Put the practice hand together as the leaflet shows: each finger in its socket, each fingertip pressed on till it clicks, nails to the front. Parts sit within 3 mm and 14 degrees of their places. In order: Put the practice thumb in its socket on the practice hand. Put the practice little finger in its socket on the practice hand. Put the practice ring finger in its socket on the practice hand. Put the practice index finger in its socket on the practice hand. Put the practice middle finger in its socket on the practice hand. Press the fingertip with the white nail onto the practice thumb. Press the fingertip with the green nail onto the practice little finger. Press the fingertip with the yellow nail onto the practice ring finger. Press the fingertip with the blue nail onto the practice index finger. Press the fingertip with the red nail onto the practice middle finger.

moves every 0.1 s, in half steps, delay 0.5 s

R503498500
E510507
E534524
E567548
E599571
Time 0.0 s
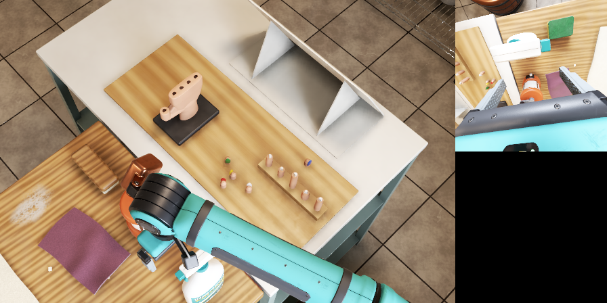C564 R471781335500600500429500429110

E621586
E628591
E617583
E591565
E555539
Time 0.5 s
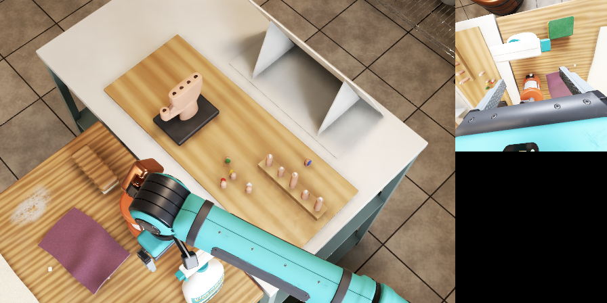C564 R471781336500600500429500429110

hold
hold
hold
hold
hold
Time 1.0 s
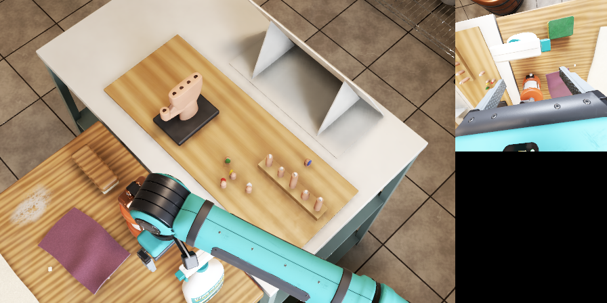C564 R471781336500600500429500429110

hold
B502500500
B511500500
B526500500
B539500500
B543500500
B538500500
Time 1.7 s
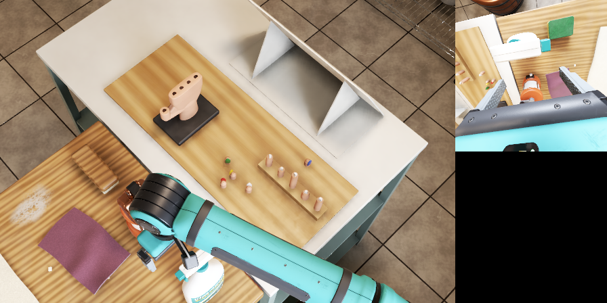C564 R471781336500600500429500429110

B524500500
hold
hold
hold
hold
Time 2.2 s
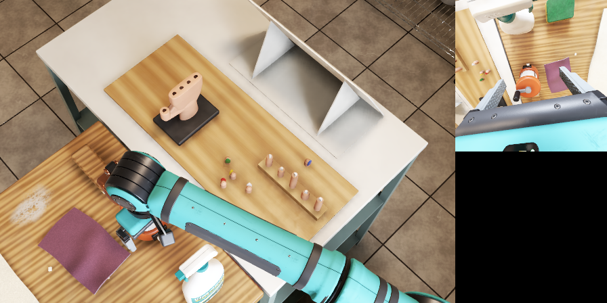C564 R459781348500600500429500429110

hold
hold
hold
R506488503501502501460
R513476510501504501460
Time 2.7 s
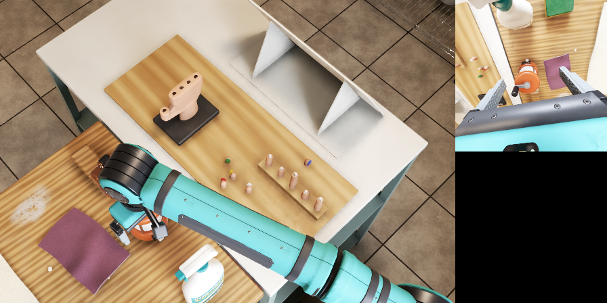C564 R457781349500600500429500429110

R534460525503510503460
R558446546506516506460
R587440571507522507472
R611438589510526510500
R628442603512530508500
R637446611514532509500
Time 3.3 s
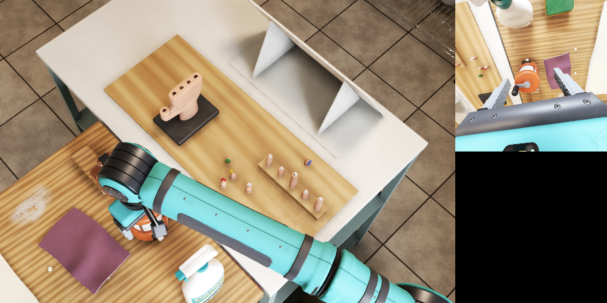C564 R457780350500600500429500430078

R640452614514532508500
R643456614514532507500
R643460614515532507500
R646462616515532506500
R645466616516532504500
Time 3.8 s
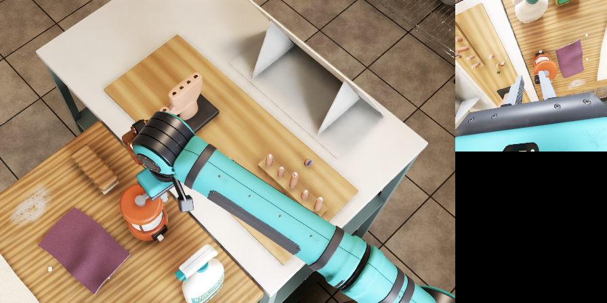C564 R472769363496600505420500440032

R647468617516532503500
R647470617516532502500
R647472618516532503500
R648476617516532503500
R649480618516532500500
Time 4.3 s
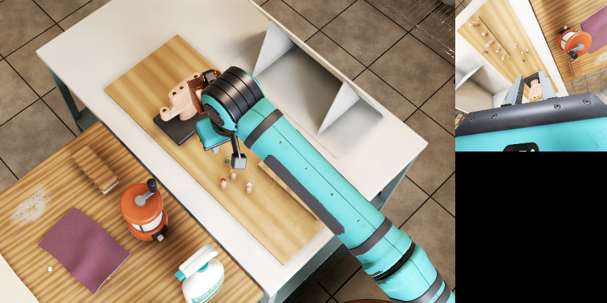C564 R499761385492599515409499459032

R651484617516532499500
R650488617516532499500
R650494618516532498500
R645502615516532499500
R632512604514528499500
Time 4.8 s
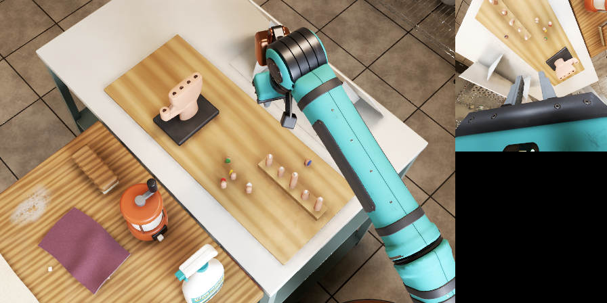C564 R527756408493597525402499479032

R614518588512524498500
R585522565510516498500
R557524542
R530516521
R515508509
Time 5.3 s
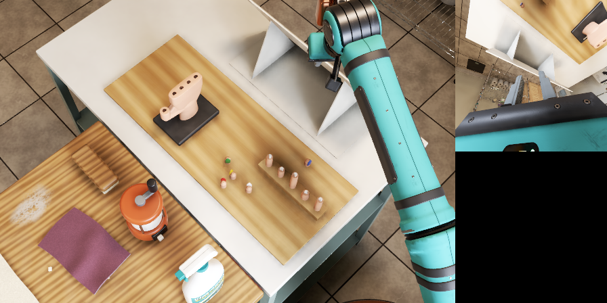C564 R555754431499594535400499500032

hold
hold
hold
hold
hold
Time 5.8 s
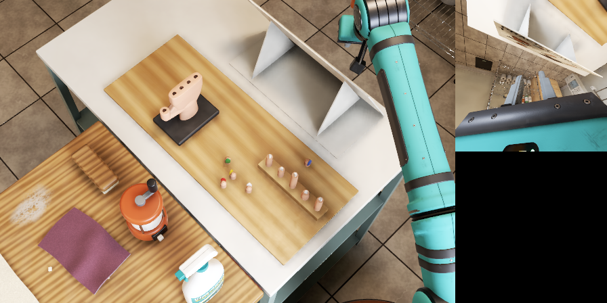C564 R571758444504592540401499511032

hold
R499496494
R499494494
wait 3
R497488492500496500500
R494478483500490500500
R484478461500482500500
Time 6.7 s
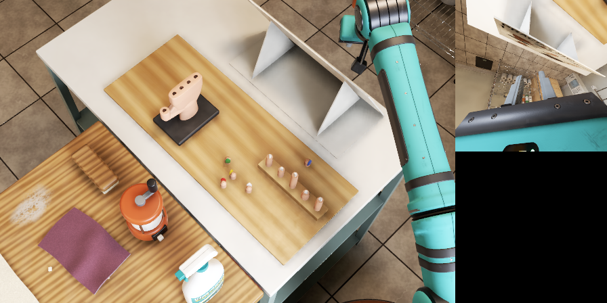C564 R572759444504591541401500511032

R474488434500472500500
R459514402500460500500
R448540377500450500500
R441564363500442500500
R439582358498438500500
R439598358498434500500
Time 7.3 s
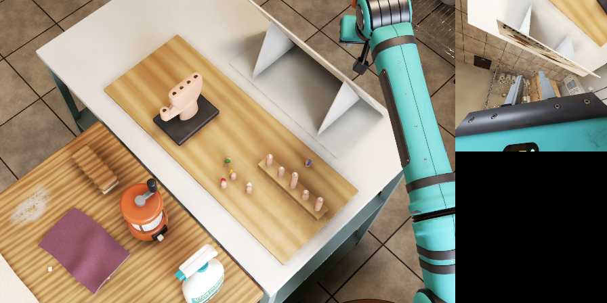C564 R571757443503591540400500507032

R441610361498434501500
R444620365497434501500
R449626373497434501500
R451636384497434501500
R457640397499434502500
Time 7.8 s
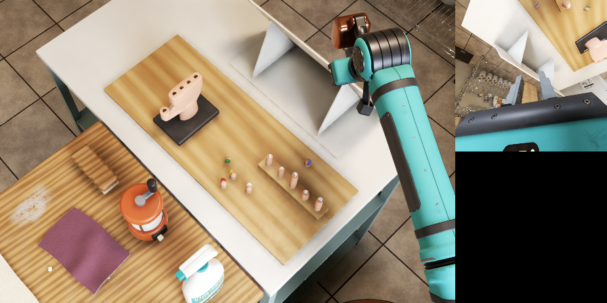C564 R562764421490591539403501475032

R467638418499440502500
R477624438499450501500
R486598462498466501500
R493568478498480501500
R498538489
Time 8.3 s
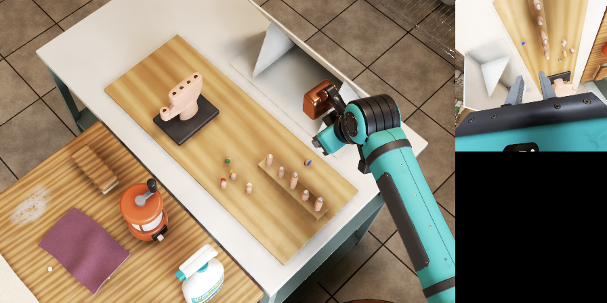C564 R551787396475592531423501436032

R501518494
hold
hold
hold
hold
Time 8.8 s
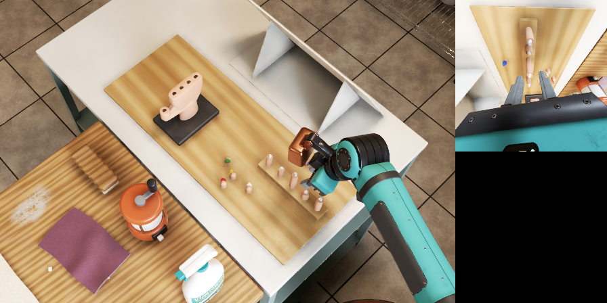C564 R546810385467592521447500415032

hold
hold
R503500501
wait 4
R501508497
R501522497500498500500
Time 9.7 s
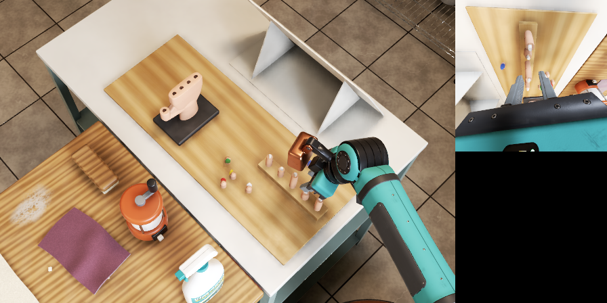C564 R546813384466592520448500415032

R499548498500494500500
R498570497500490500500
R499582498
R500584496
R501568497
R501550497
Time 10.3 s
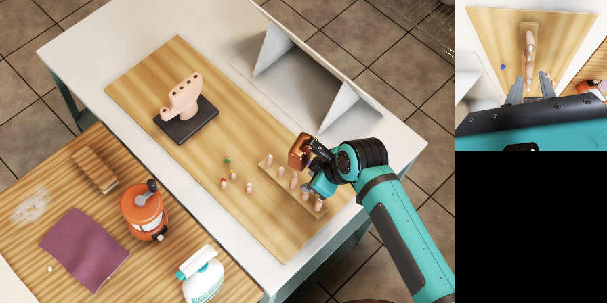C564 R546814384466592520448500415032

R501530497
R502514499
hold
hold
hold
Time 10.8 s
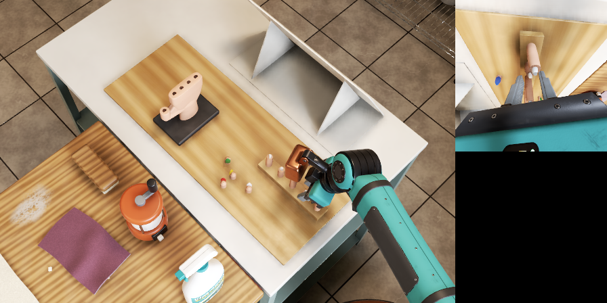C564 R546828384465592519452499412032

hold
R501498497500500500469
hold
hold
hold
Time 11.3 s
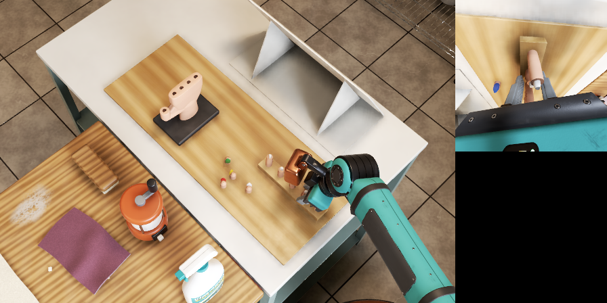C564 R546832384465592519452499412032

R502492499
R502480499
R502456499
R502426499
R498398501502498499500
R494380501
R474370512500490500500
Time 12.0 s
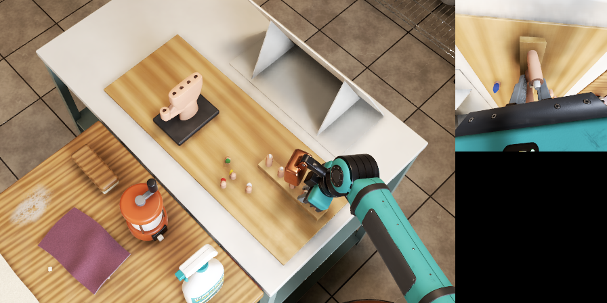C564 R546832384465592518452499412020

R447370529500480500500
R416380547500468500500
R389396560498456501500
R371412569498450501500
R359428575499444503500
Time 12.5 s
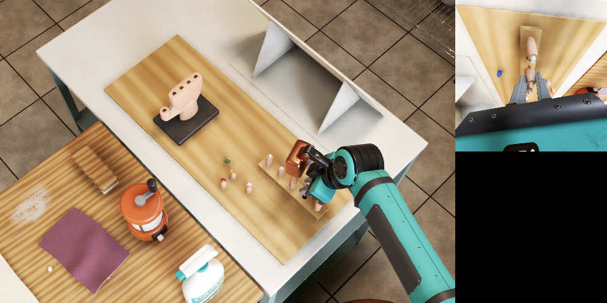C564 R545819384466592519452500412020

R353440580499444502500
R348452581500442502500
R346460583500442502500
R343470583500442502500
R343476582498442502500
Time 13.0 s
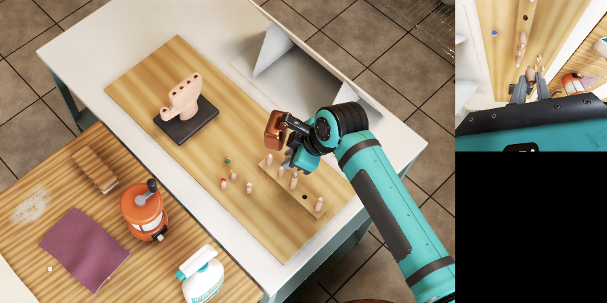C564 R530797393463592511471500404020

R342486583498442502500
R344494584498444502500
R346504584500444502500
R356516579499448502500
R372528569499454502500
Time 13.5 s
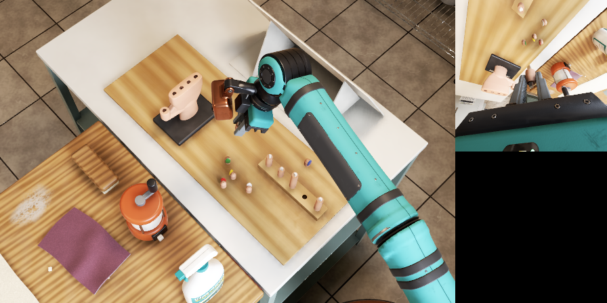C564 R501787409462592497509500400020

R401534551499464502500
R432534535
R461526520
hold
hold
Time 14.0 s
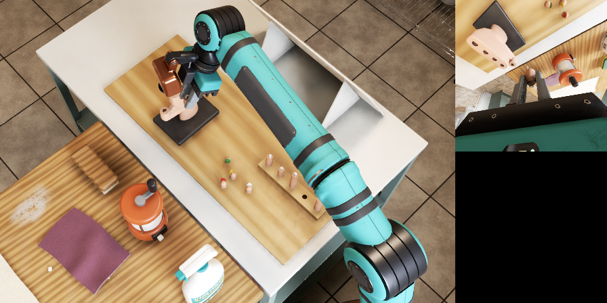C564 R472786425466592482544499410020

hold
hold
hold
R500510497
R500522497
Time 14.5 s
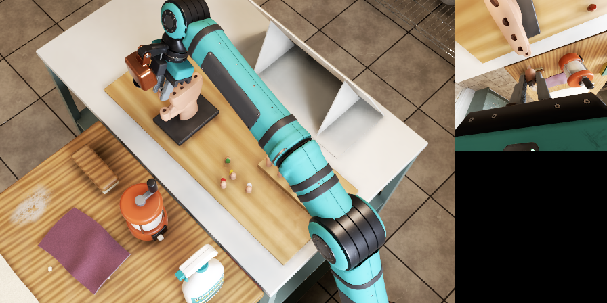C564 R459791433468592477558499418020

R500546497
R500560497
R501562498
R501554498
R501542498
R501536498
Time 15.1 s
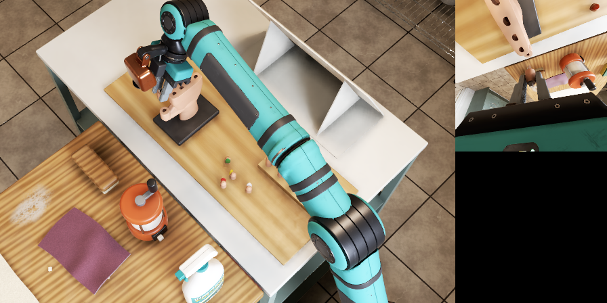C564 R458793433468592476558499419020

R500530497
R500526497
R500516497
hold
hold
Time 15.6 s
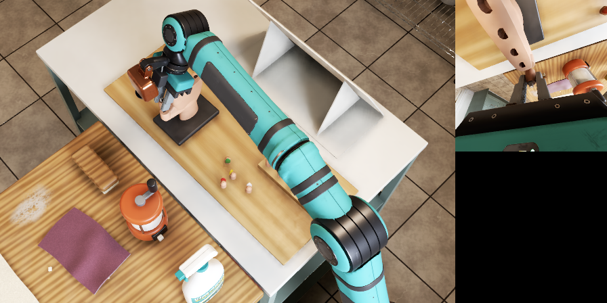C564 R458804433468592476558499419020

R500504497501498498500
hold
hold
R500502497500500500514
R500498497500500500512
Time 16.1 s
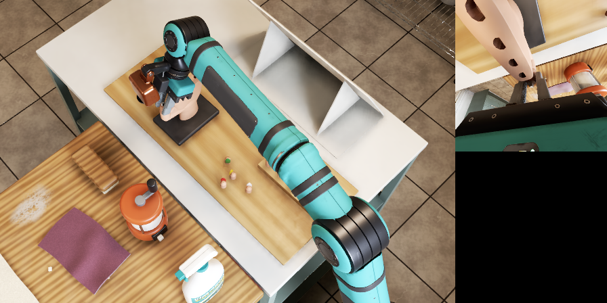C564 R458808433468592477558499418020

R500484497
R502464497500502500500
R513440492500508500500
R528422485500516500500
R557416471500536500500
R586424459500554500500
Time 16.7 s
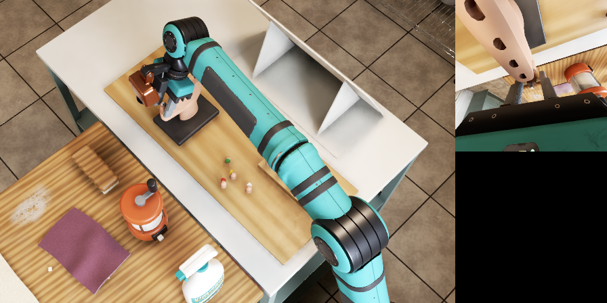C564 R458809433469592477558499419031

R612444447500572500500
R627464441502582501500
R634486437502586501500
R639502436502588501500
R641516435502590500500
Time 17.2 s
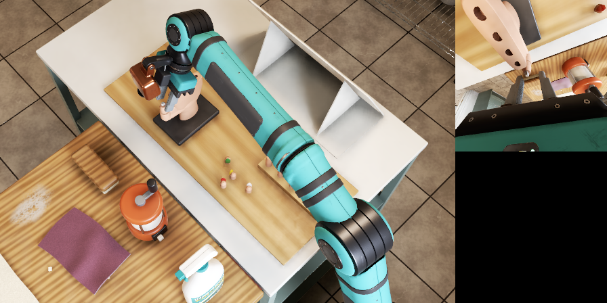C564 R461799431467592479552499415032

R642526435502590500500
R642534434502590500500
R641540436502588500500
R639550436502588499500
R635556440502586499500
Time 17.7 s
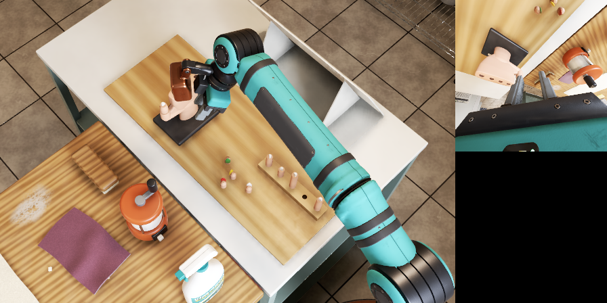C564 R484792421460592498502499400032

R620562446502580499500
R602562454502568499500
R574556466501548499500
R549544478501528498500
R526528487
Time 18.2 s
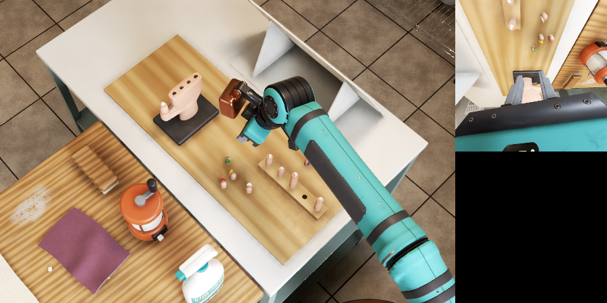C564 R511799409466592521446499416032

R513514494498506499500
hold
hold
hold
R501508498
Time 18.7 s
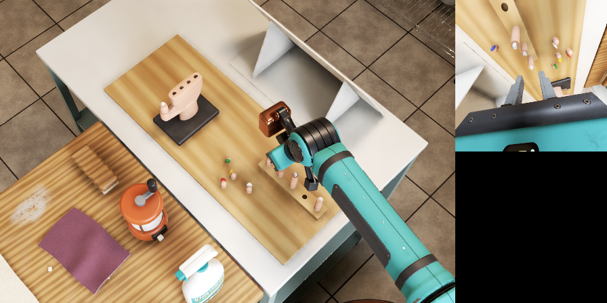C564 R530811401478591534416499446032

R501520498
R502544497
R502564497
R502576497
R502578497
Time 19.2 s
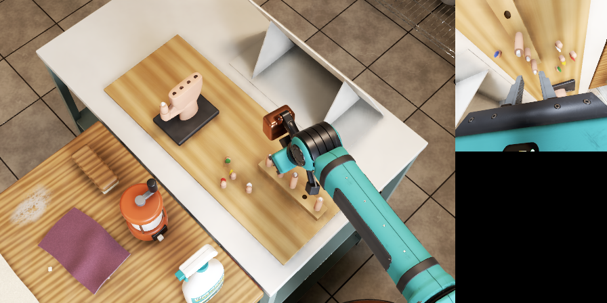C564 R531813400479592534415499448032

R501564498
R501546498
R501526498
hold
hold
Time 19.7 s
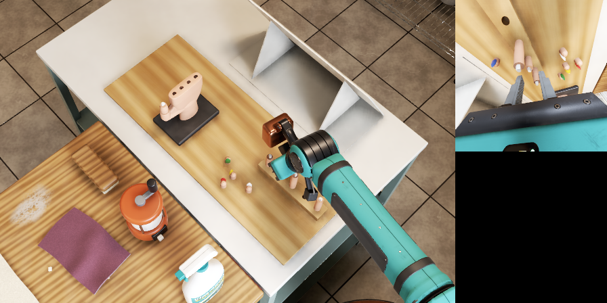C564 R532823400479592534415499448032

hold
R501500498
hold
hold
hold
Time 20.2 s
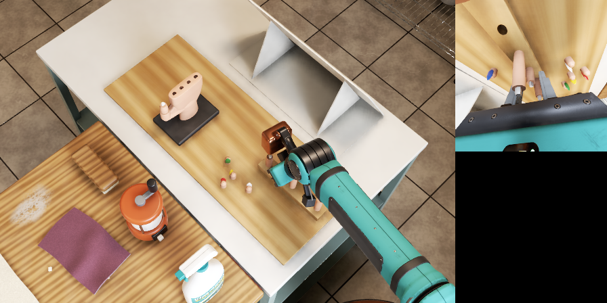C564 R532831400479592534415499448032

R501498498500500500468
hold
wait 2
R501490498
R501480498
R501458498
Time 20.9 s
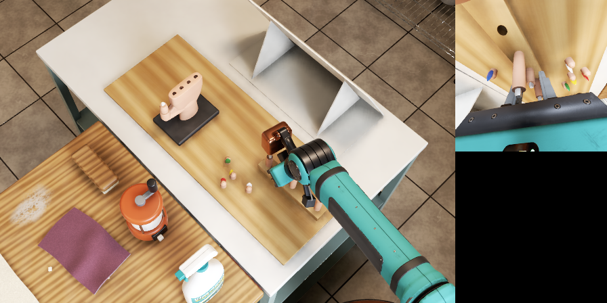C564 R532831400479592534415499448028

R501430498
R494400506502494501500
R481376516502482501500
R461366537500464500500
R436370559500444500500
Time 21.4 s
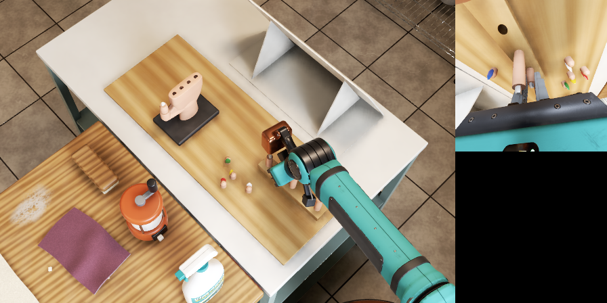C564 R532830400479592534415499448015

R417382578500428500500
R400396591500420500500
R392410601500416500500
R386424608498416501500
R383436611499414503500
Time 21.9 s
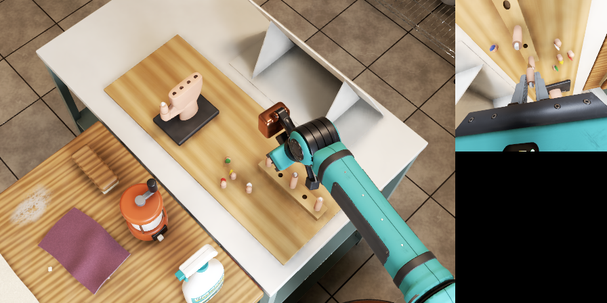C564 R528810403475592532421500439015

R382448614499414503500
R380462613499414503500
R383478612498416502500
R390494606500422502500
R403512593500432502500
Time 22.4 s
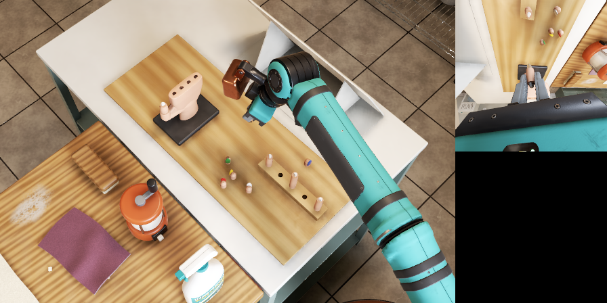C564 R509791421464592515462500407015

R423524572500446502500
R447530548500464502500
R467526528
R483516511
hold
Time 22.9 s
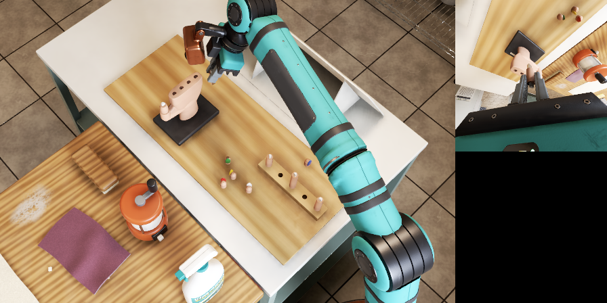C564 R487785443461592493516499401015

hold
hold
hold
hold
hold
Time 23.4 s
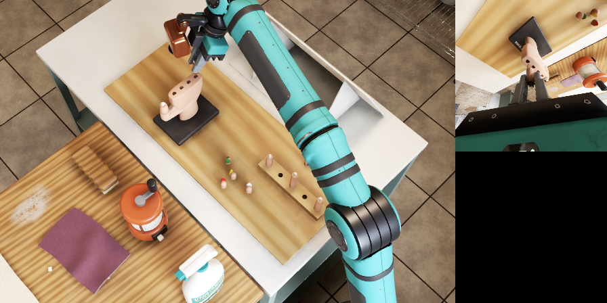C564 R478790452463592485535499406015

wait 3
R499502497501500498500
R499510497501502498500
R499518497
R500522496
R500522496
R500522496
R501522498
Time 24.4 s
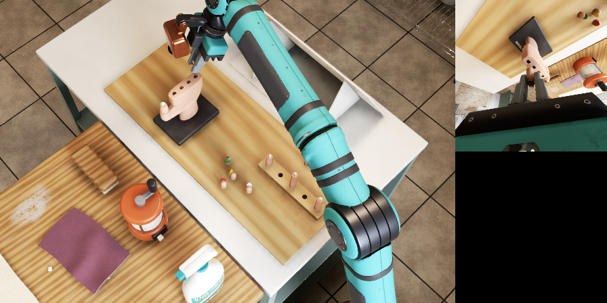C564 R478791452463592485535499406015

R500522496
hold
hold
hold
hold
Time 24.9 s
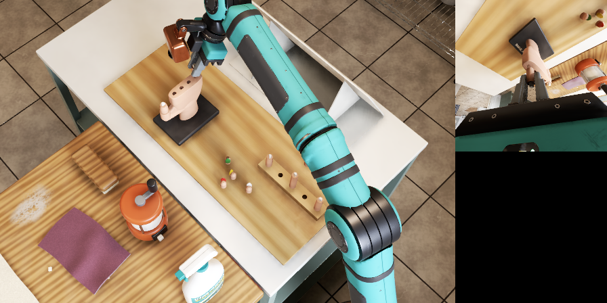C564 R478795452463592486535500406015

R499500497500500500517
R499496497
R501486498
R501470496
R501444496
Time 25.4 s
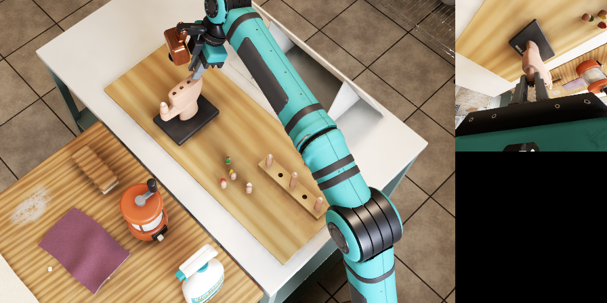C564 R478798452463592486535500406015

R505422491500502500500
R520412475500508500500
R539418457500518500500
R565436430500534500500
R588456407500550500500
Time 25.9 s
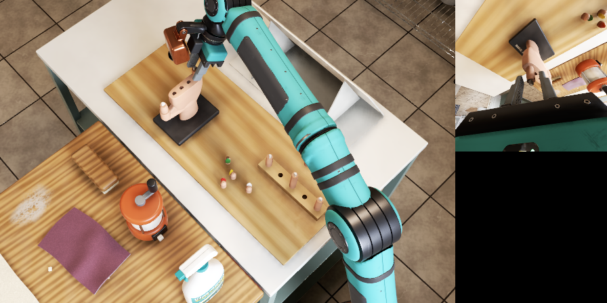C564 R478796452463592486535500406032

R603480392501562498500
R612498384500570498500
R615516381500574498500
R619528379502578500500
R621536378502580500500
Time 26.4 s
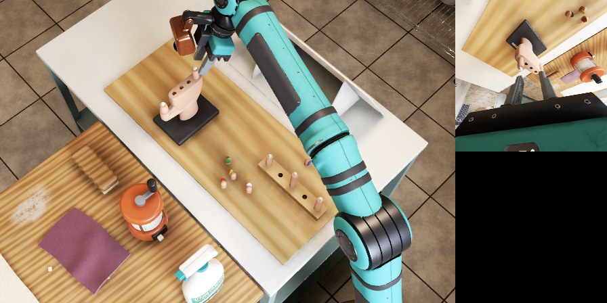C564 R484782445462592490524499403032

R622542378502580500500
R622550378502580499500
R621554380500580500500
R621560380499580498500
R619564381499580498500
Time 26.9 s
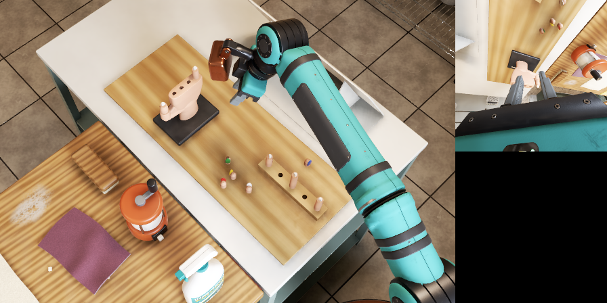C564 R506783424462592508477499403032

R619570384500580497500
R617574387501578499500
R604574398501570498500
R590572413501560498500
R565562435501542498500
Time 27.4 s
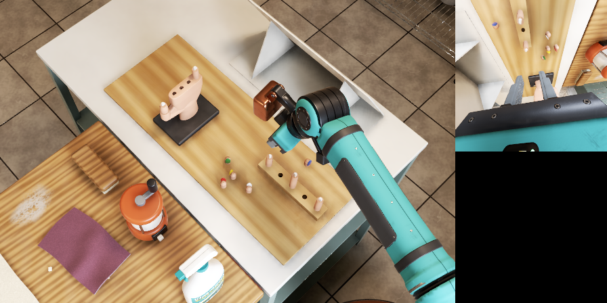C564 R529793401471592527430499429032

R544548456
R524530474
R512514487498504499500
R506504493
hold
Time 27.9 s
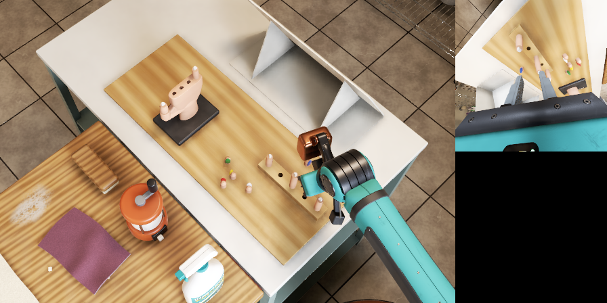C564 R549808381487592537405499469032

hold
hold
hold
hold
R502500500
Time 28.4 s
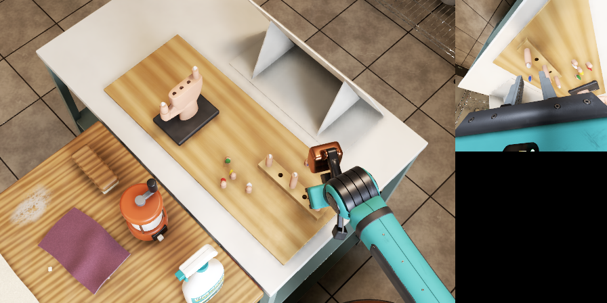C564 R553813377490592538403500476032

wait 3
R502510499
R502524499
R502546500
R502562500500502500500
R502560500
R502550499
R500530498
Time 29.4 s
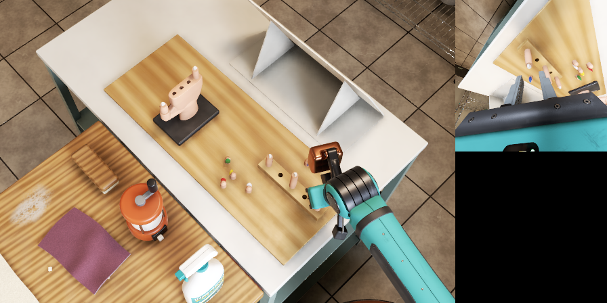C564 R554814377490592538403500476032

hold
hold
hold
hold
R502498499502500500468
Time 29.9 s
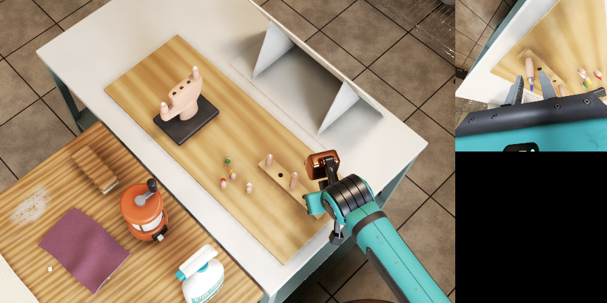C564 R554824377491592537403500477032

hold
hold
R500498498500500500500
R500496498
R500488498
R500472500
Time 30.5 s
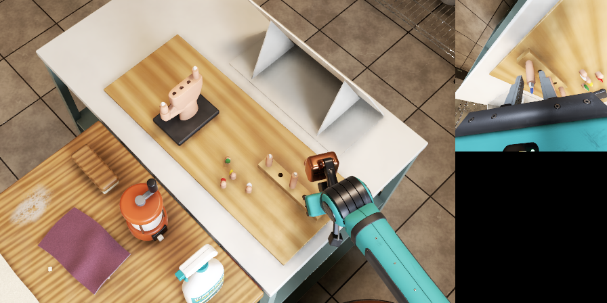C564 R554826377491592538403500477031

R498446501500498500500
R492418508500494500500
R471394526500484500500
R447378547500470500500
R424378569500454500500
R407386582500442500500
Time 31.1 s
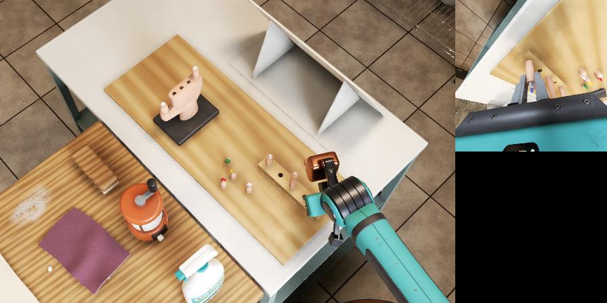C564 R554824377491592538403500477016

R394396593500434500500
R387404599499430502500
R382412602499430502500
R381420604500428503500
R380426605500428503500
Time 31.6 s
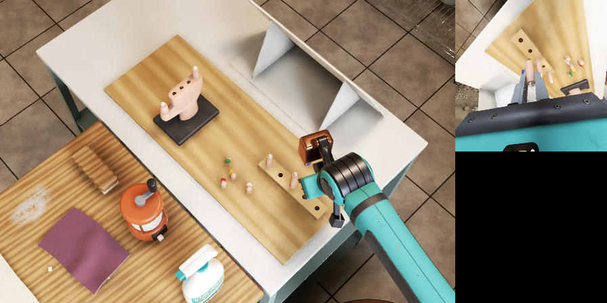C564 R547805383486592536407500464016

R377432606501428501500
R377438609501430502500
R376444610501430502500
R375450611499430503500
R374458611499428503500
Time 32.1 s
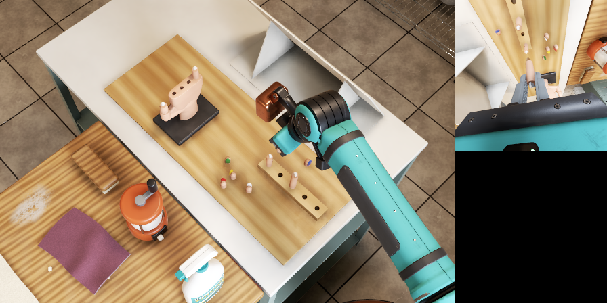C564 R526787402473593526431500427016

R376468610499430502500
R378478605500432502500
R391492595500440502500
R405506583500450502500
R429518561500466500500
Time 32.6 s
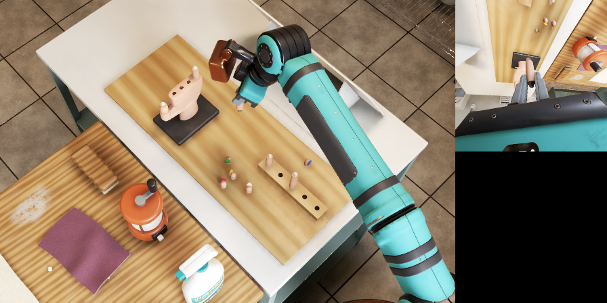C564 R502775422463592511472500404016

R454522540
R474516519
hold
hold
hold
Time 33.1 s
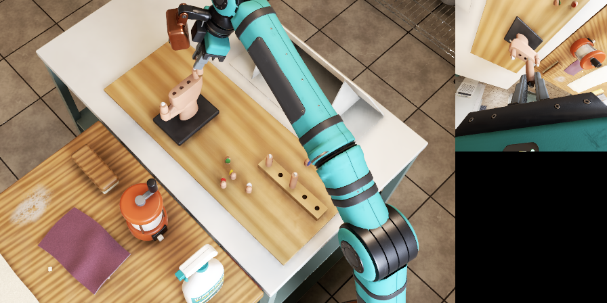C564 R480771443462592494514500401016

hold
hold
hold
hold
hold
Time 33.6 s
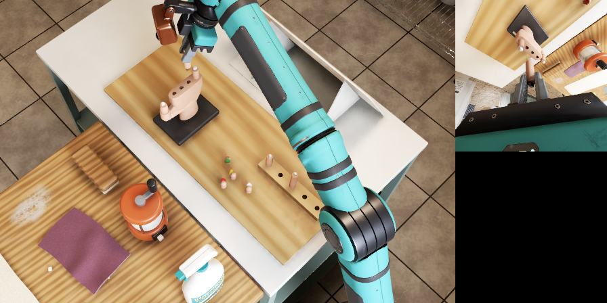C564 R474774448463592491522500403016

R499496496
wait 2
R501508496
R501524496
R501548496
R498566498500502500500
R498566498
R498558498
R501544496
R501534496
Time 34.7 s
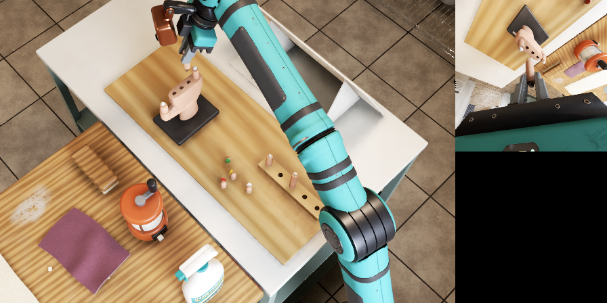C564 R474776448463592491522500403016

R501530496
R501526496
hold
hold
hold
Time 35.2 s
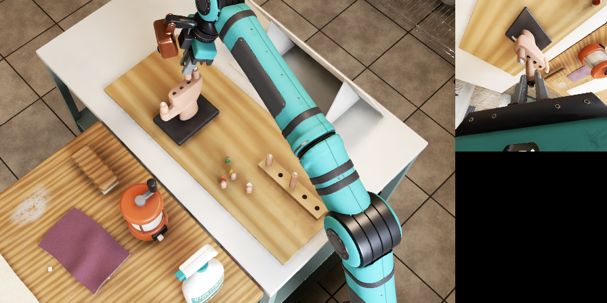C564 R473787448462592491522500402016

hold
R500500498498500500516
R500498498
R500486498
R501470496
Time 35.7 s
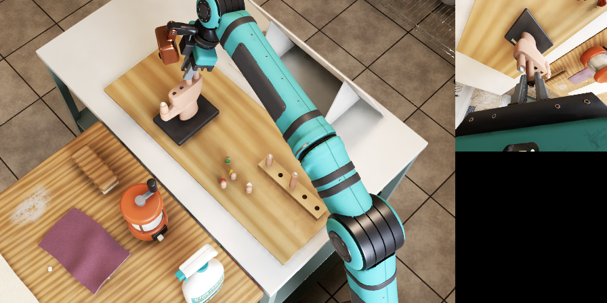C564 R474792448462592492521500402016

R506448491500508500500
R516430483500518500500
R533432470500534500500
R549446456502550500500
R564470446502566500500
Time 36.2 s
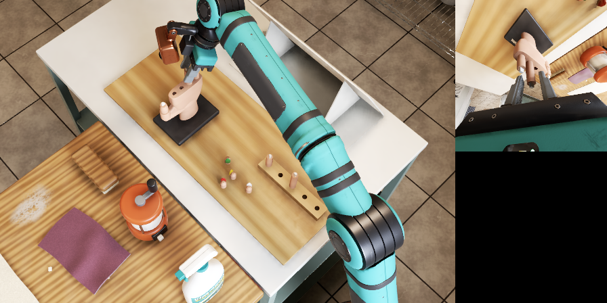C564 R474792448462592491521499402032

R572492439502576502500
R577512437502582502500
R581526436502584502500
R579536436502586500500
R579542437502586499500
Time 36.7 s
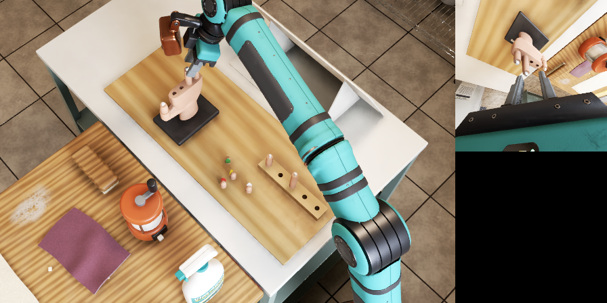C564 R477782445461592496507499400032

R579546438502586499500
R579550438503586501500
R579554439503586500500
R578558438501586501500
R574560441502586501500
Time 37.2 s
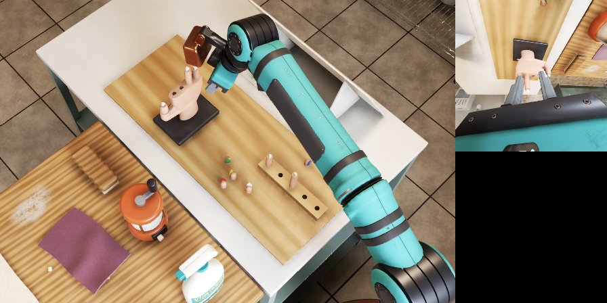C564 R492784433464592517455499411032

R573564443503586499500
R572566444503584499500
R569568446502582499500
R562566450502576498500
R551562460500566498500
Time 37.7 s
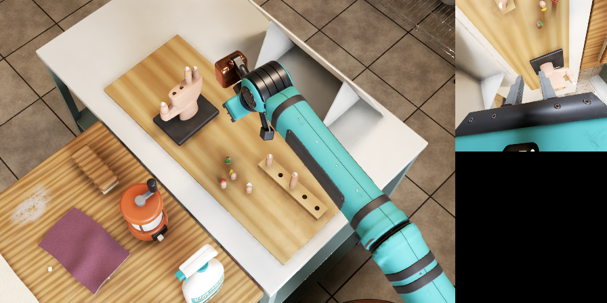C564 R507794422479592535414500450032

R537552469500548500500
R525542477500530500500
R515526485
hold
hold
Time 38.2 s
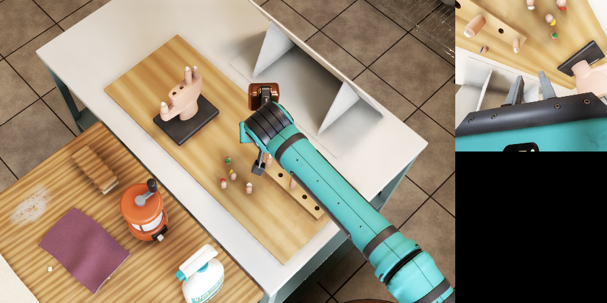C564 R520807412501591541400500503032

hold
hold
hold
hold
R502498500
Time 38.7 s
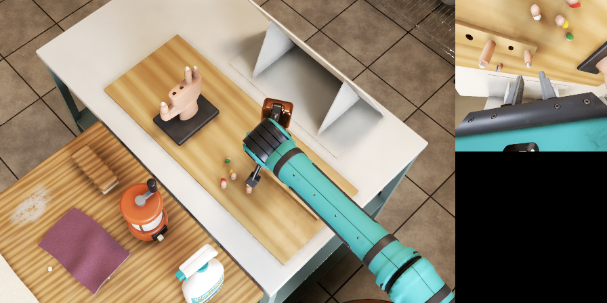C564 R525815407510591541403499525032

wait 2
R502510500500498500500
R502524500
R502548500500496500500
R502562500
R502560500
R502548500500498500500
R501528498
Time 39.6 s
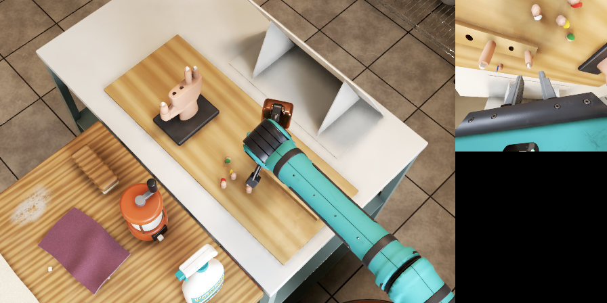C564 R525816408510591540403500524032

R500514498
R500504498
hold
hold
hold
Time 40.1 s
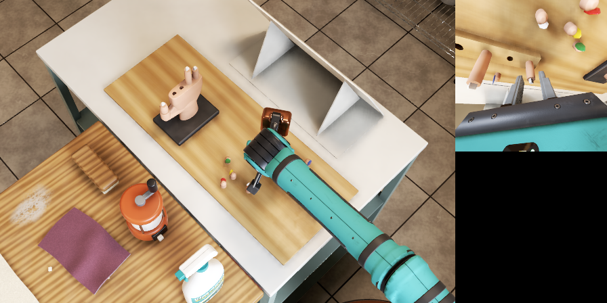C564 R526827408509591540403500523032

R502498498500500500469
hold
hold
hold
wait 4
R500490500
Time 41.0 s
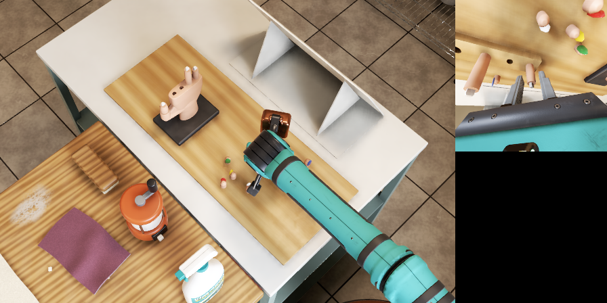C564 R526828408509591540403500522032

R500478500
R500452500500498500500
R498420500500492500500
R491392504500476500500
R477372509500452500500
R465366517500432500500
R452370522500418500500
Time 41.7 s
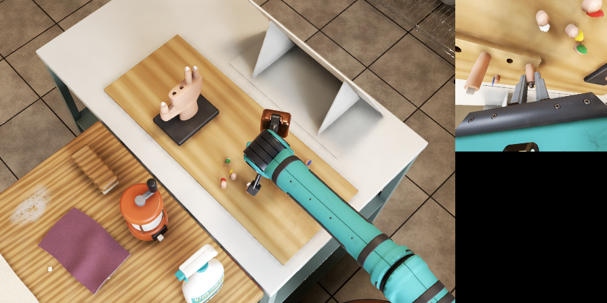C564 R525827408509591540403500522016

R443380530502414502500
R435388533502410502500
R427394536502410502500
R420400539501410503500
R413410543501410503500
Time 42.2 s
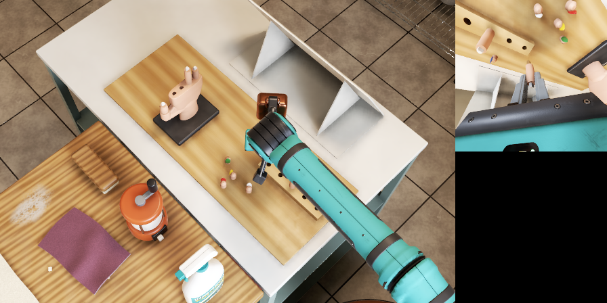C564 R523808409501591541400500503016

R408416544501408503500
R405424547502408501500
R402432548500408500500
R398440551498410501500
R396448552498410501500
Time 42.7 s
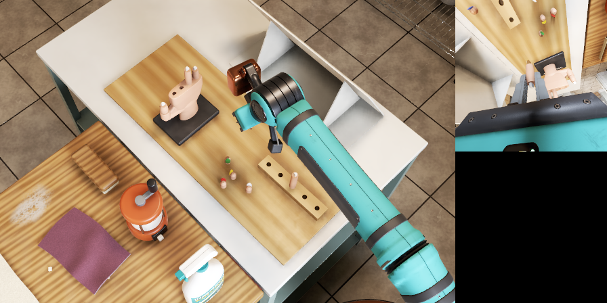C564 R510787416478591535415500447016

R395460555499410503500
R393472556499408502500
R399486553498414502500
R408504548498422500500
R427518536500440500500
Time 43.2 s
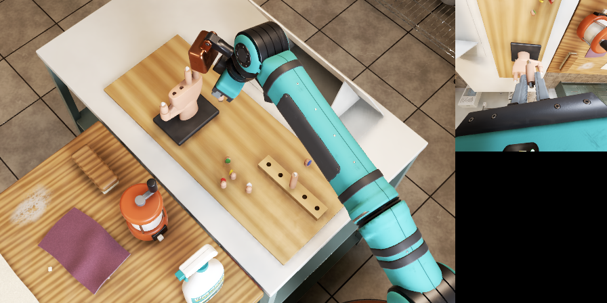C564 R492772425463591516461501408016

R447526525500460500500
R467524514500478500500
R484516505
hold
hold
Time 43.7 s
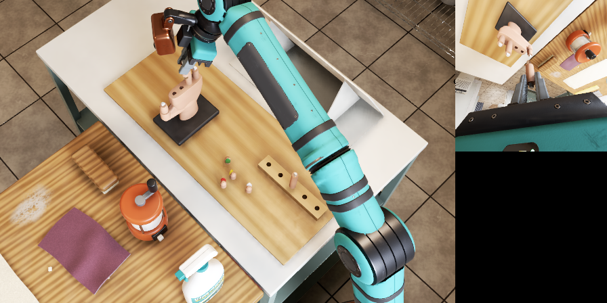C564 R472767436459591492518500402016

hold
hold
R501508498
R501522498
R501546498
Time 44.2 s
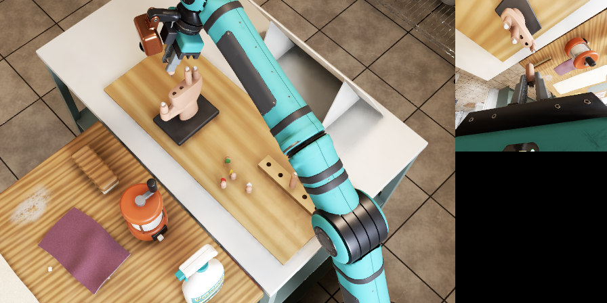C564 R465771440461591485536500407016

R501566498500502500500
R501580496
R501582496
R501570496
R501554496
R501540496
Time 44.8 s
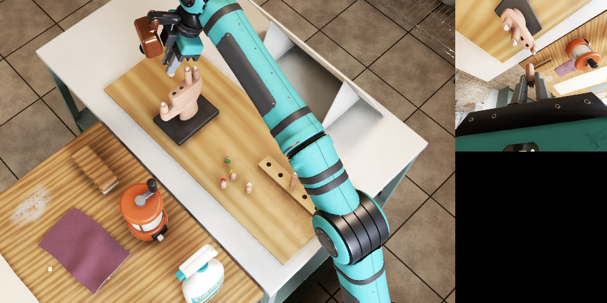C564 R465775440461591485536500407016

R501532496
R499528497
R501524498
hold
R501506498
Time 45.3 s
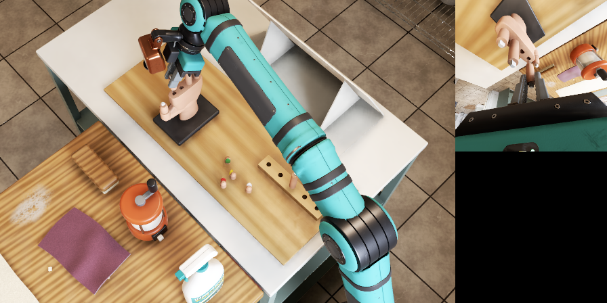C564 R465789440461591485535500406016

hold
hold
R499502497500500500516
R499498497
R499488497
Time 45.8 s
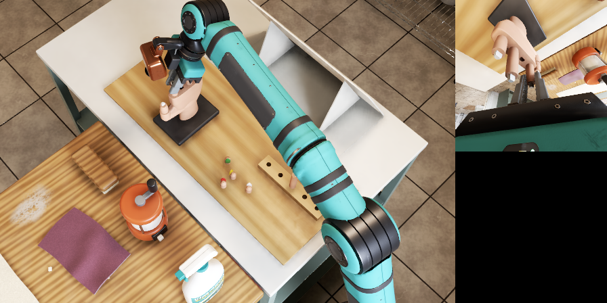C564 R465795440461591485535500406016

R501468496500502500500
R507438494500506500500
R514414490500514500500
R532398477501528498500
R555398464501544498500
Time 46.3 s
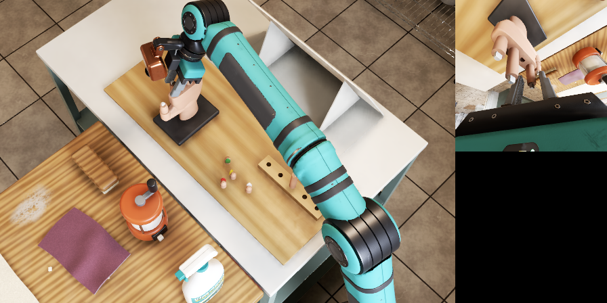C564 R465795440461591485535500406032

R584416444501562498500
R610444427500574500500
R626478416500582500500
R634506410500584498500
R637530411502586498500
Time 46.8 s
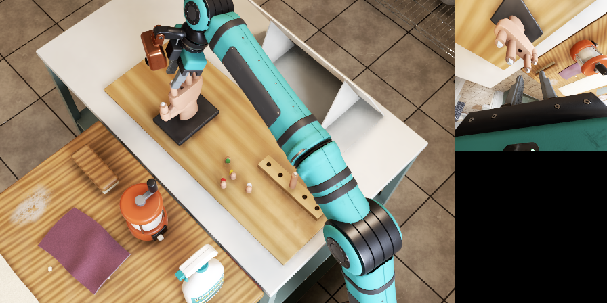C564 R467783438460591489526500404032

R637546412502586498500
R635558413501586498500
R634568413501586497500
R631576415501586497500
R629582416500588497500
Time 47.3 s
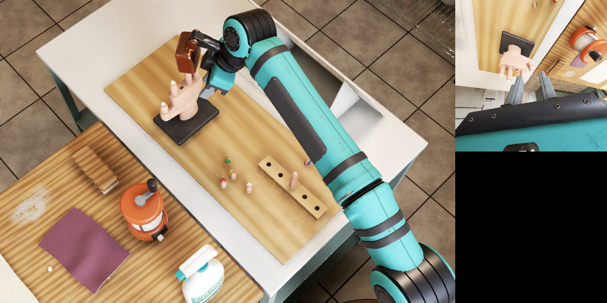C564 R489775424460591509477499403032

R627588418499586499500
R621592424498584499500
R607590431499576497500
R589584442499564497500
R563568457501544498500
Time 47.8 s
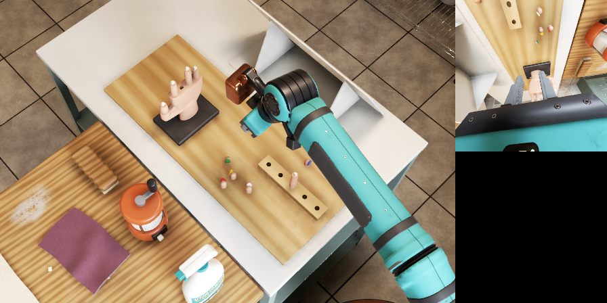C564 R514788408472592529427499432032

R541550472501526498500
R524530483
hold
hold
R502500498
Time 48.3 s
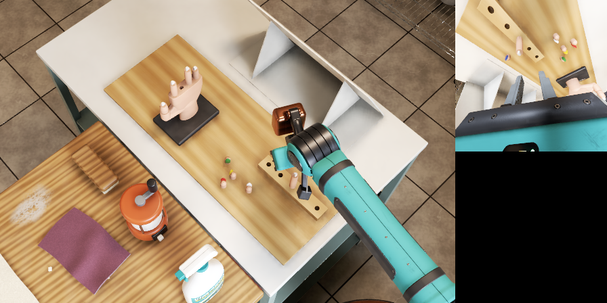C564 R535805395490592538403499476032

hold
hold
R500510498
R500524498
R500546498500502500500
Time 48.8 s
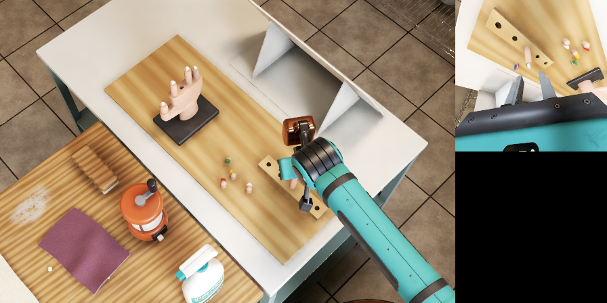C564 R539810392494592539401500484032

R502560498
R502560498
R502548498
R502528498
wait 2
R500500498
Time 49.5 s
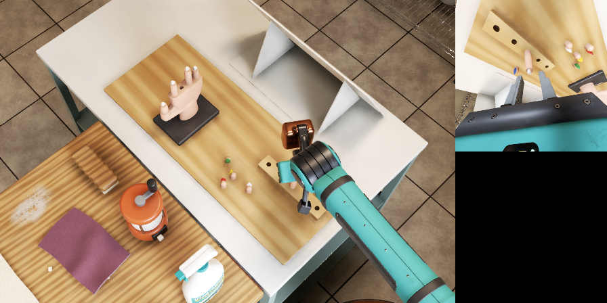C564 R539816392494592539401500485032

hold
hold
R502498498500500500468
hold
hold
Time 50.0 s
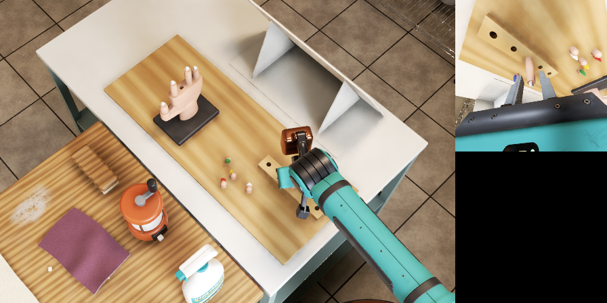C564 R539822392494592539401500485032

R500498498
R500492498
R500482498
R500460500
R496432501500498500500
R484404512500486500500
R464382525500466500500
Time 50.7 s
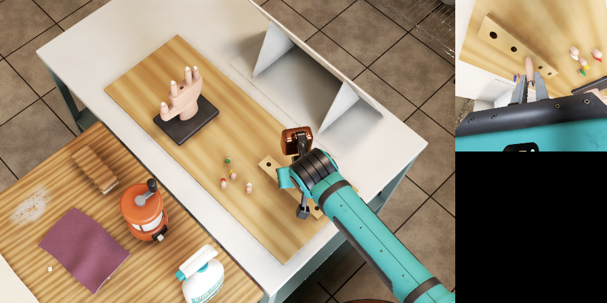C564 R539823392494592539401500485015

R442374541500446500500
R425378553500432502500
R415386561499422502500
R408396564501418503500
R404402567501416503500
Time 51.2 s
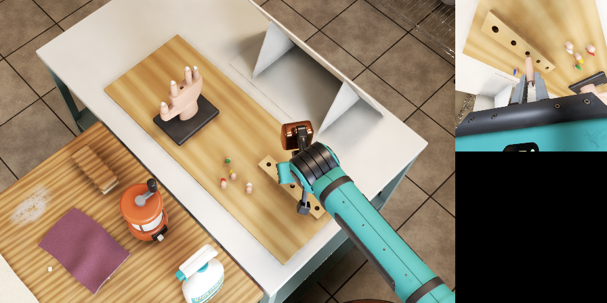C564 R539814393494592539401500483015

R400408570502416501500
R398414573502416501500
R394420574501416501500
R393426574500416503500
R393432574499416503500
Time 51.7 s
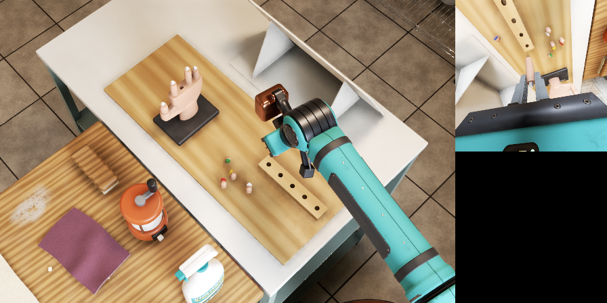C564 R525792403479592532417500444015

R392438576499414503500
R390442578499414503500
R391450578498416500500
R395462576500422500500
R401474570500428500500
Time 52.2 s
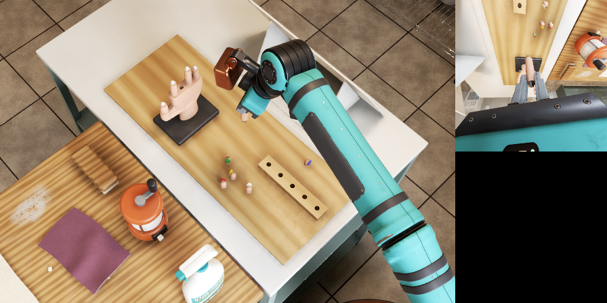C564 R505776417465592516460501409015

R412490564500436502500
R423502555500446502500
R442514540497464501500
R461518525498478499500
R481514511
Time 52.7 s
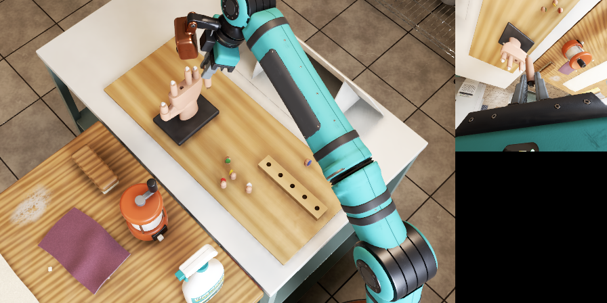C564 R484765432462592495514500401015

R492506503500496500500
hold
hold
hold
hold
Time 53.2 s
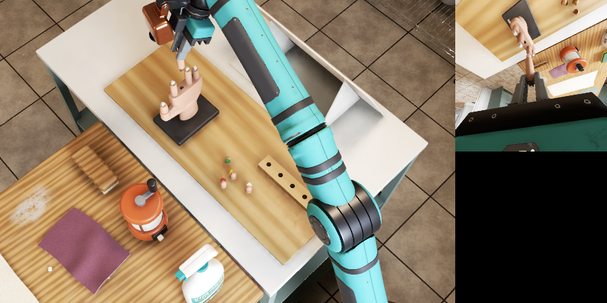C564 R470765443465592482546500411015

R499498497
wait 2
R500508496
R500522496
R500546496
R500566496501502498500
R500578496
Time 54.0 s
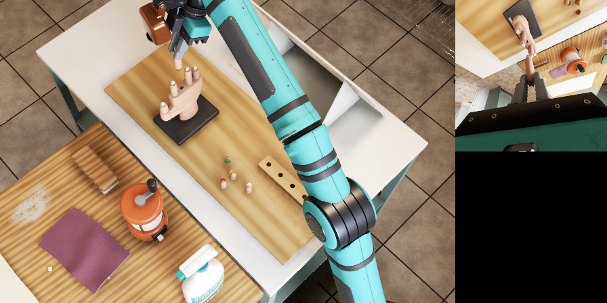C564 R469766444465592481547500412015

R502580496
R502568496500500500500
R502552496
R502538496
R499532497
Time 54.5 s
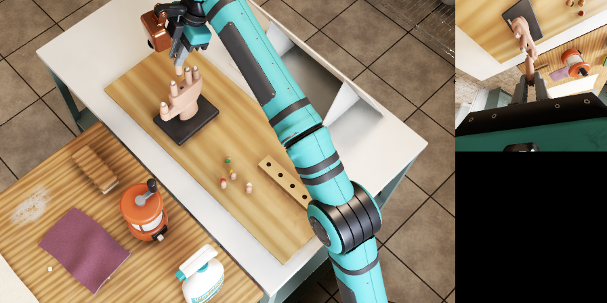C564 R469774444466592481547500412015

R499526497
R499524497
hold
hold
hold
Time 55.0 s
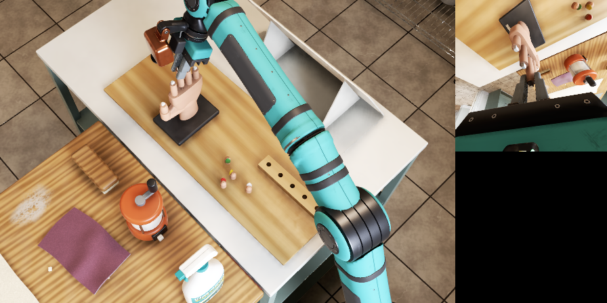C564 R469786443466592481547499412015

hold
R499502497498500499517
R499498497
R499488497
R502466496
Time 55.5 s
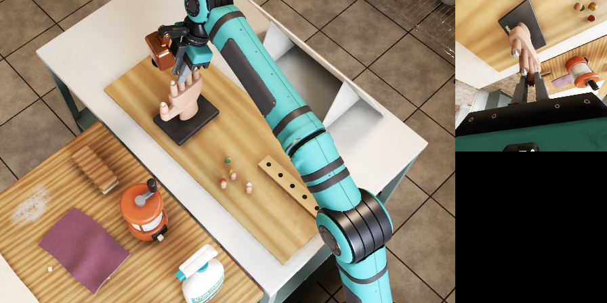C564 R469789443465592481547500412015

R503438495503502499500
R505418491
R515418476501508498500
R529434459502514496500
R551470432503526495500
R570504407504538491500
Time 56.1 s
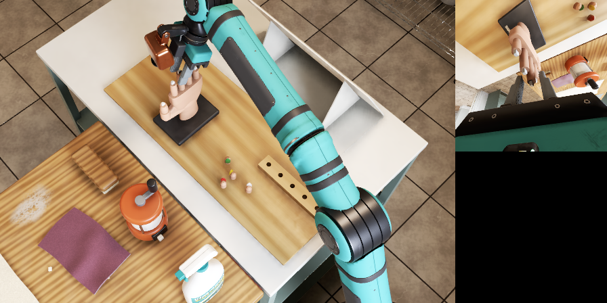C564 R469788444466592480547499412032

R584542391505550489500
R590572383505558487500
R593594382504560487500
R594606382503562486500
R593614386500562484500
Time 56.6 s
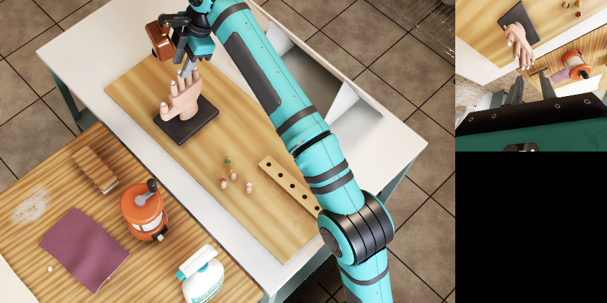C564 R473776439466593484541499409032

R590620389499564484500
R587626393498564484500
R583628398498562486500
R573620407497556486500
R561608424497548488500
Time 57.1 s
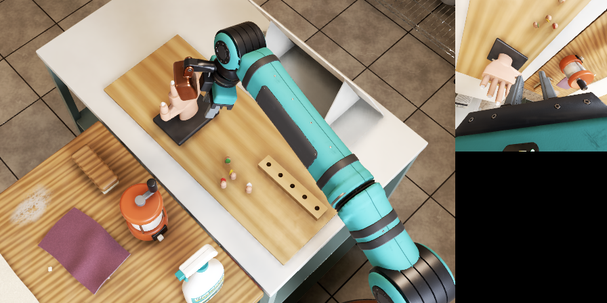C564 R489789418470595498506499400032

R543584445497534493500
R528560465
R514534479
R508516489
hold
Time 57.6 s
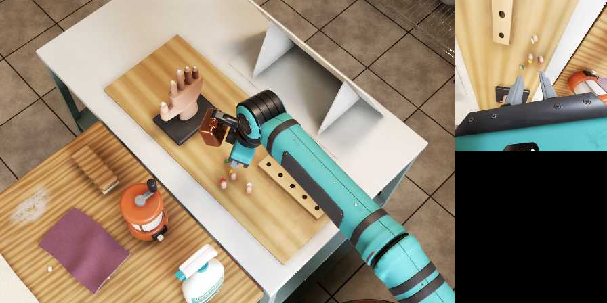C564 R505813398481598507464499407032

hold
hold
hold
hold
hold
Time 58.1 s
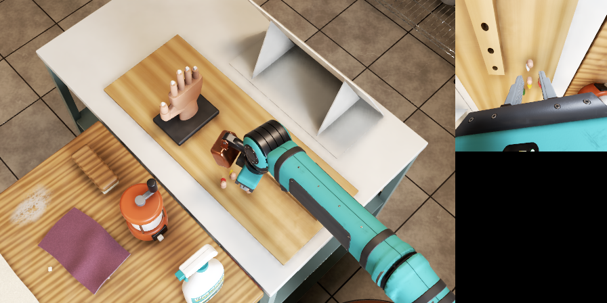C564 R511825391485599508451500413032

R502498499
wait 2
R502510499
R502524499
R503546501
R503562501
R503562501
R502550499
R501530497
R501514497
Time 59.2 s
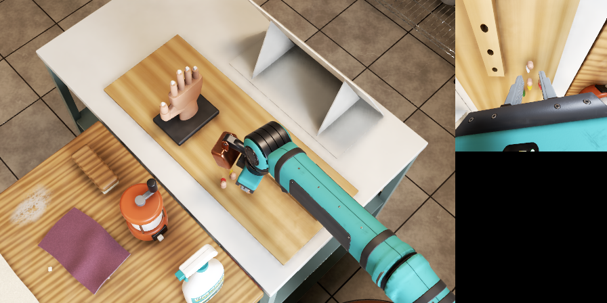C564 R511827390485599508451500413032

hold
hold
hold
hold
R502498499500500500468
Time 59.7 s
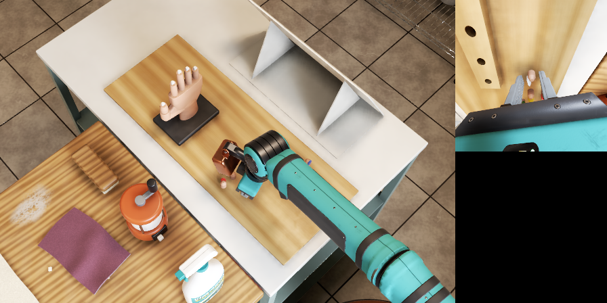C564 R512837391485599508451500413032

hold
hold
hold
R501490497
R501478497
R497454502502498499500
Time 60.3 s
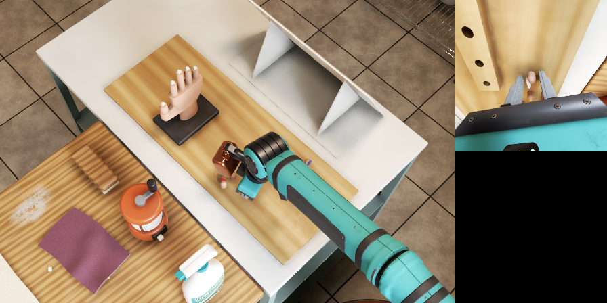C564 R512838391485599508451500413024

R491424508500494500500
R474394519500484500500
R455370534500470500500
R434358551500458500500
R418356566500452500500
R405362575500448500500
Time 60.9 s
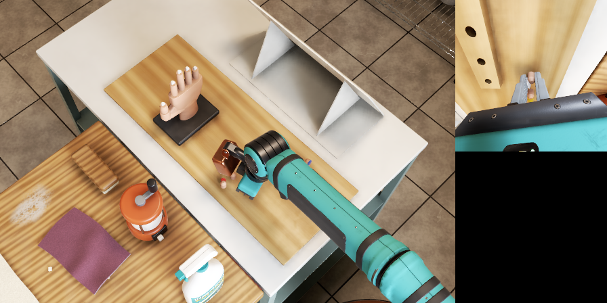C564 R512836391485599508451500413016

R397370583500446500500
R389380589500446500500
R383390592498446502500
R378402598498446502500
R374412601500446502500
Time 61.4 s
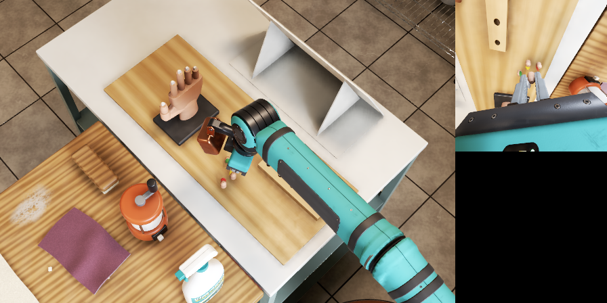C564 R503813398484599505468500405016

R376434600500448500500
R385460592500454500500
R407488575500464500500
R436508552
R462514528499488502500
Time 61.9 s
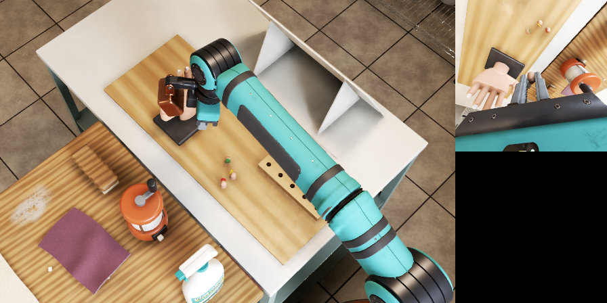C564 R481790415483599499504500400016

hold
R492506504
hold
hold
hold
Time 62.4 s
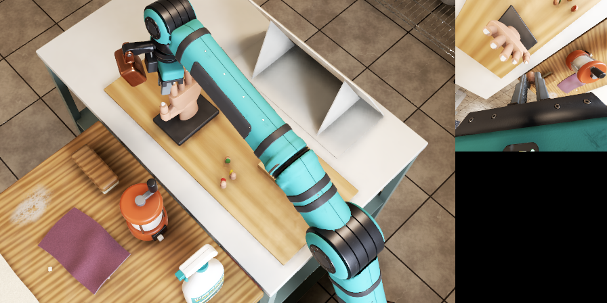C564 R461782432485599494532499405016

hold
R501506498
R501518498
R501542498501498498500
R501562498
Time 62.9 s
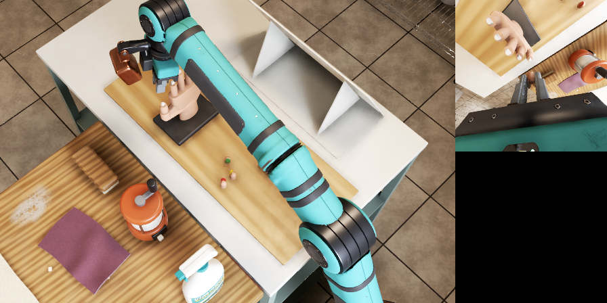C564 R458784434484599494534499406016

R501572498
R501572496
R503558497
R501542496
R501530498
R501524498
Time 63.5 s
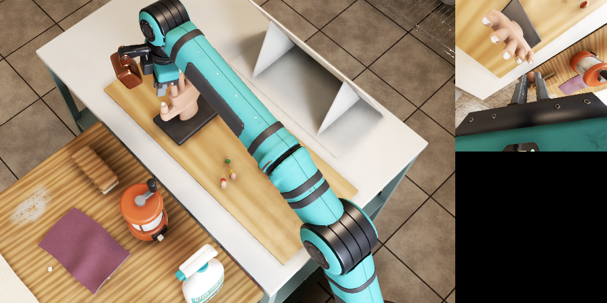C564 R458789434485599494534499406016

R501520498
R501520498
R500518500
hold
hold
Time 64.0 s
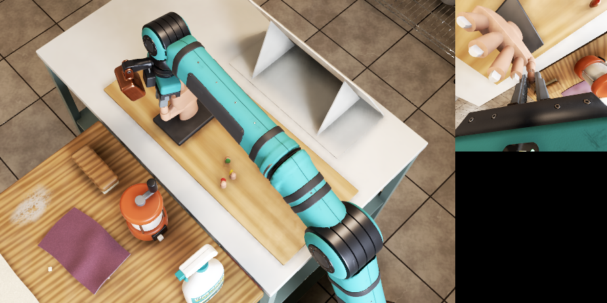C564 R458801434485599494534499406016

hold
R501504498500500500516
R501498498
R501480498
R504460495
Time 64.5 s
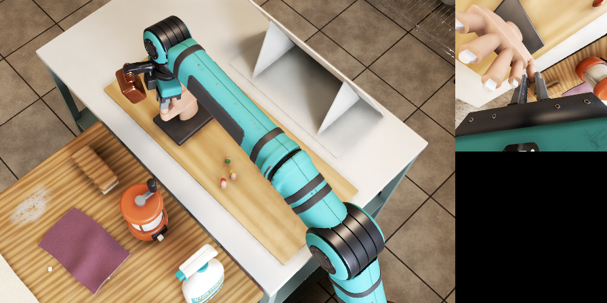C564 R459803434485599494535500406016

R504434495
R508412495499502502500
R520398486498504506500
R536402477497506509500
R557432465496506511500
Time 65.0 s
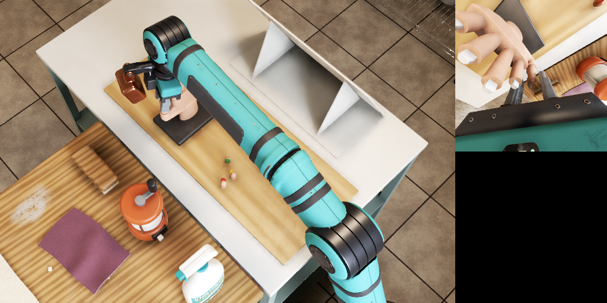C564 R458802434485599494535499406032

R575468454495508513500
R593520445495508515500
R603560437494510517500
R607596435496510520500
R605616436496512520500
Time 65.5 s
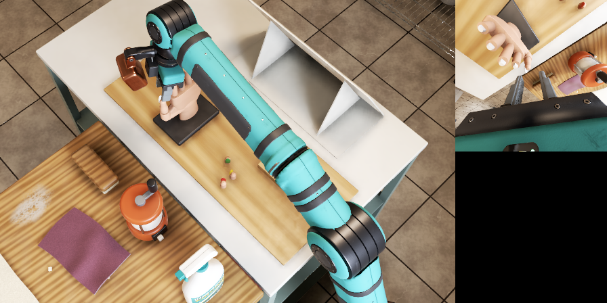C564 R462787432482598493533499405032

R599630439496512520500
R590634444497512520500
R576628451496510517500
R561614461497508514500
R543588473498506510500
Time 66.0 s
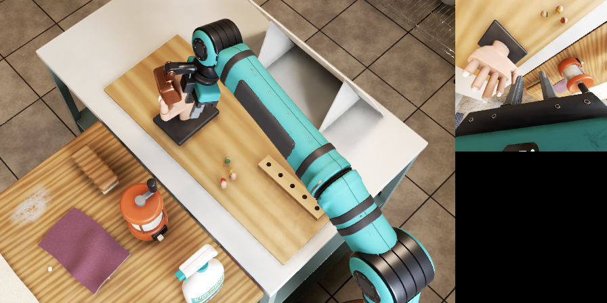C564 R479794421470595491527499404032

R528562482
R515536489
hold
R503506496
hold
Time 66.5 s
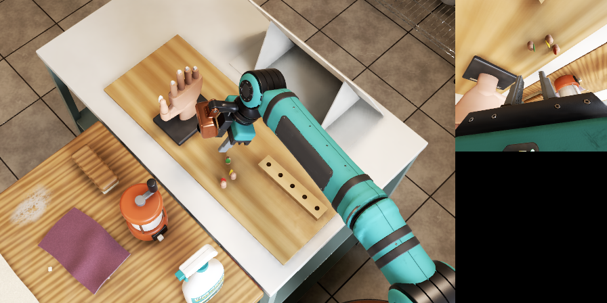C564 R495819412458590491521500402032

hold
hold
R500508498500500500496
R500518498
R501534496
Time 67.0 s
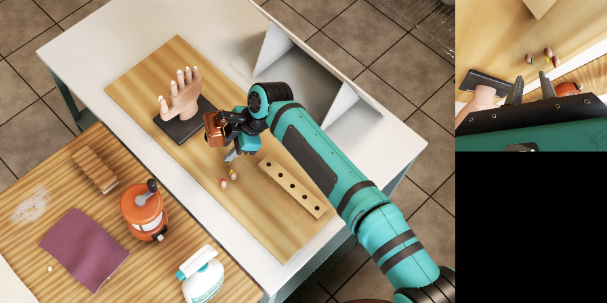C564 R497825411457590491519500402032

R500544498
R501548496
R500546498
R500538498
R500532498
hold
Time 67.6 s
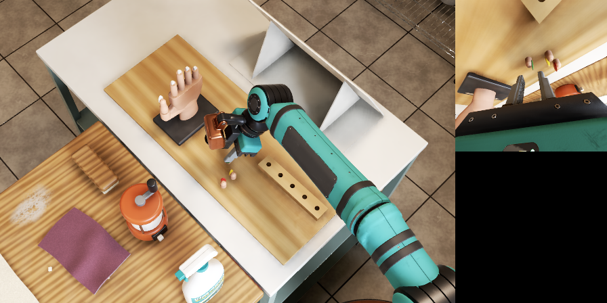C564 R497828411457590491519500402028

R500510498
hold
hold
hold
hold
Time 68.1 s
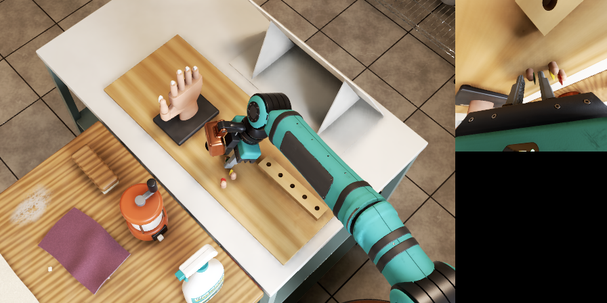C564 R497837410457590491519499402028

R500496498502498500472
hold
hold
R500498498500500500500
R500492498
R500478498
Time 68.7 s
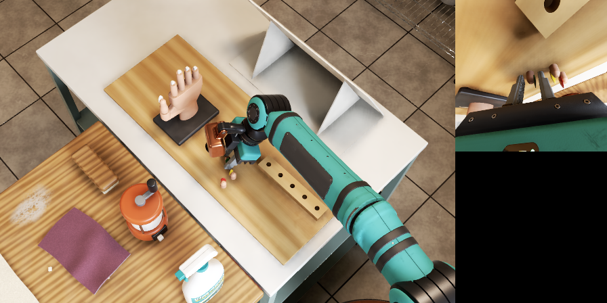C564 R497838411457590491519500402028

R500454500500508500500
R497426505500522500500
R493408515500540500500
R488402522500560500500
R487404531502576500500
R485408536502584502500
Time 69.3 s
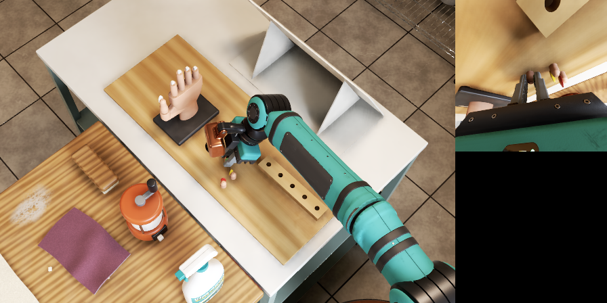C564 R497837411457590491520500402016

R485412539502588502500
R484414544502590502500
R483416545503590501500
R482416548503590501500
R483420548501590502500
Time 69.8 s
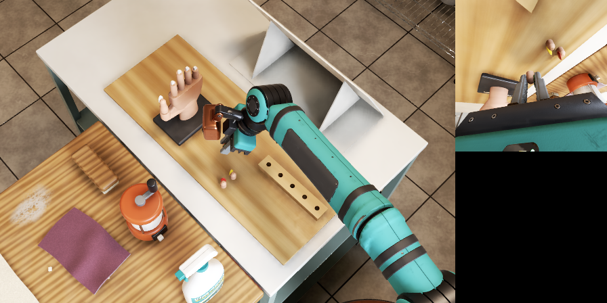C564 R496822414457590503493499400016

R482420552501592502500
R482424552500592500500
R481424554503592500500
R480426553503590499500
R480428555503590499500
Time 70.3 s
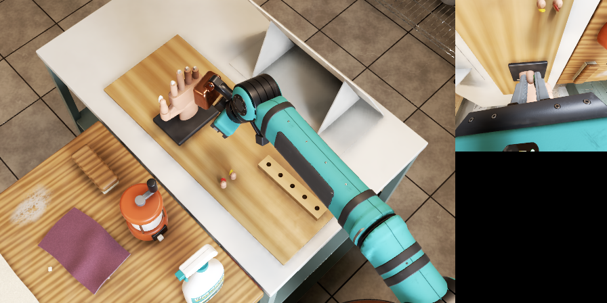C564 R493806422465590527438500421016

R479432554502590501500
R478434557500592500500
R477440557500592500500
R474444560500590498500
R474458558500586498500
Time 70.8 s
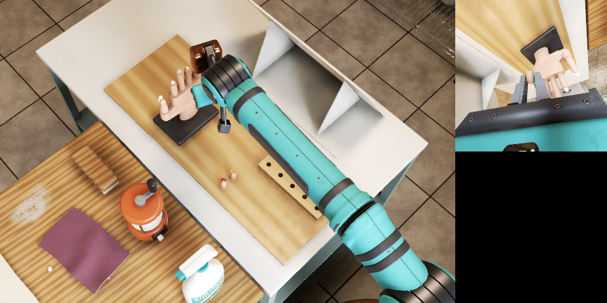C564 R489791433487590542404500471016

R473472555499576498500
R479492545500560500500
R482508533500540500500
R491516521500524500500
hold
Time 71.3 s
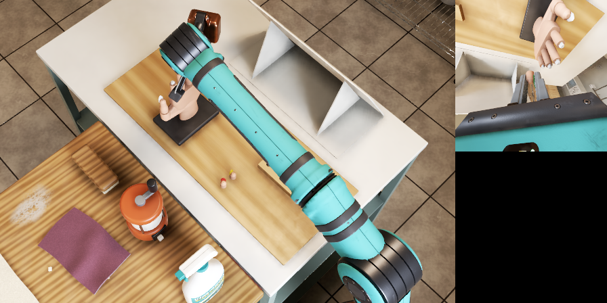C564 R484779444513590542405499530016

hold
hold
hold
R500510497
R500522497499500498500
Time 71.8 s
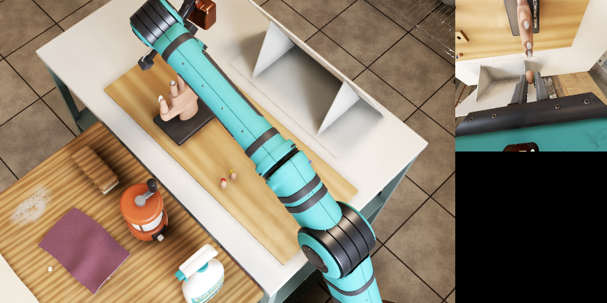C564 R480777453528590534423499564016

R502542499
R502556499497498497500
R502556499
R502546499
R502532496
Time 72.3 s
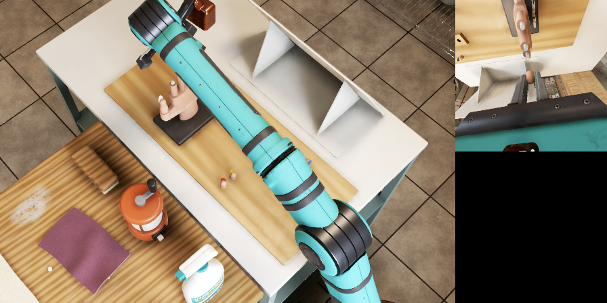C564 R480779453529590534425499566016

R502526496
R500522497
R502522499
R500520500
R500514500498500501500
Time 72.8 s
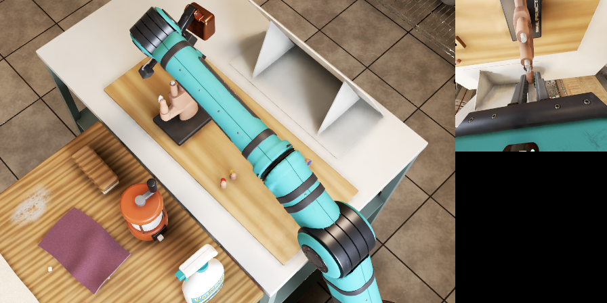C564 R480789454530590533424502565016

hold
hold
hold
R500506500498500501516
R500498500
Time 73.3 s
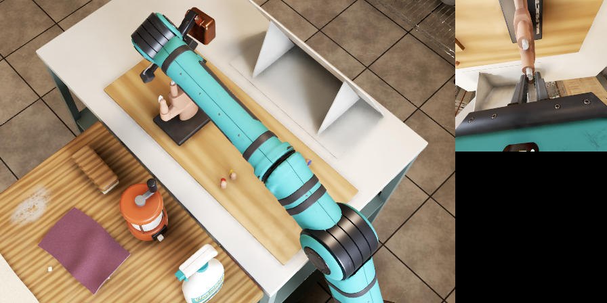C564 R480791453530590533424501565016

R502482499
R503462495500500500500
R502442496
R503424495
R508418482
R517426464500498500500
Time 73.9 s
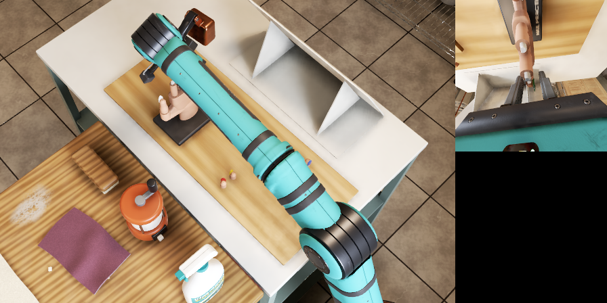C564 R480793454529590532424501565032

R526456438500496500500
R536492416500494500500
R544532394501492502500
R551564380501490502500
R554588376500490503500
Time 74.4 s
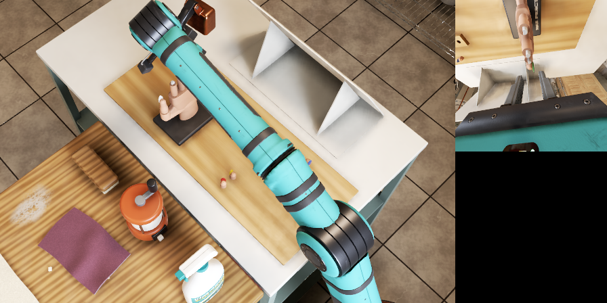C564 R480781453529590532424501565032

R555604375498488501500
R552616380498488501500
R550622383498488501500
R549626389498490501500
R545626396498490501500
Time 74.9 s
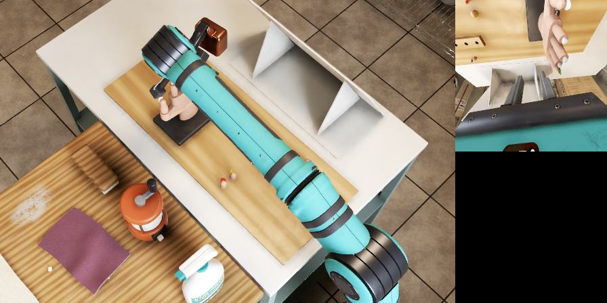C564 R488783435527590534421501561032

R536618411498490501500
R531604427498492501500
R522580448
R515556467
R508530483
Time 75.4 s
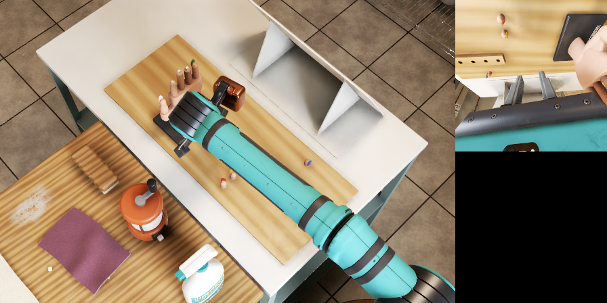C564 R497806413524590536417500555032

R505514492
hold
R502500496
hold
hold
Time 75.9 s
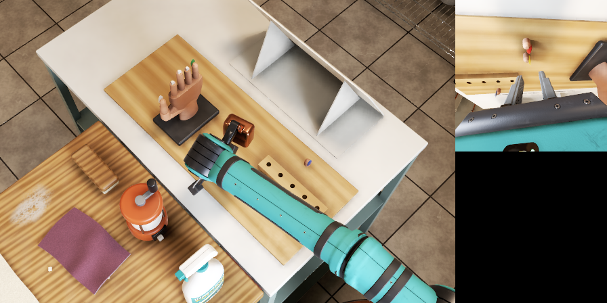C564 R502824402523590536414500552032

hold
R502510499500498500500
R502524499
R503546501
R503562501501498502500
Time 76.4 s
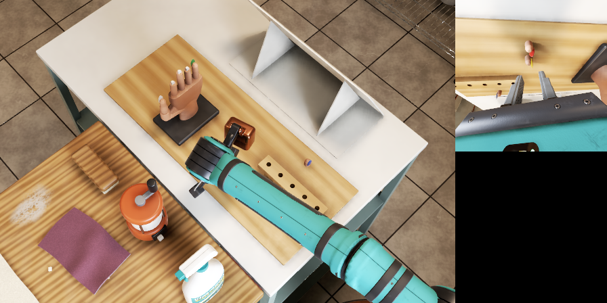C564 R502825401522590536414500552032

R503562501
R502550499500498500500
R501530497500498500500
hold
hold
hold
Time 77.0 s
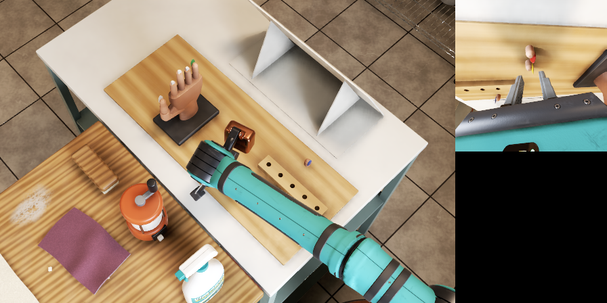C564 R502831401522590536414500551032

R502498499
hold
R502498499500500500468
hold
hold
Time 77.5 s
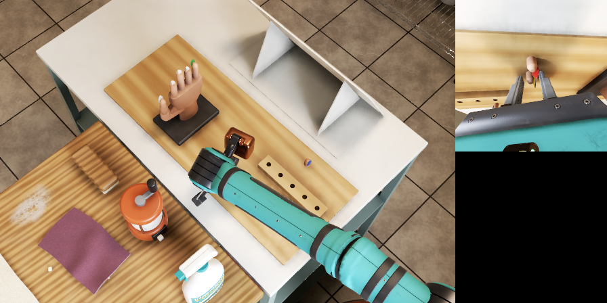C564 R502838401521590537413500550032

hold
R502494499
R502486499
R500470500
R498442504
R494414510
R485384527500502500500
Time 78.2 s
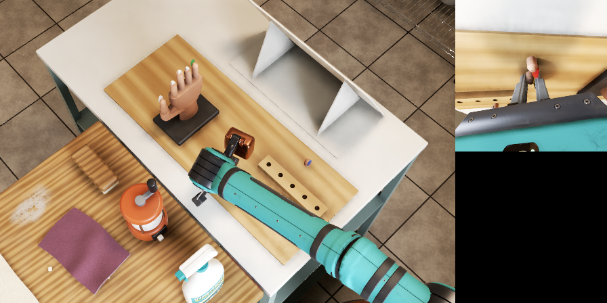C564 R502838401522590537413500550016

R477362543
R465352564500504500500
R458350578
R451354589500504500500
R446360597
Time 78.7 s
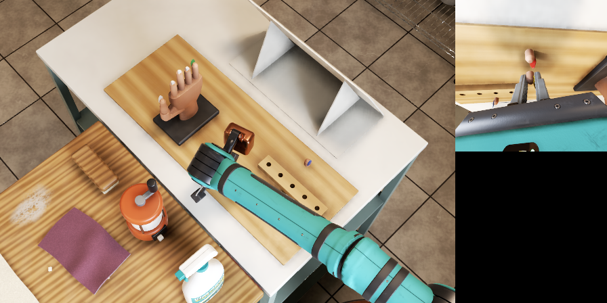C564 R502831402521591537413500550016

R443368607502504499500
R439376612502504499500
R437388619502504499500
R436402620
R439430614502504499500
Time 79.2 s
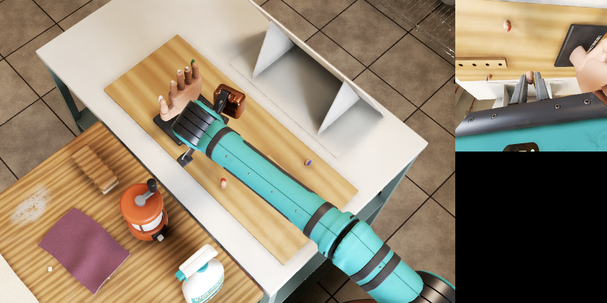C564 R495804413522591536414500552016

R447460600
R461490573
R474508548
R488512525
hold
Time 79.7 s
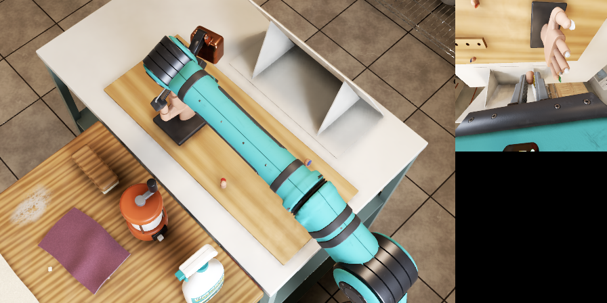C564 R483781435523591535416501554016

hold
hold
hold
hold
R501510497498498501500
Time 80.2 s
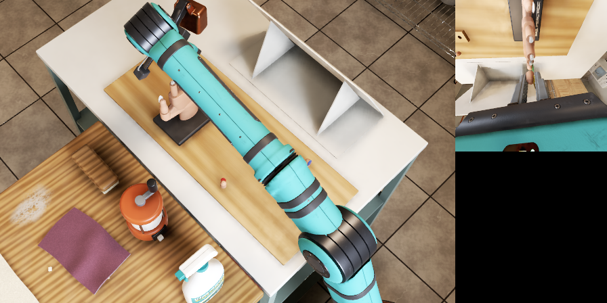C564 R476777449524590535416501555016

R501522497498494501500
R501530497
R501532497
R501530497
R501526497
R502522499
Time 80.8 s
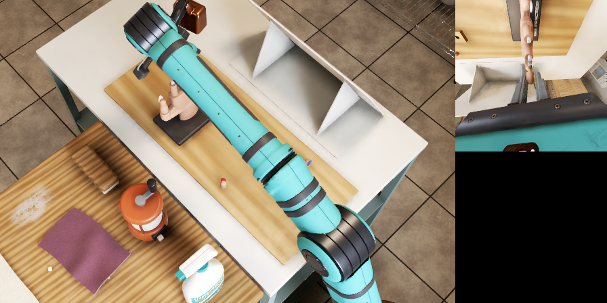C564 R475778450524590536416501555016

R502522499
hold
hold
hold
R500510500
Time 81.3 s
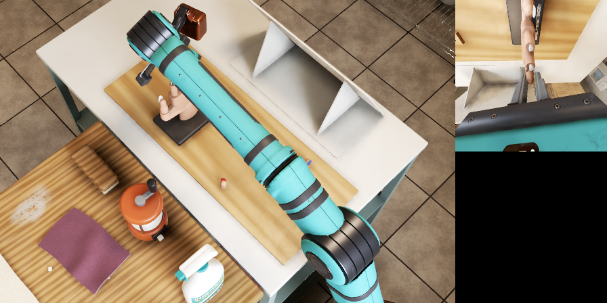C564 R475785449523591536415501552016

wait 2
R500504500499500498516
R500498500
R502480499
R504458495
R504436495
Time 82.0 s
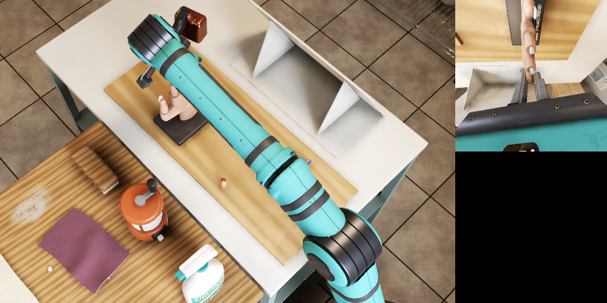C564 R475786449523590536415500552016

R509422495
R527420486500502500500
R550434474500506500500
R585466455498512501500
R611500440499518503500
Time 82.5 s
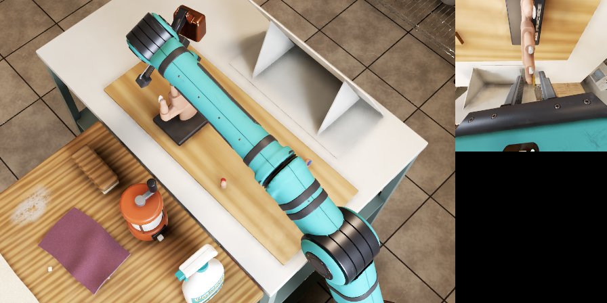C564 R475785450523590536415501552032

R632534428499524503500
R643558421500526500500
R645578421500528500500
R644588421500530500500
R641596422498530501500
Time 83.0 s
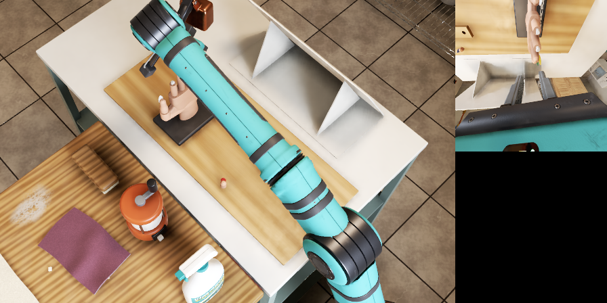C564 R481773447524591535416501555032

R639602423499530501500
R634606425499530501500
R633610426500530500500
R628614430500530500500
R623616431500528500500
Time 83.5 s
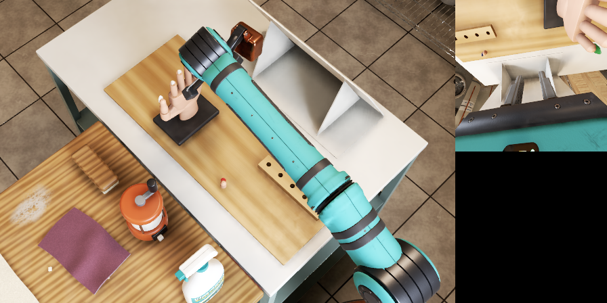C564 R508783433529591530427500568032

R608610439499526502500
R590600447499522502500
R565578463
R542556475500508500500
R524532486
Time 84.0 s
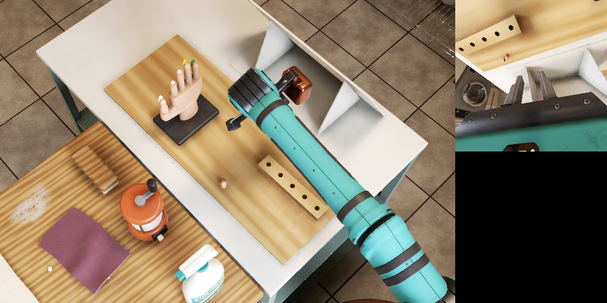C564 R534805419533591524442500581032

hold
hold
hold
hold
R501510498500502500500
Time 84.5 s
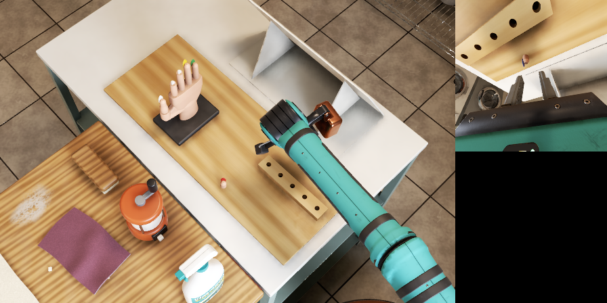C564 R550823410535592519453500588032

R502524496
R502548496500504500500
R502562496
R502562496
R501550498
R502530496
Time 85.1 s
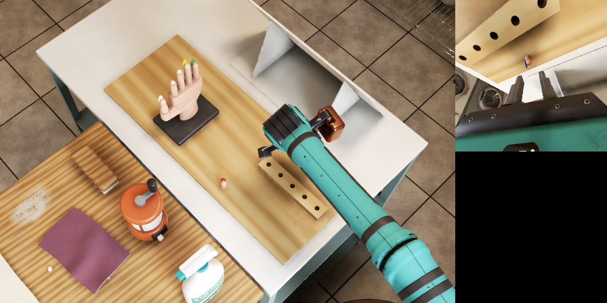C564 R552825409536592519454500589032

R499514497
hold
hold
R501498498
hold
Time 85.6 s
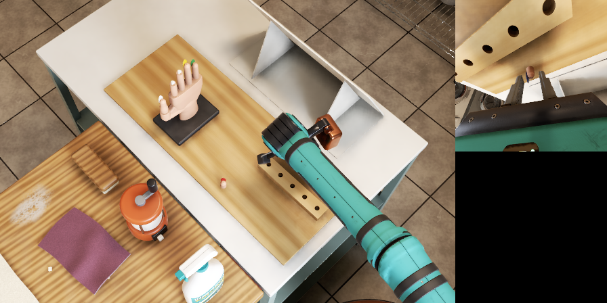C564 R552836409536591518455500589032

R501498498500500500468
hold
hold
hold
R501496498
R501486498
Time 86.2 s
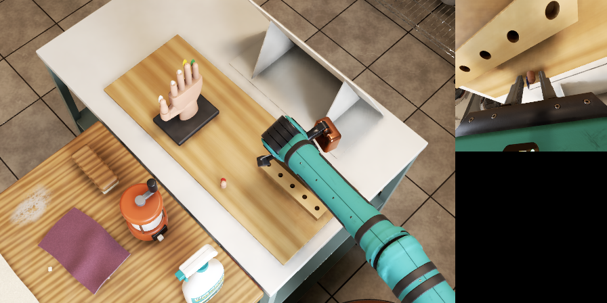C564 R552838409536592518455500589032

R501470498
R492442503500490500500
R481416506500478500500
R466402514500458500500
R454400520500438500500
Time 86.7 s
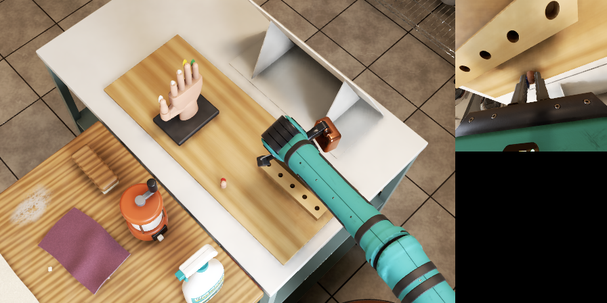C564 R552838409536592518455500589016

R446406525500424500500
R440414527500416500500
R436422528501414501500
R431426527501414502500
R430428528501414502500
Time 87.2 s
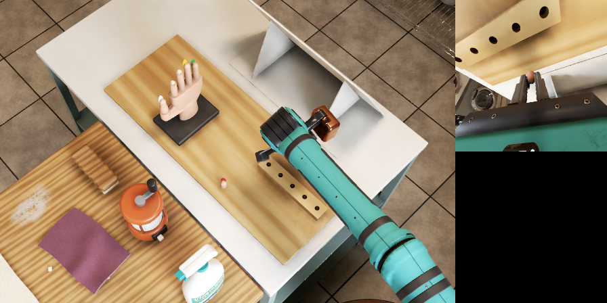C564 R549825410533592522444500583016

R427432529501412502500
R425434528503412501500
R424436527502412501500
R423438526502414502500
R422440527500414502500
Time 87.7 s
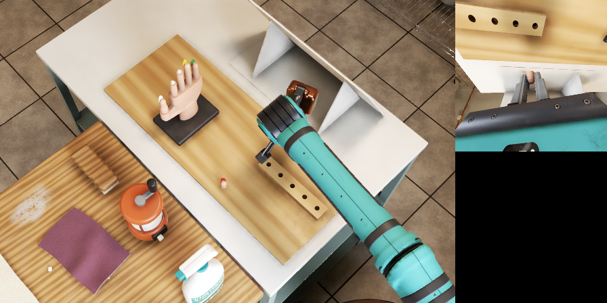C564 R536810416517592536409501541016

R421442526500412502500
R421444525500412502500
R419444525501412503500
R419446525501412503500
R418448523501412503500
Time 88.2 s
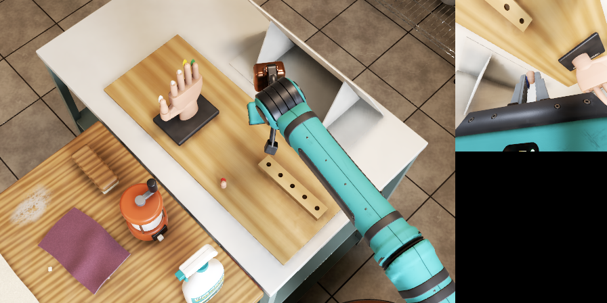C564 R522798421494592540401501484016

R418450523499412502500
R417452523499412501500
R417454522498414501500
R418456522498414501500
R418458523499412503500
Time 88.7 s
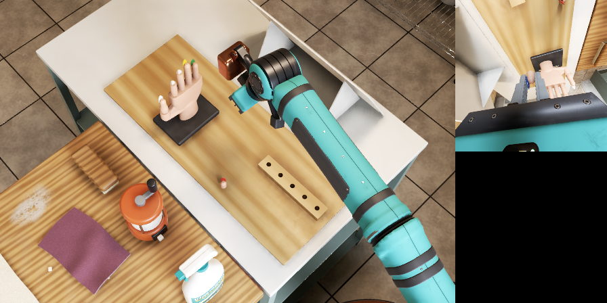C564 R506787427473592530427501432016

R417462523499412502500
R417466523498412502500
R417470523498414500500
R419476523498414500500
R423486521498422500500
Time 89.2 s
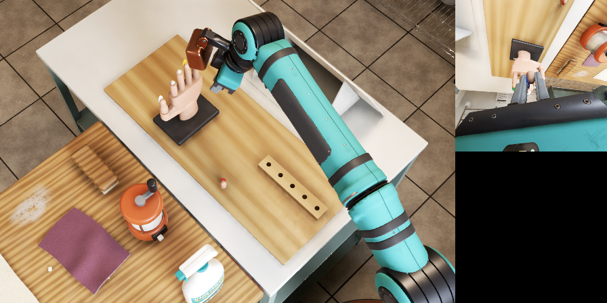C564 R491778431462592510476501403016

R431498521498434501500
R446510516497454501500
R459516510497472501500
R476514504
R487508501500494500500
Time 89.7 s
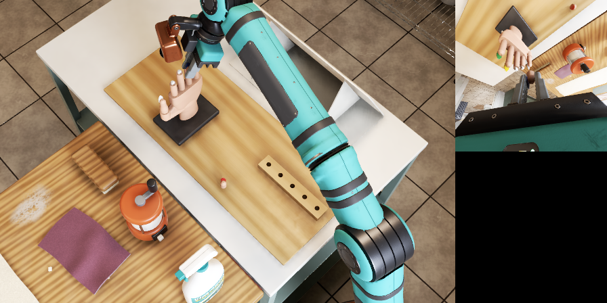C564 R475772436462592487534501406016

R496502499
hold
hold
hold
R500508497
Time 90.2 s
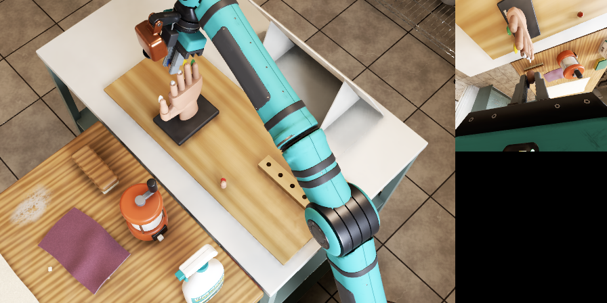C564 R466774439467591477557500418016

R500522497498500499500
R500544497
R498558496
R499558494500500497500
R501548496
R501536496
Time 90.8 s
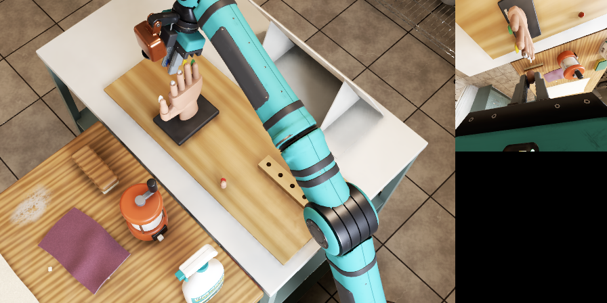C564 R465775440467591477557500418016

R502528497
R501524498
R501520498
R498518499
hold
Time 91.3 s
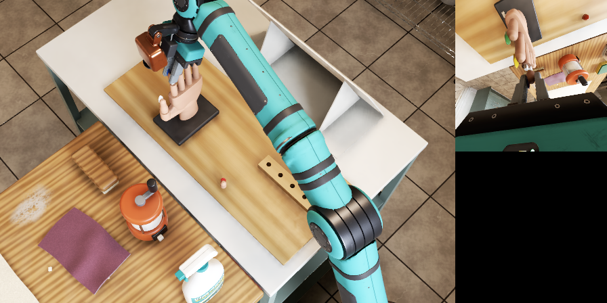C564 R465785439468592476557498418016

hold
hold
R500504497500500500516
R500498497
R500486497
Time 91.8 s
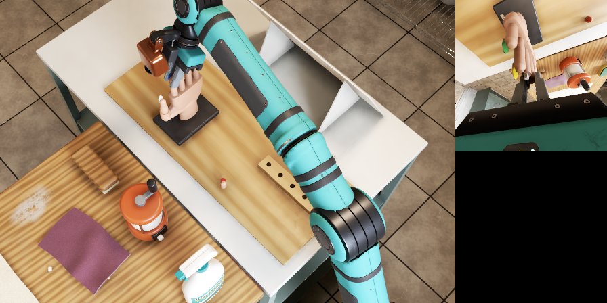C564 R465789439468592476557499418016

R502464497
R502440497
R503422495500502500500
R510418482500506500500
R518428466500512500500
R533462445500522500500
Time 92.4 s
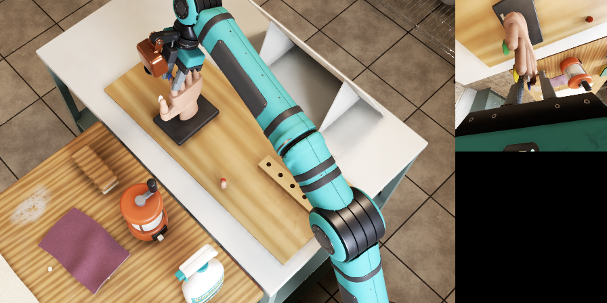C564 R465789440468592476557498418032

R545498424500530500500
R557538408502540501500
R564566398502548501500
R568592393501556503500
R568608394501558503500
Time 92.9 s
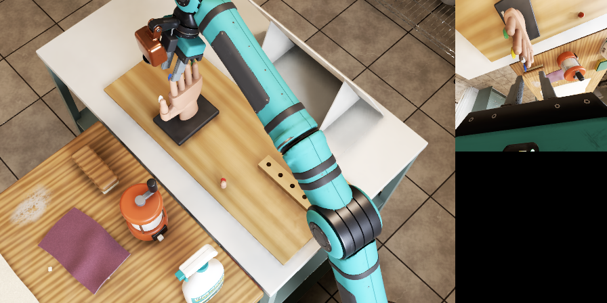C564 R466777438467592477555499417032

R567618398501560503500
R567624401502560500500
R564628405502560500500
R561630410502558502500
R554622424502554502500
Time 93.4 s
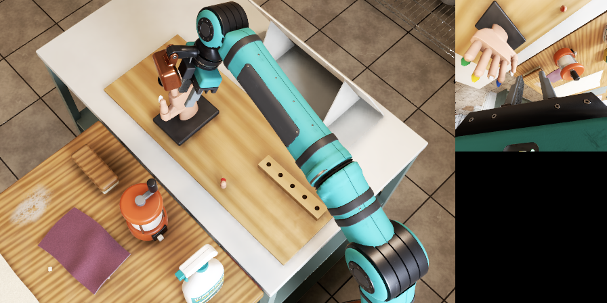C564 R476783422462591486531499405032

R545610438502546502500
R532586457502532500500
R520560471502518500500
R512536482500508500500
hold
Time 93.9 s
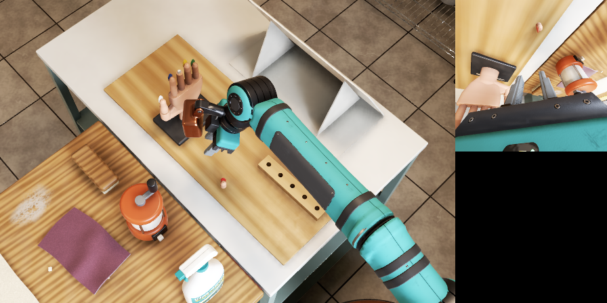C564 R488808403458591503492499400032

R505504494500502500500
hold
hold
hold
R499510498
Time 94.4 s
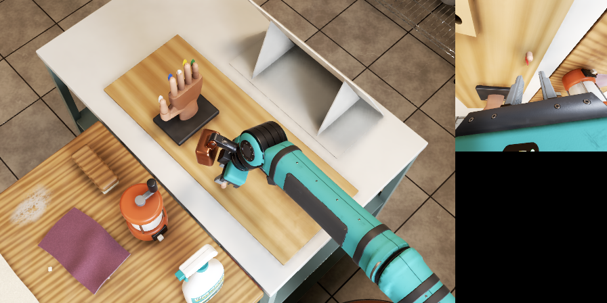C564 R494824395459591513471500404032

R500526500500498500500
R500548500
R502564499500496500500
R501562497
R501550498
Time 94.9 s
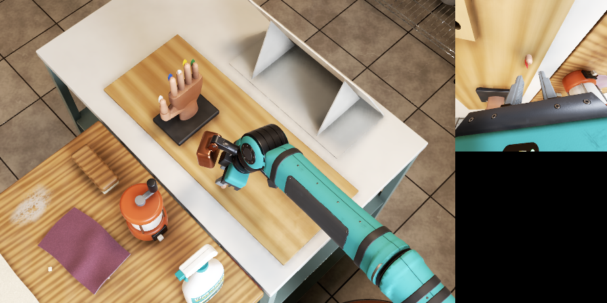C564 R495825394460591513470500405032

R501530498
hold
hold
hold
hold
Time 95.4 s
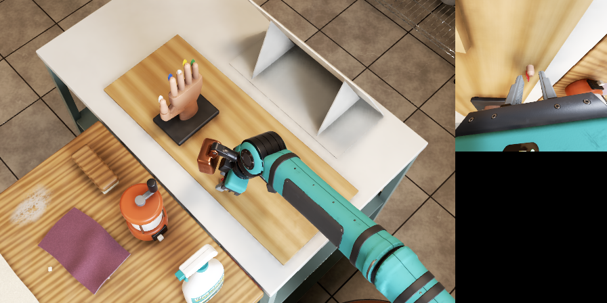C564 R494835394459591512471500404032

R500498500500500500468
hold
hold
hold
R501496498
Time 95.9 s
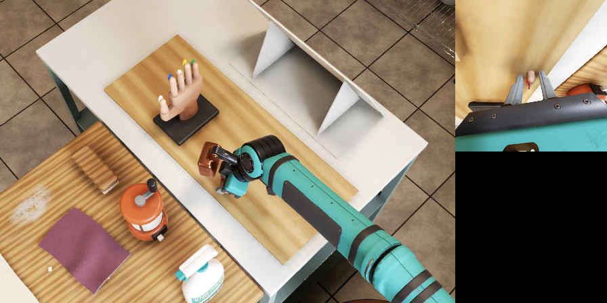C564 R494838394459591512472500404032

R501484498
R502468499
R499438504500496500500
R493410512500490500500
R485380527500480500500
R475358544500468500500
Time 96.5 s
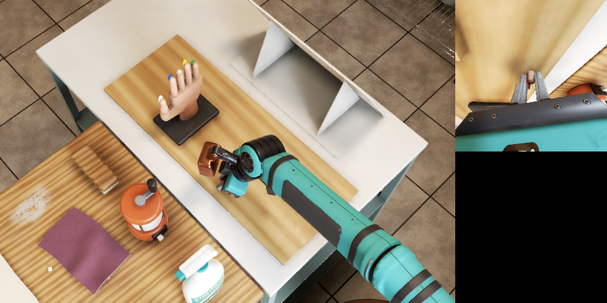C564 R494838394459591512472500404016

R466346562500460500500
R459344578500454500500
R455348590500452500500
R450354597500450502500
R446362605500450502500
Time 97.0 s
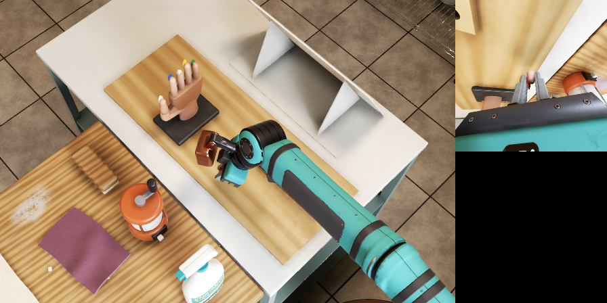C564 R493824397459591510478500403016

R443370612500452502500
R443382616500452500500
R441396617500454500500
R444424612500460500500
R450452600499466502500
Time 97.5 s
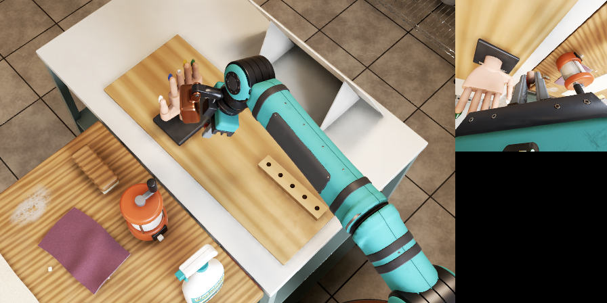C564 R485795413458591497508500400016

R463484576499476502500
R475504550499484502500
R486510526
hold
hold
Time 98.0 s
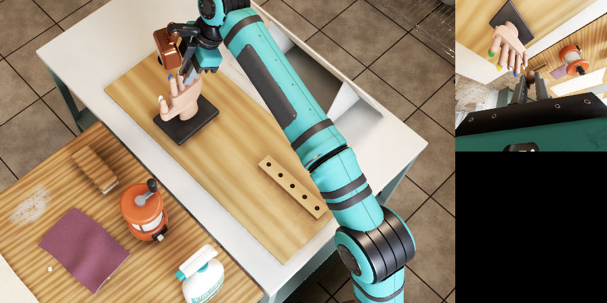C564 R474774435461591485537500407016

hold
hold
hold
hold
hold
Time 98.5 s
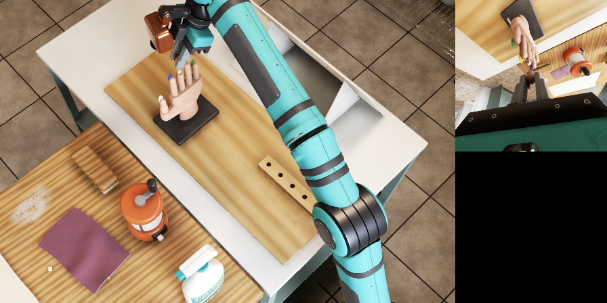C564 R469774444462590481545500411016

R498498495
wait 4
R502508496499500497500
R502522496499498497500
R500532496
R499536497
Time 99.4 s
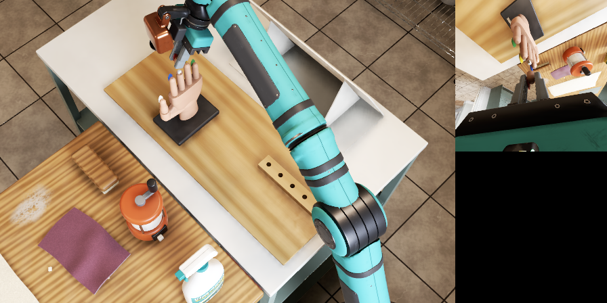C564 R469775444462590481545500411016

R499534497
R502530496
R502526496
R501520498
R499518497
hold
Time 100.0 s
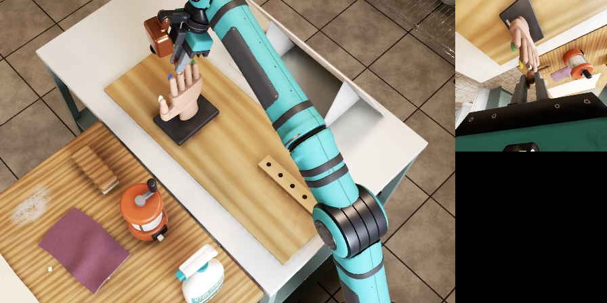C564 R469779444463591480546499411016

R499508497
hold
hold
R498502499499500497540
R499496497499500497540
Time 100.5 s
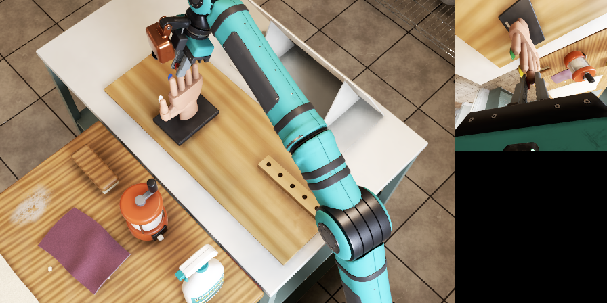C564 R469783444463591480546499411016

R499482497500500500534
R503460495
R502434496
R502408496
R507378486
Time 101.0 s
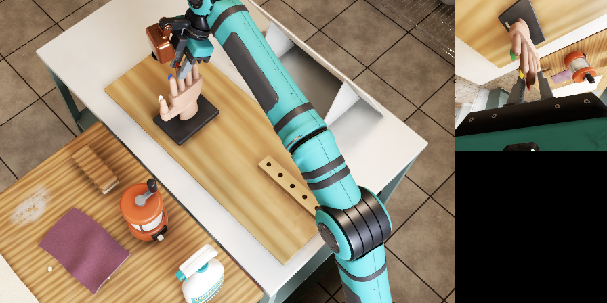C564 R469784444463591480546499411037

R519360472
R536374449
R547402434
R547438434
R537464445
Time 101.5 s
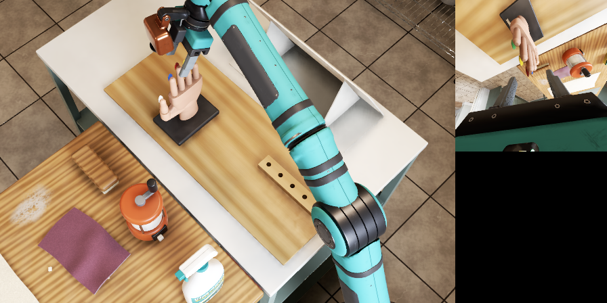C564 R469774444463591480546499411060

R522484466
hold
R506494489
R503496495
hold
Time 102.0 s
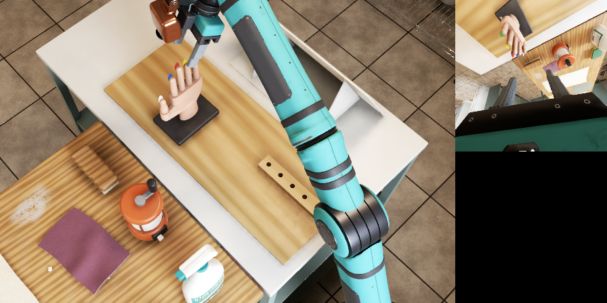C564 R476754435463591480546499411060

hold
hold
hold
hold
hold
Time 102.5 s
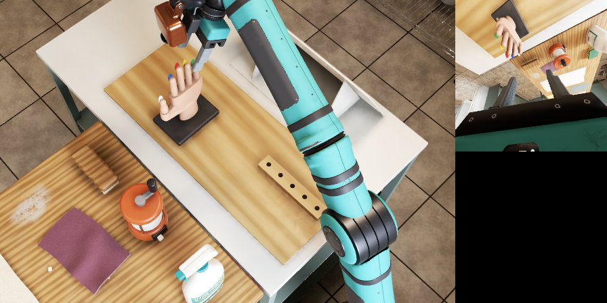C564 R478753432463591480546499411060

hold
hold
hold
hold
hold
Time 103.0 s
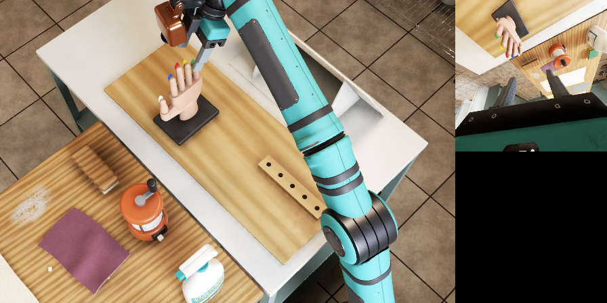C564 R478753432463591480546499411060

hold
hold
hold
hold
hold
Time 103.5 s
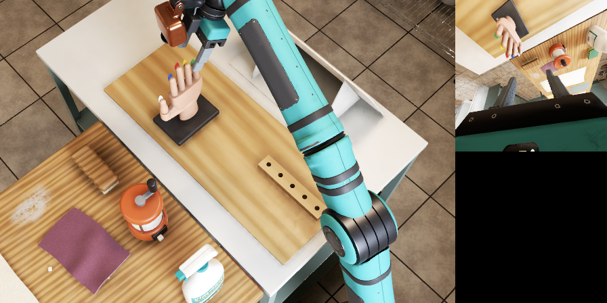C564 R478753432463591480546499411060

done
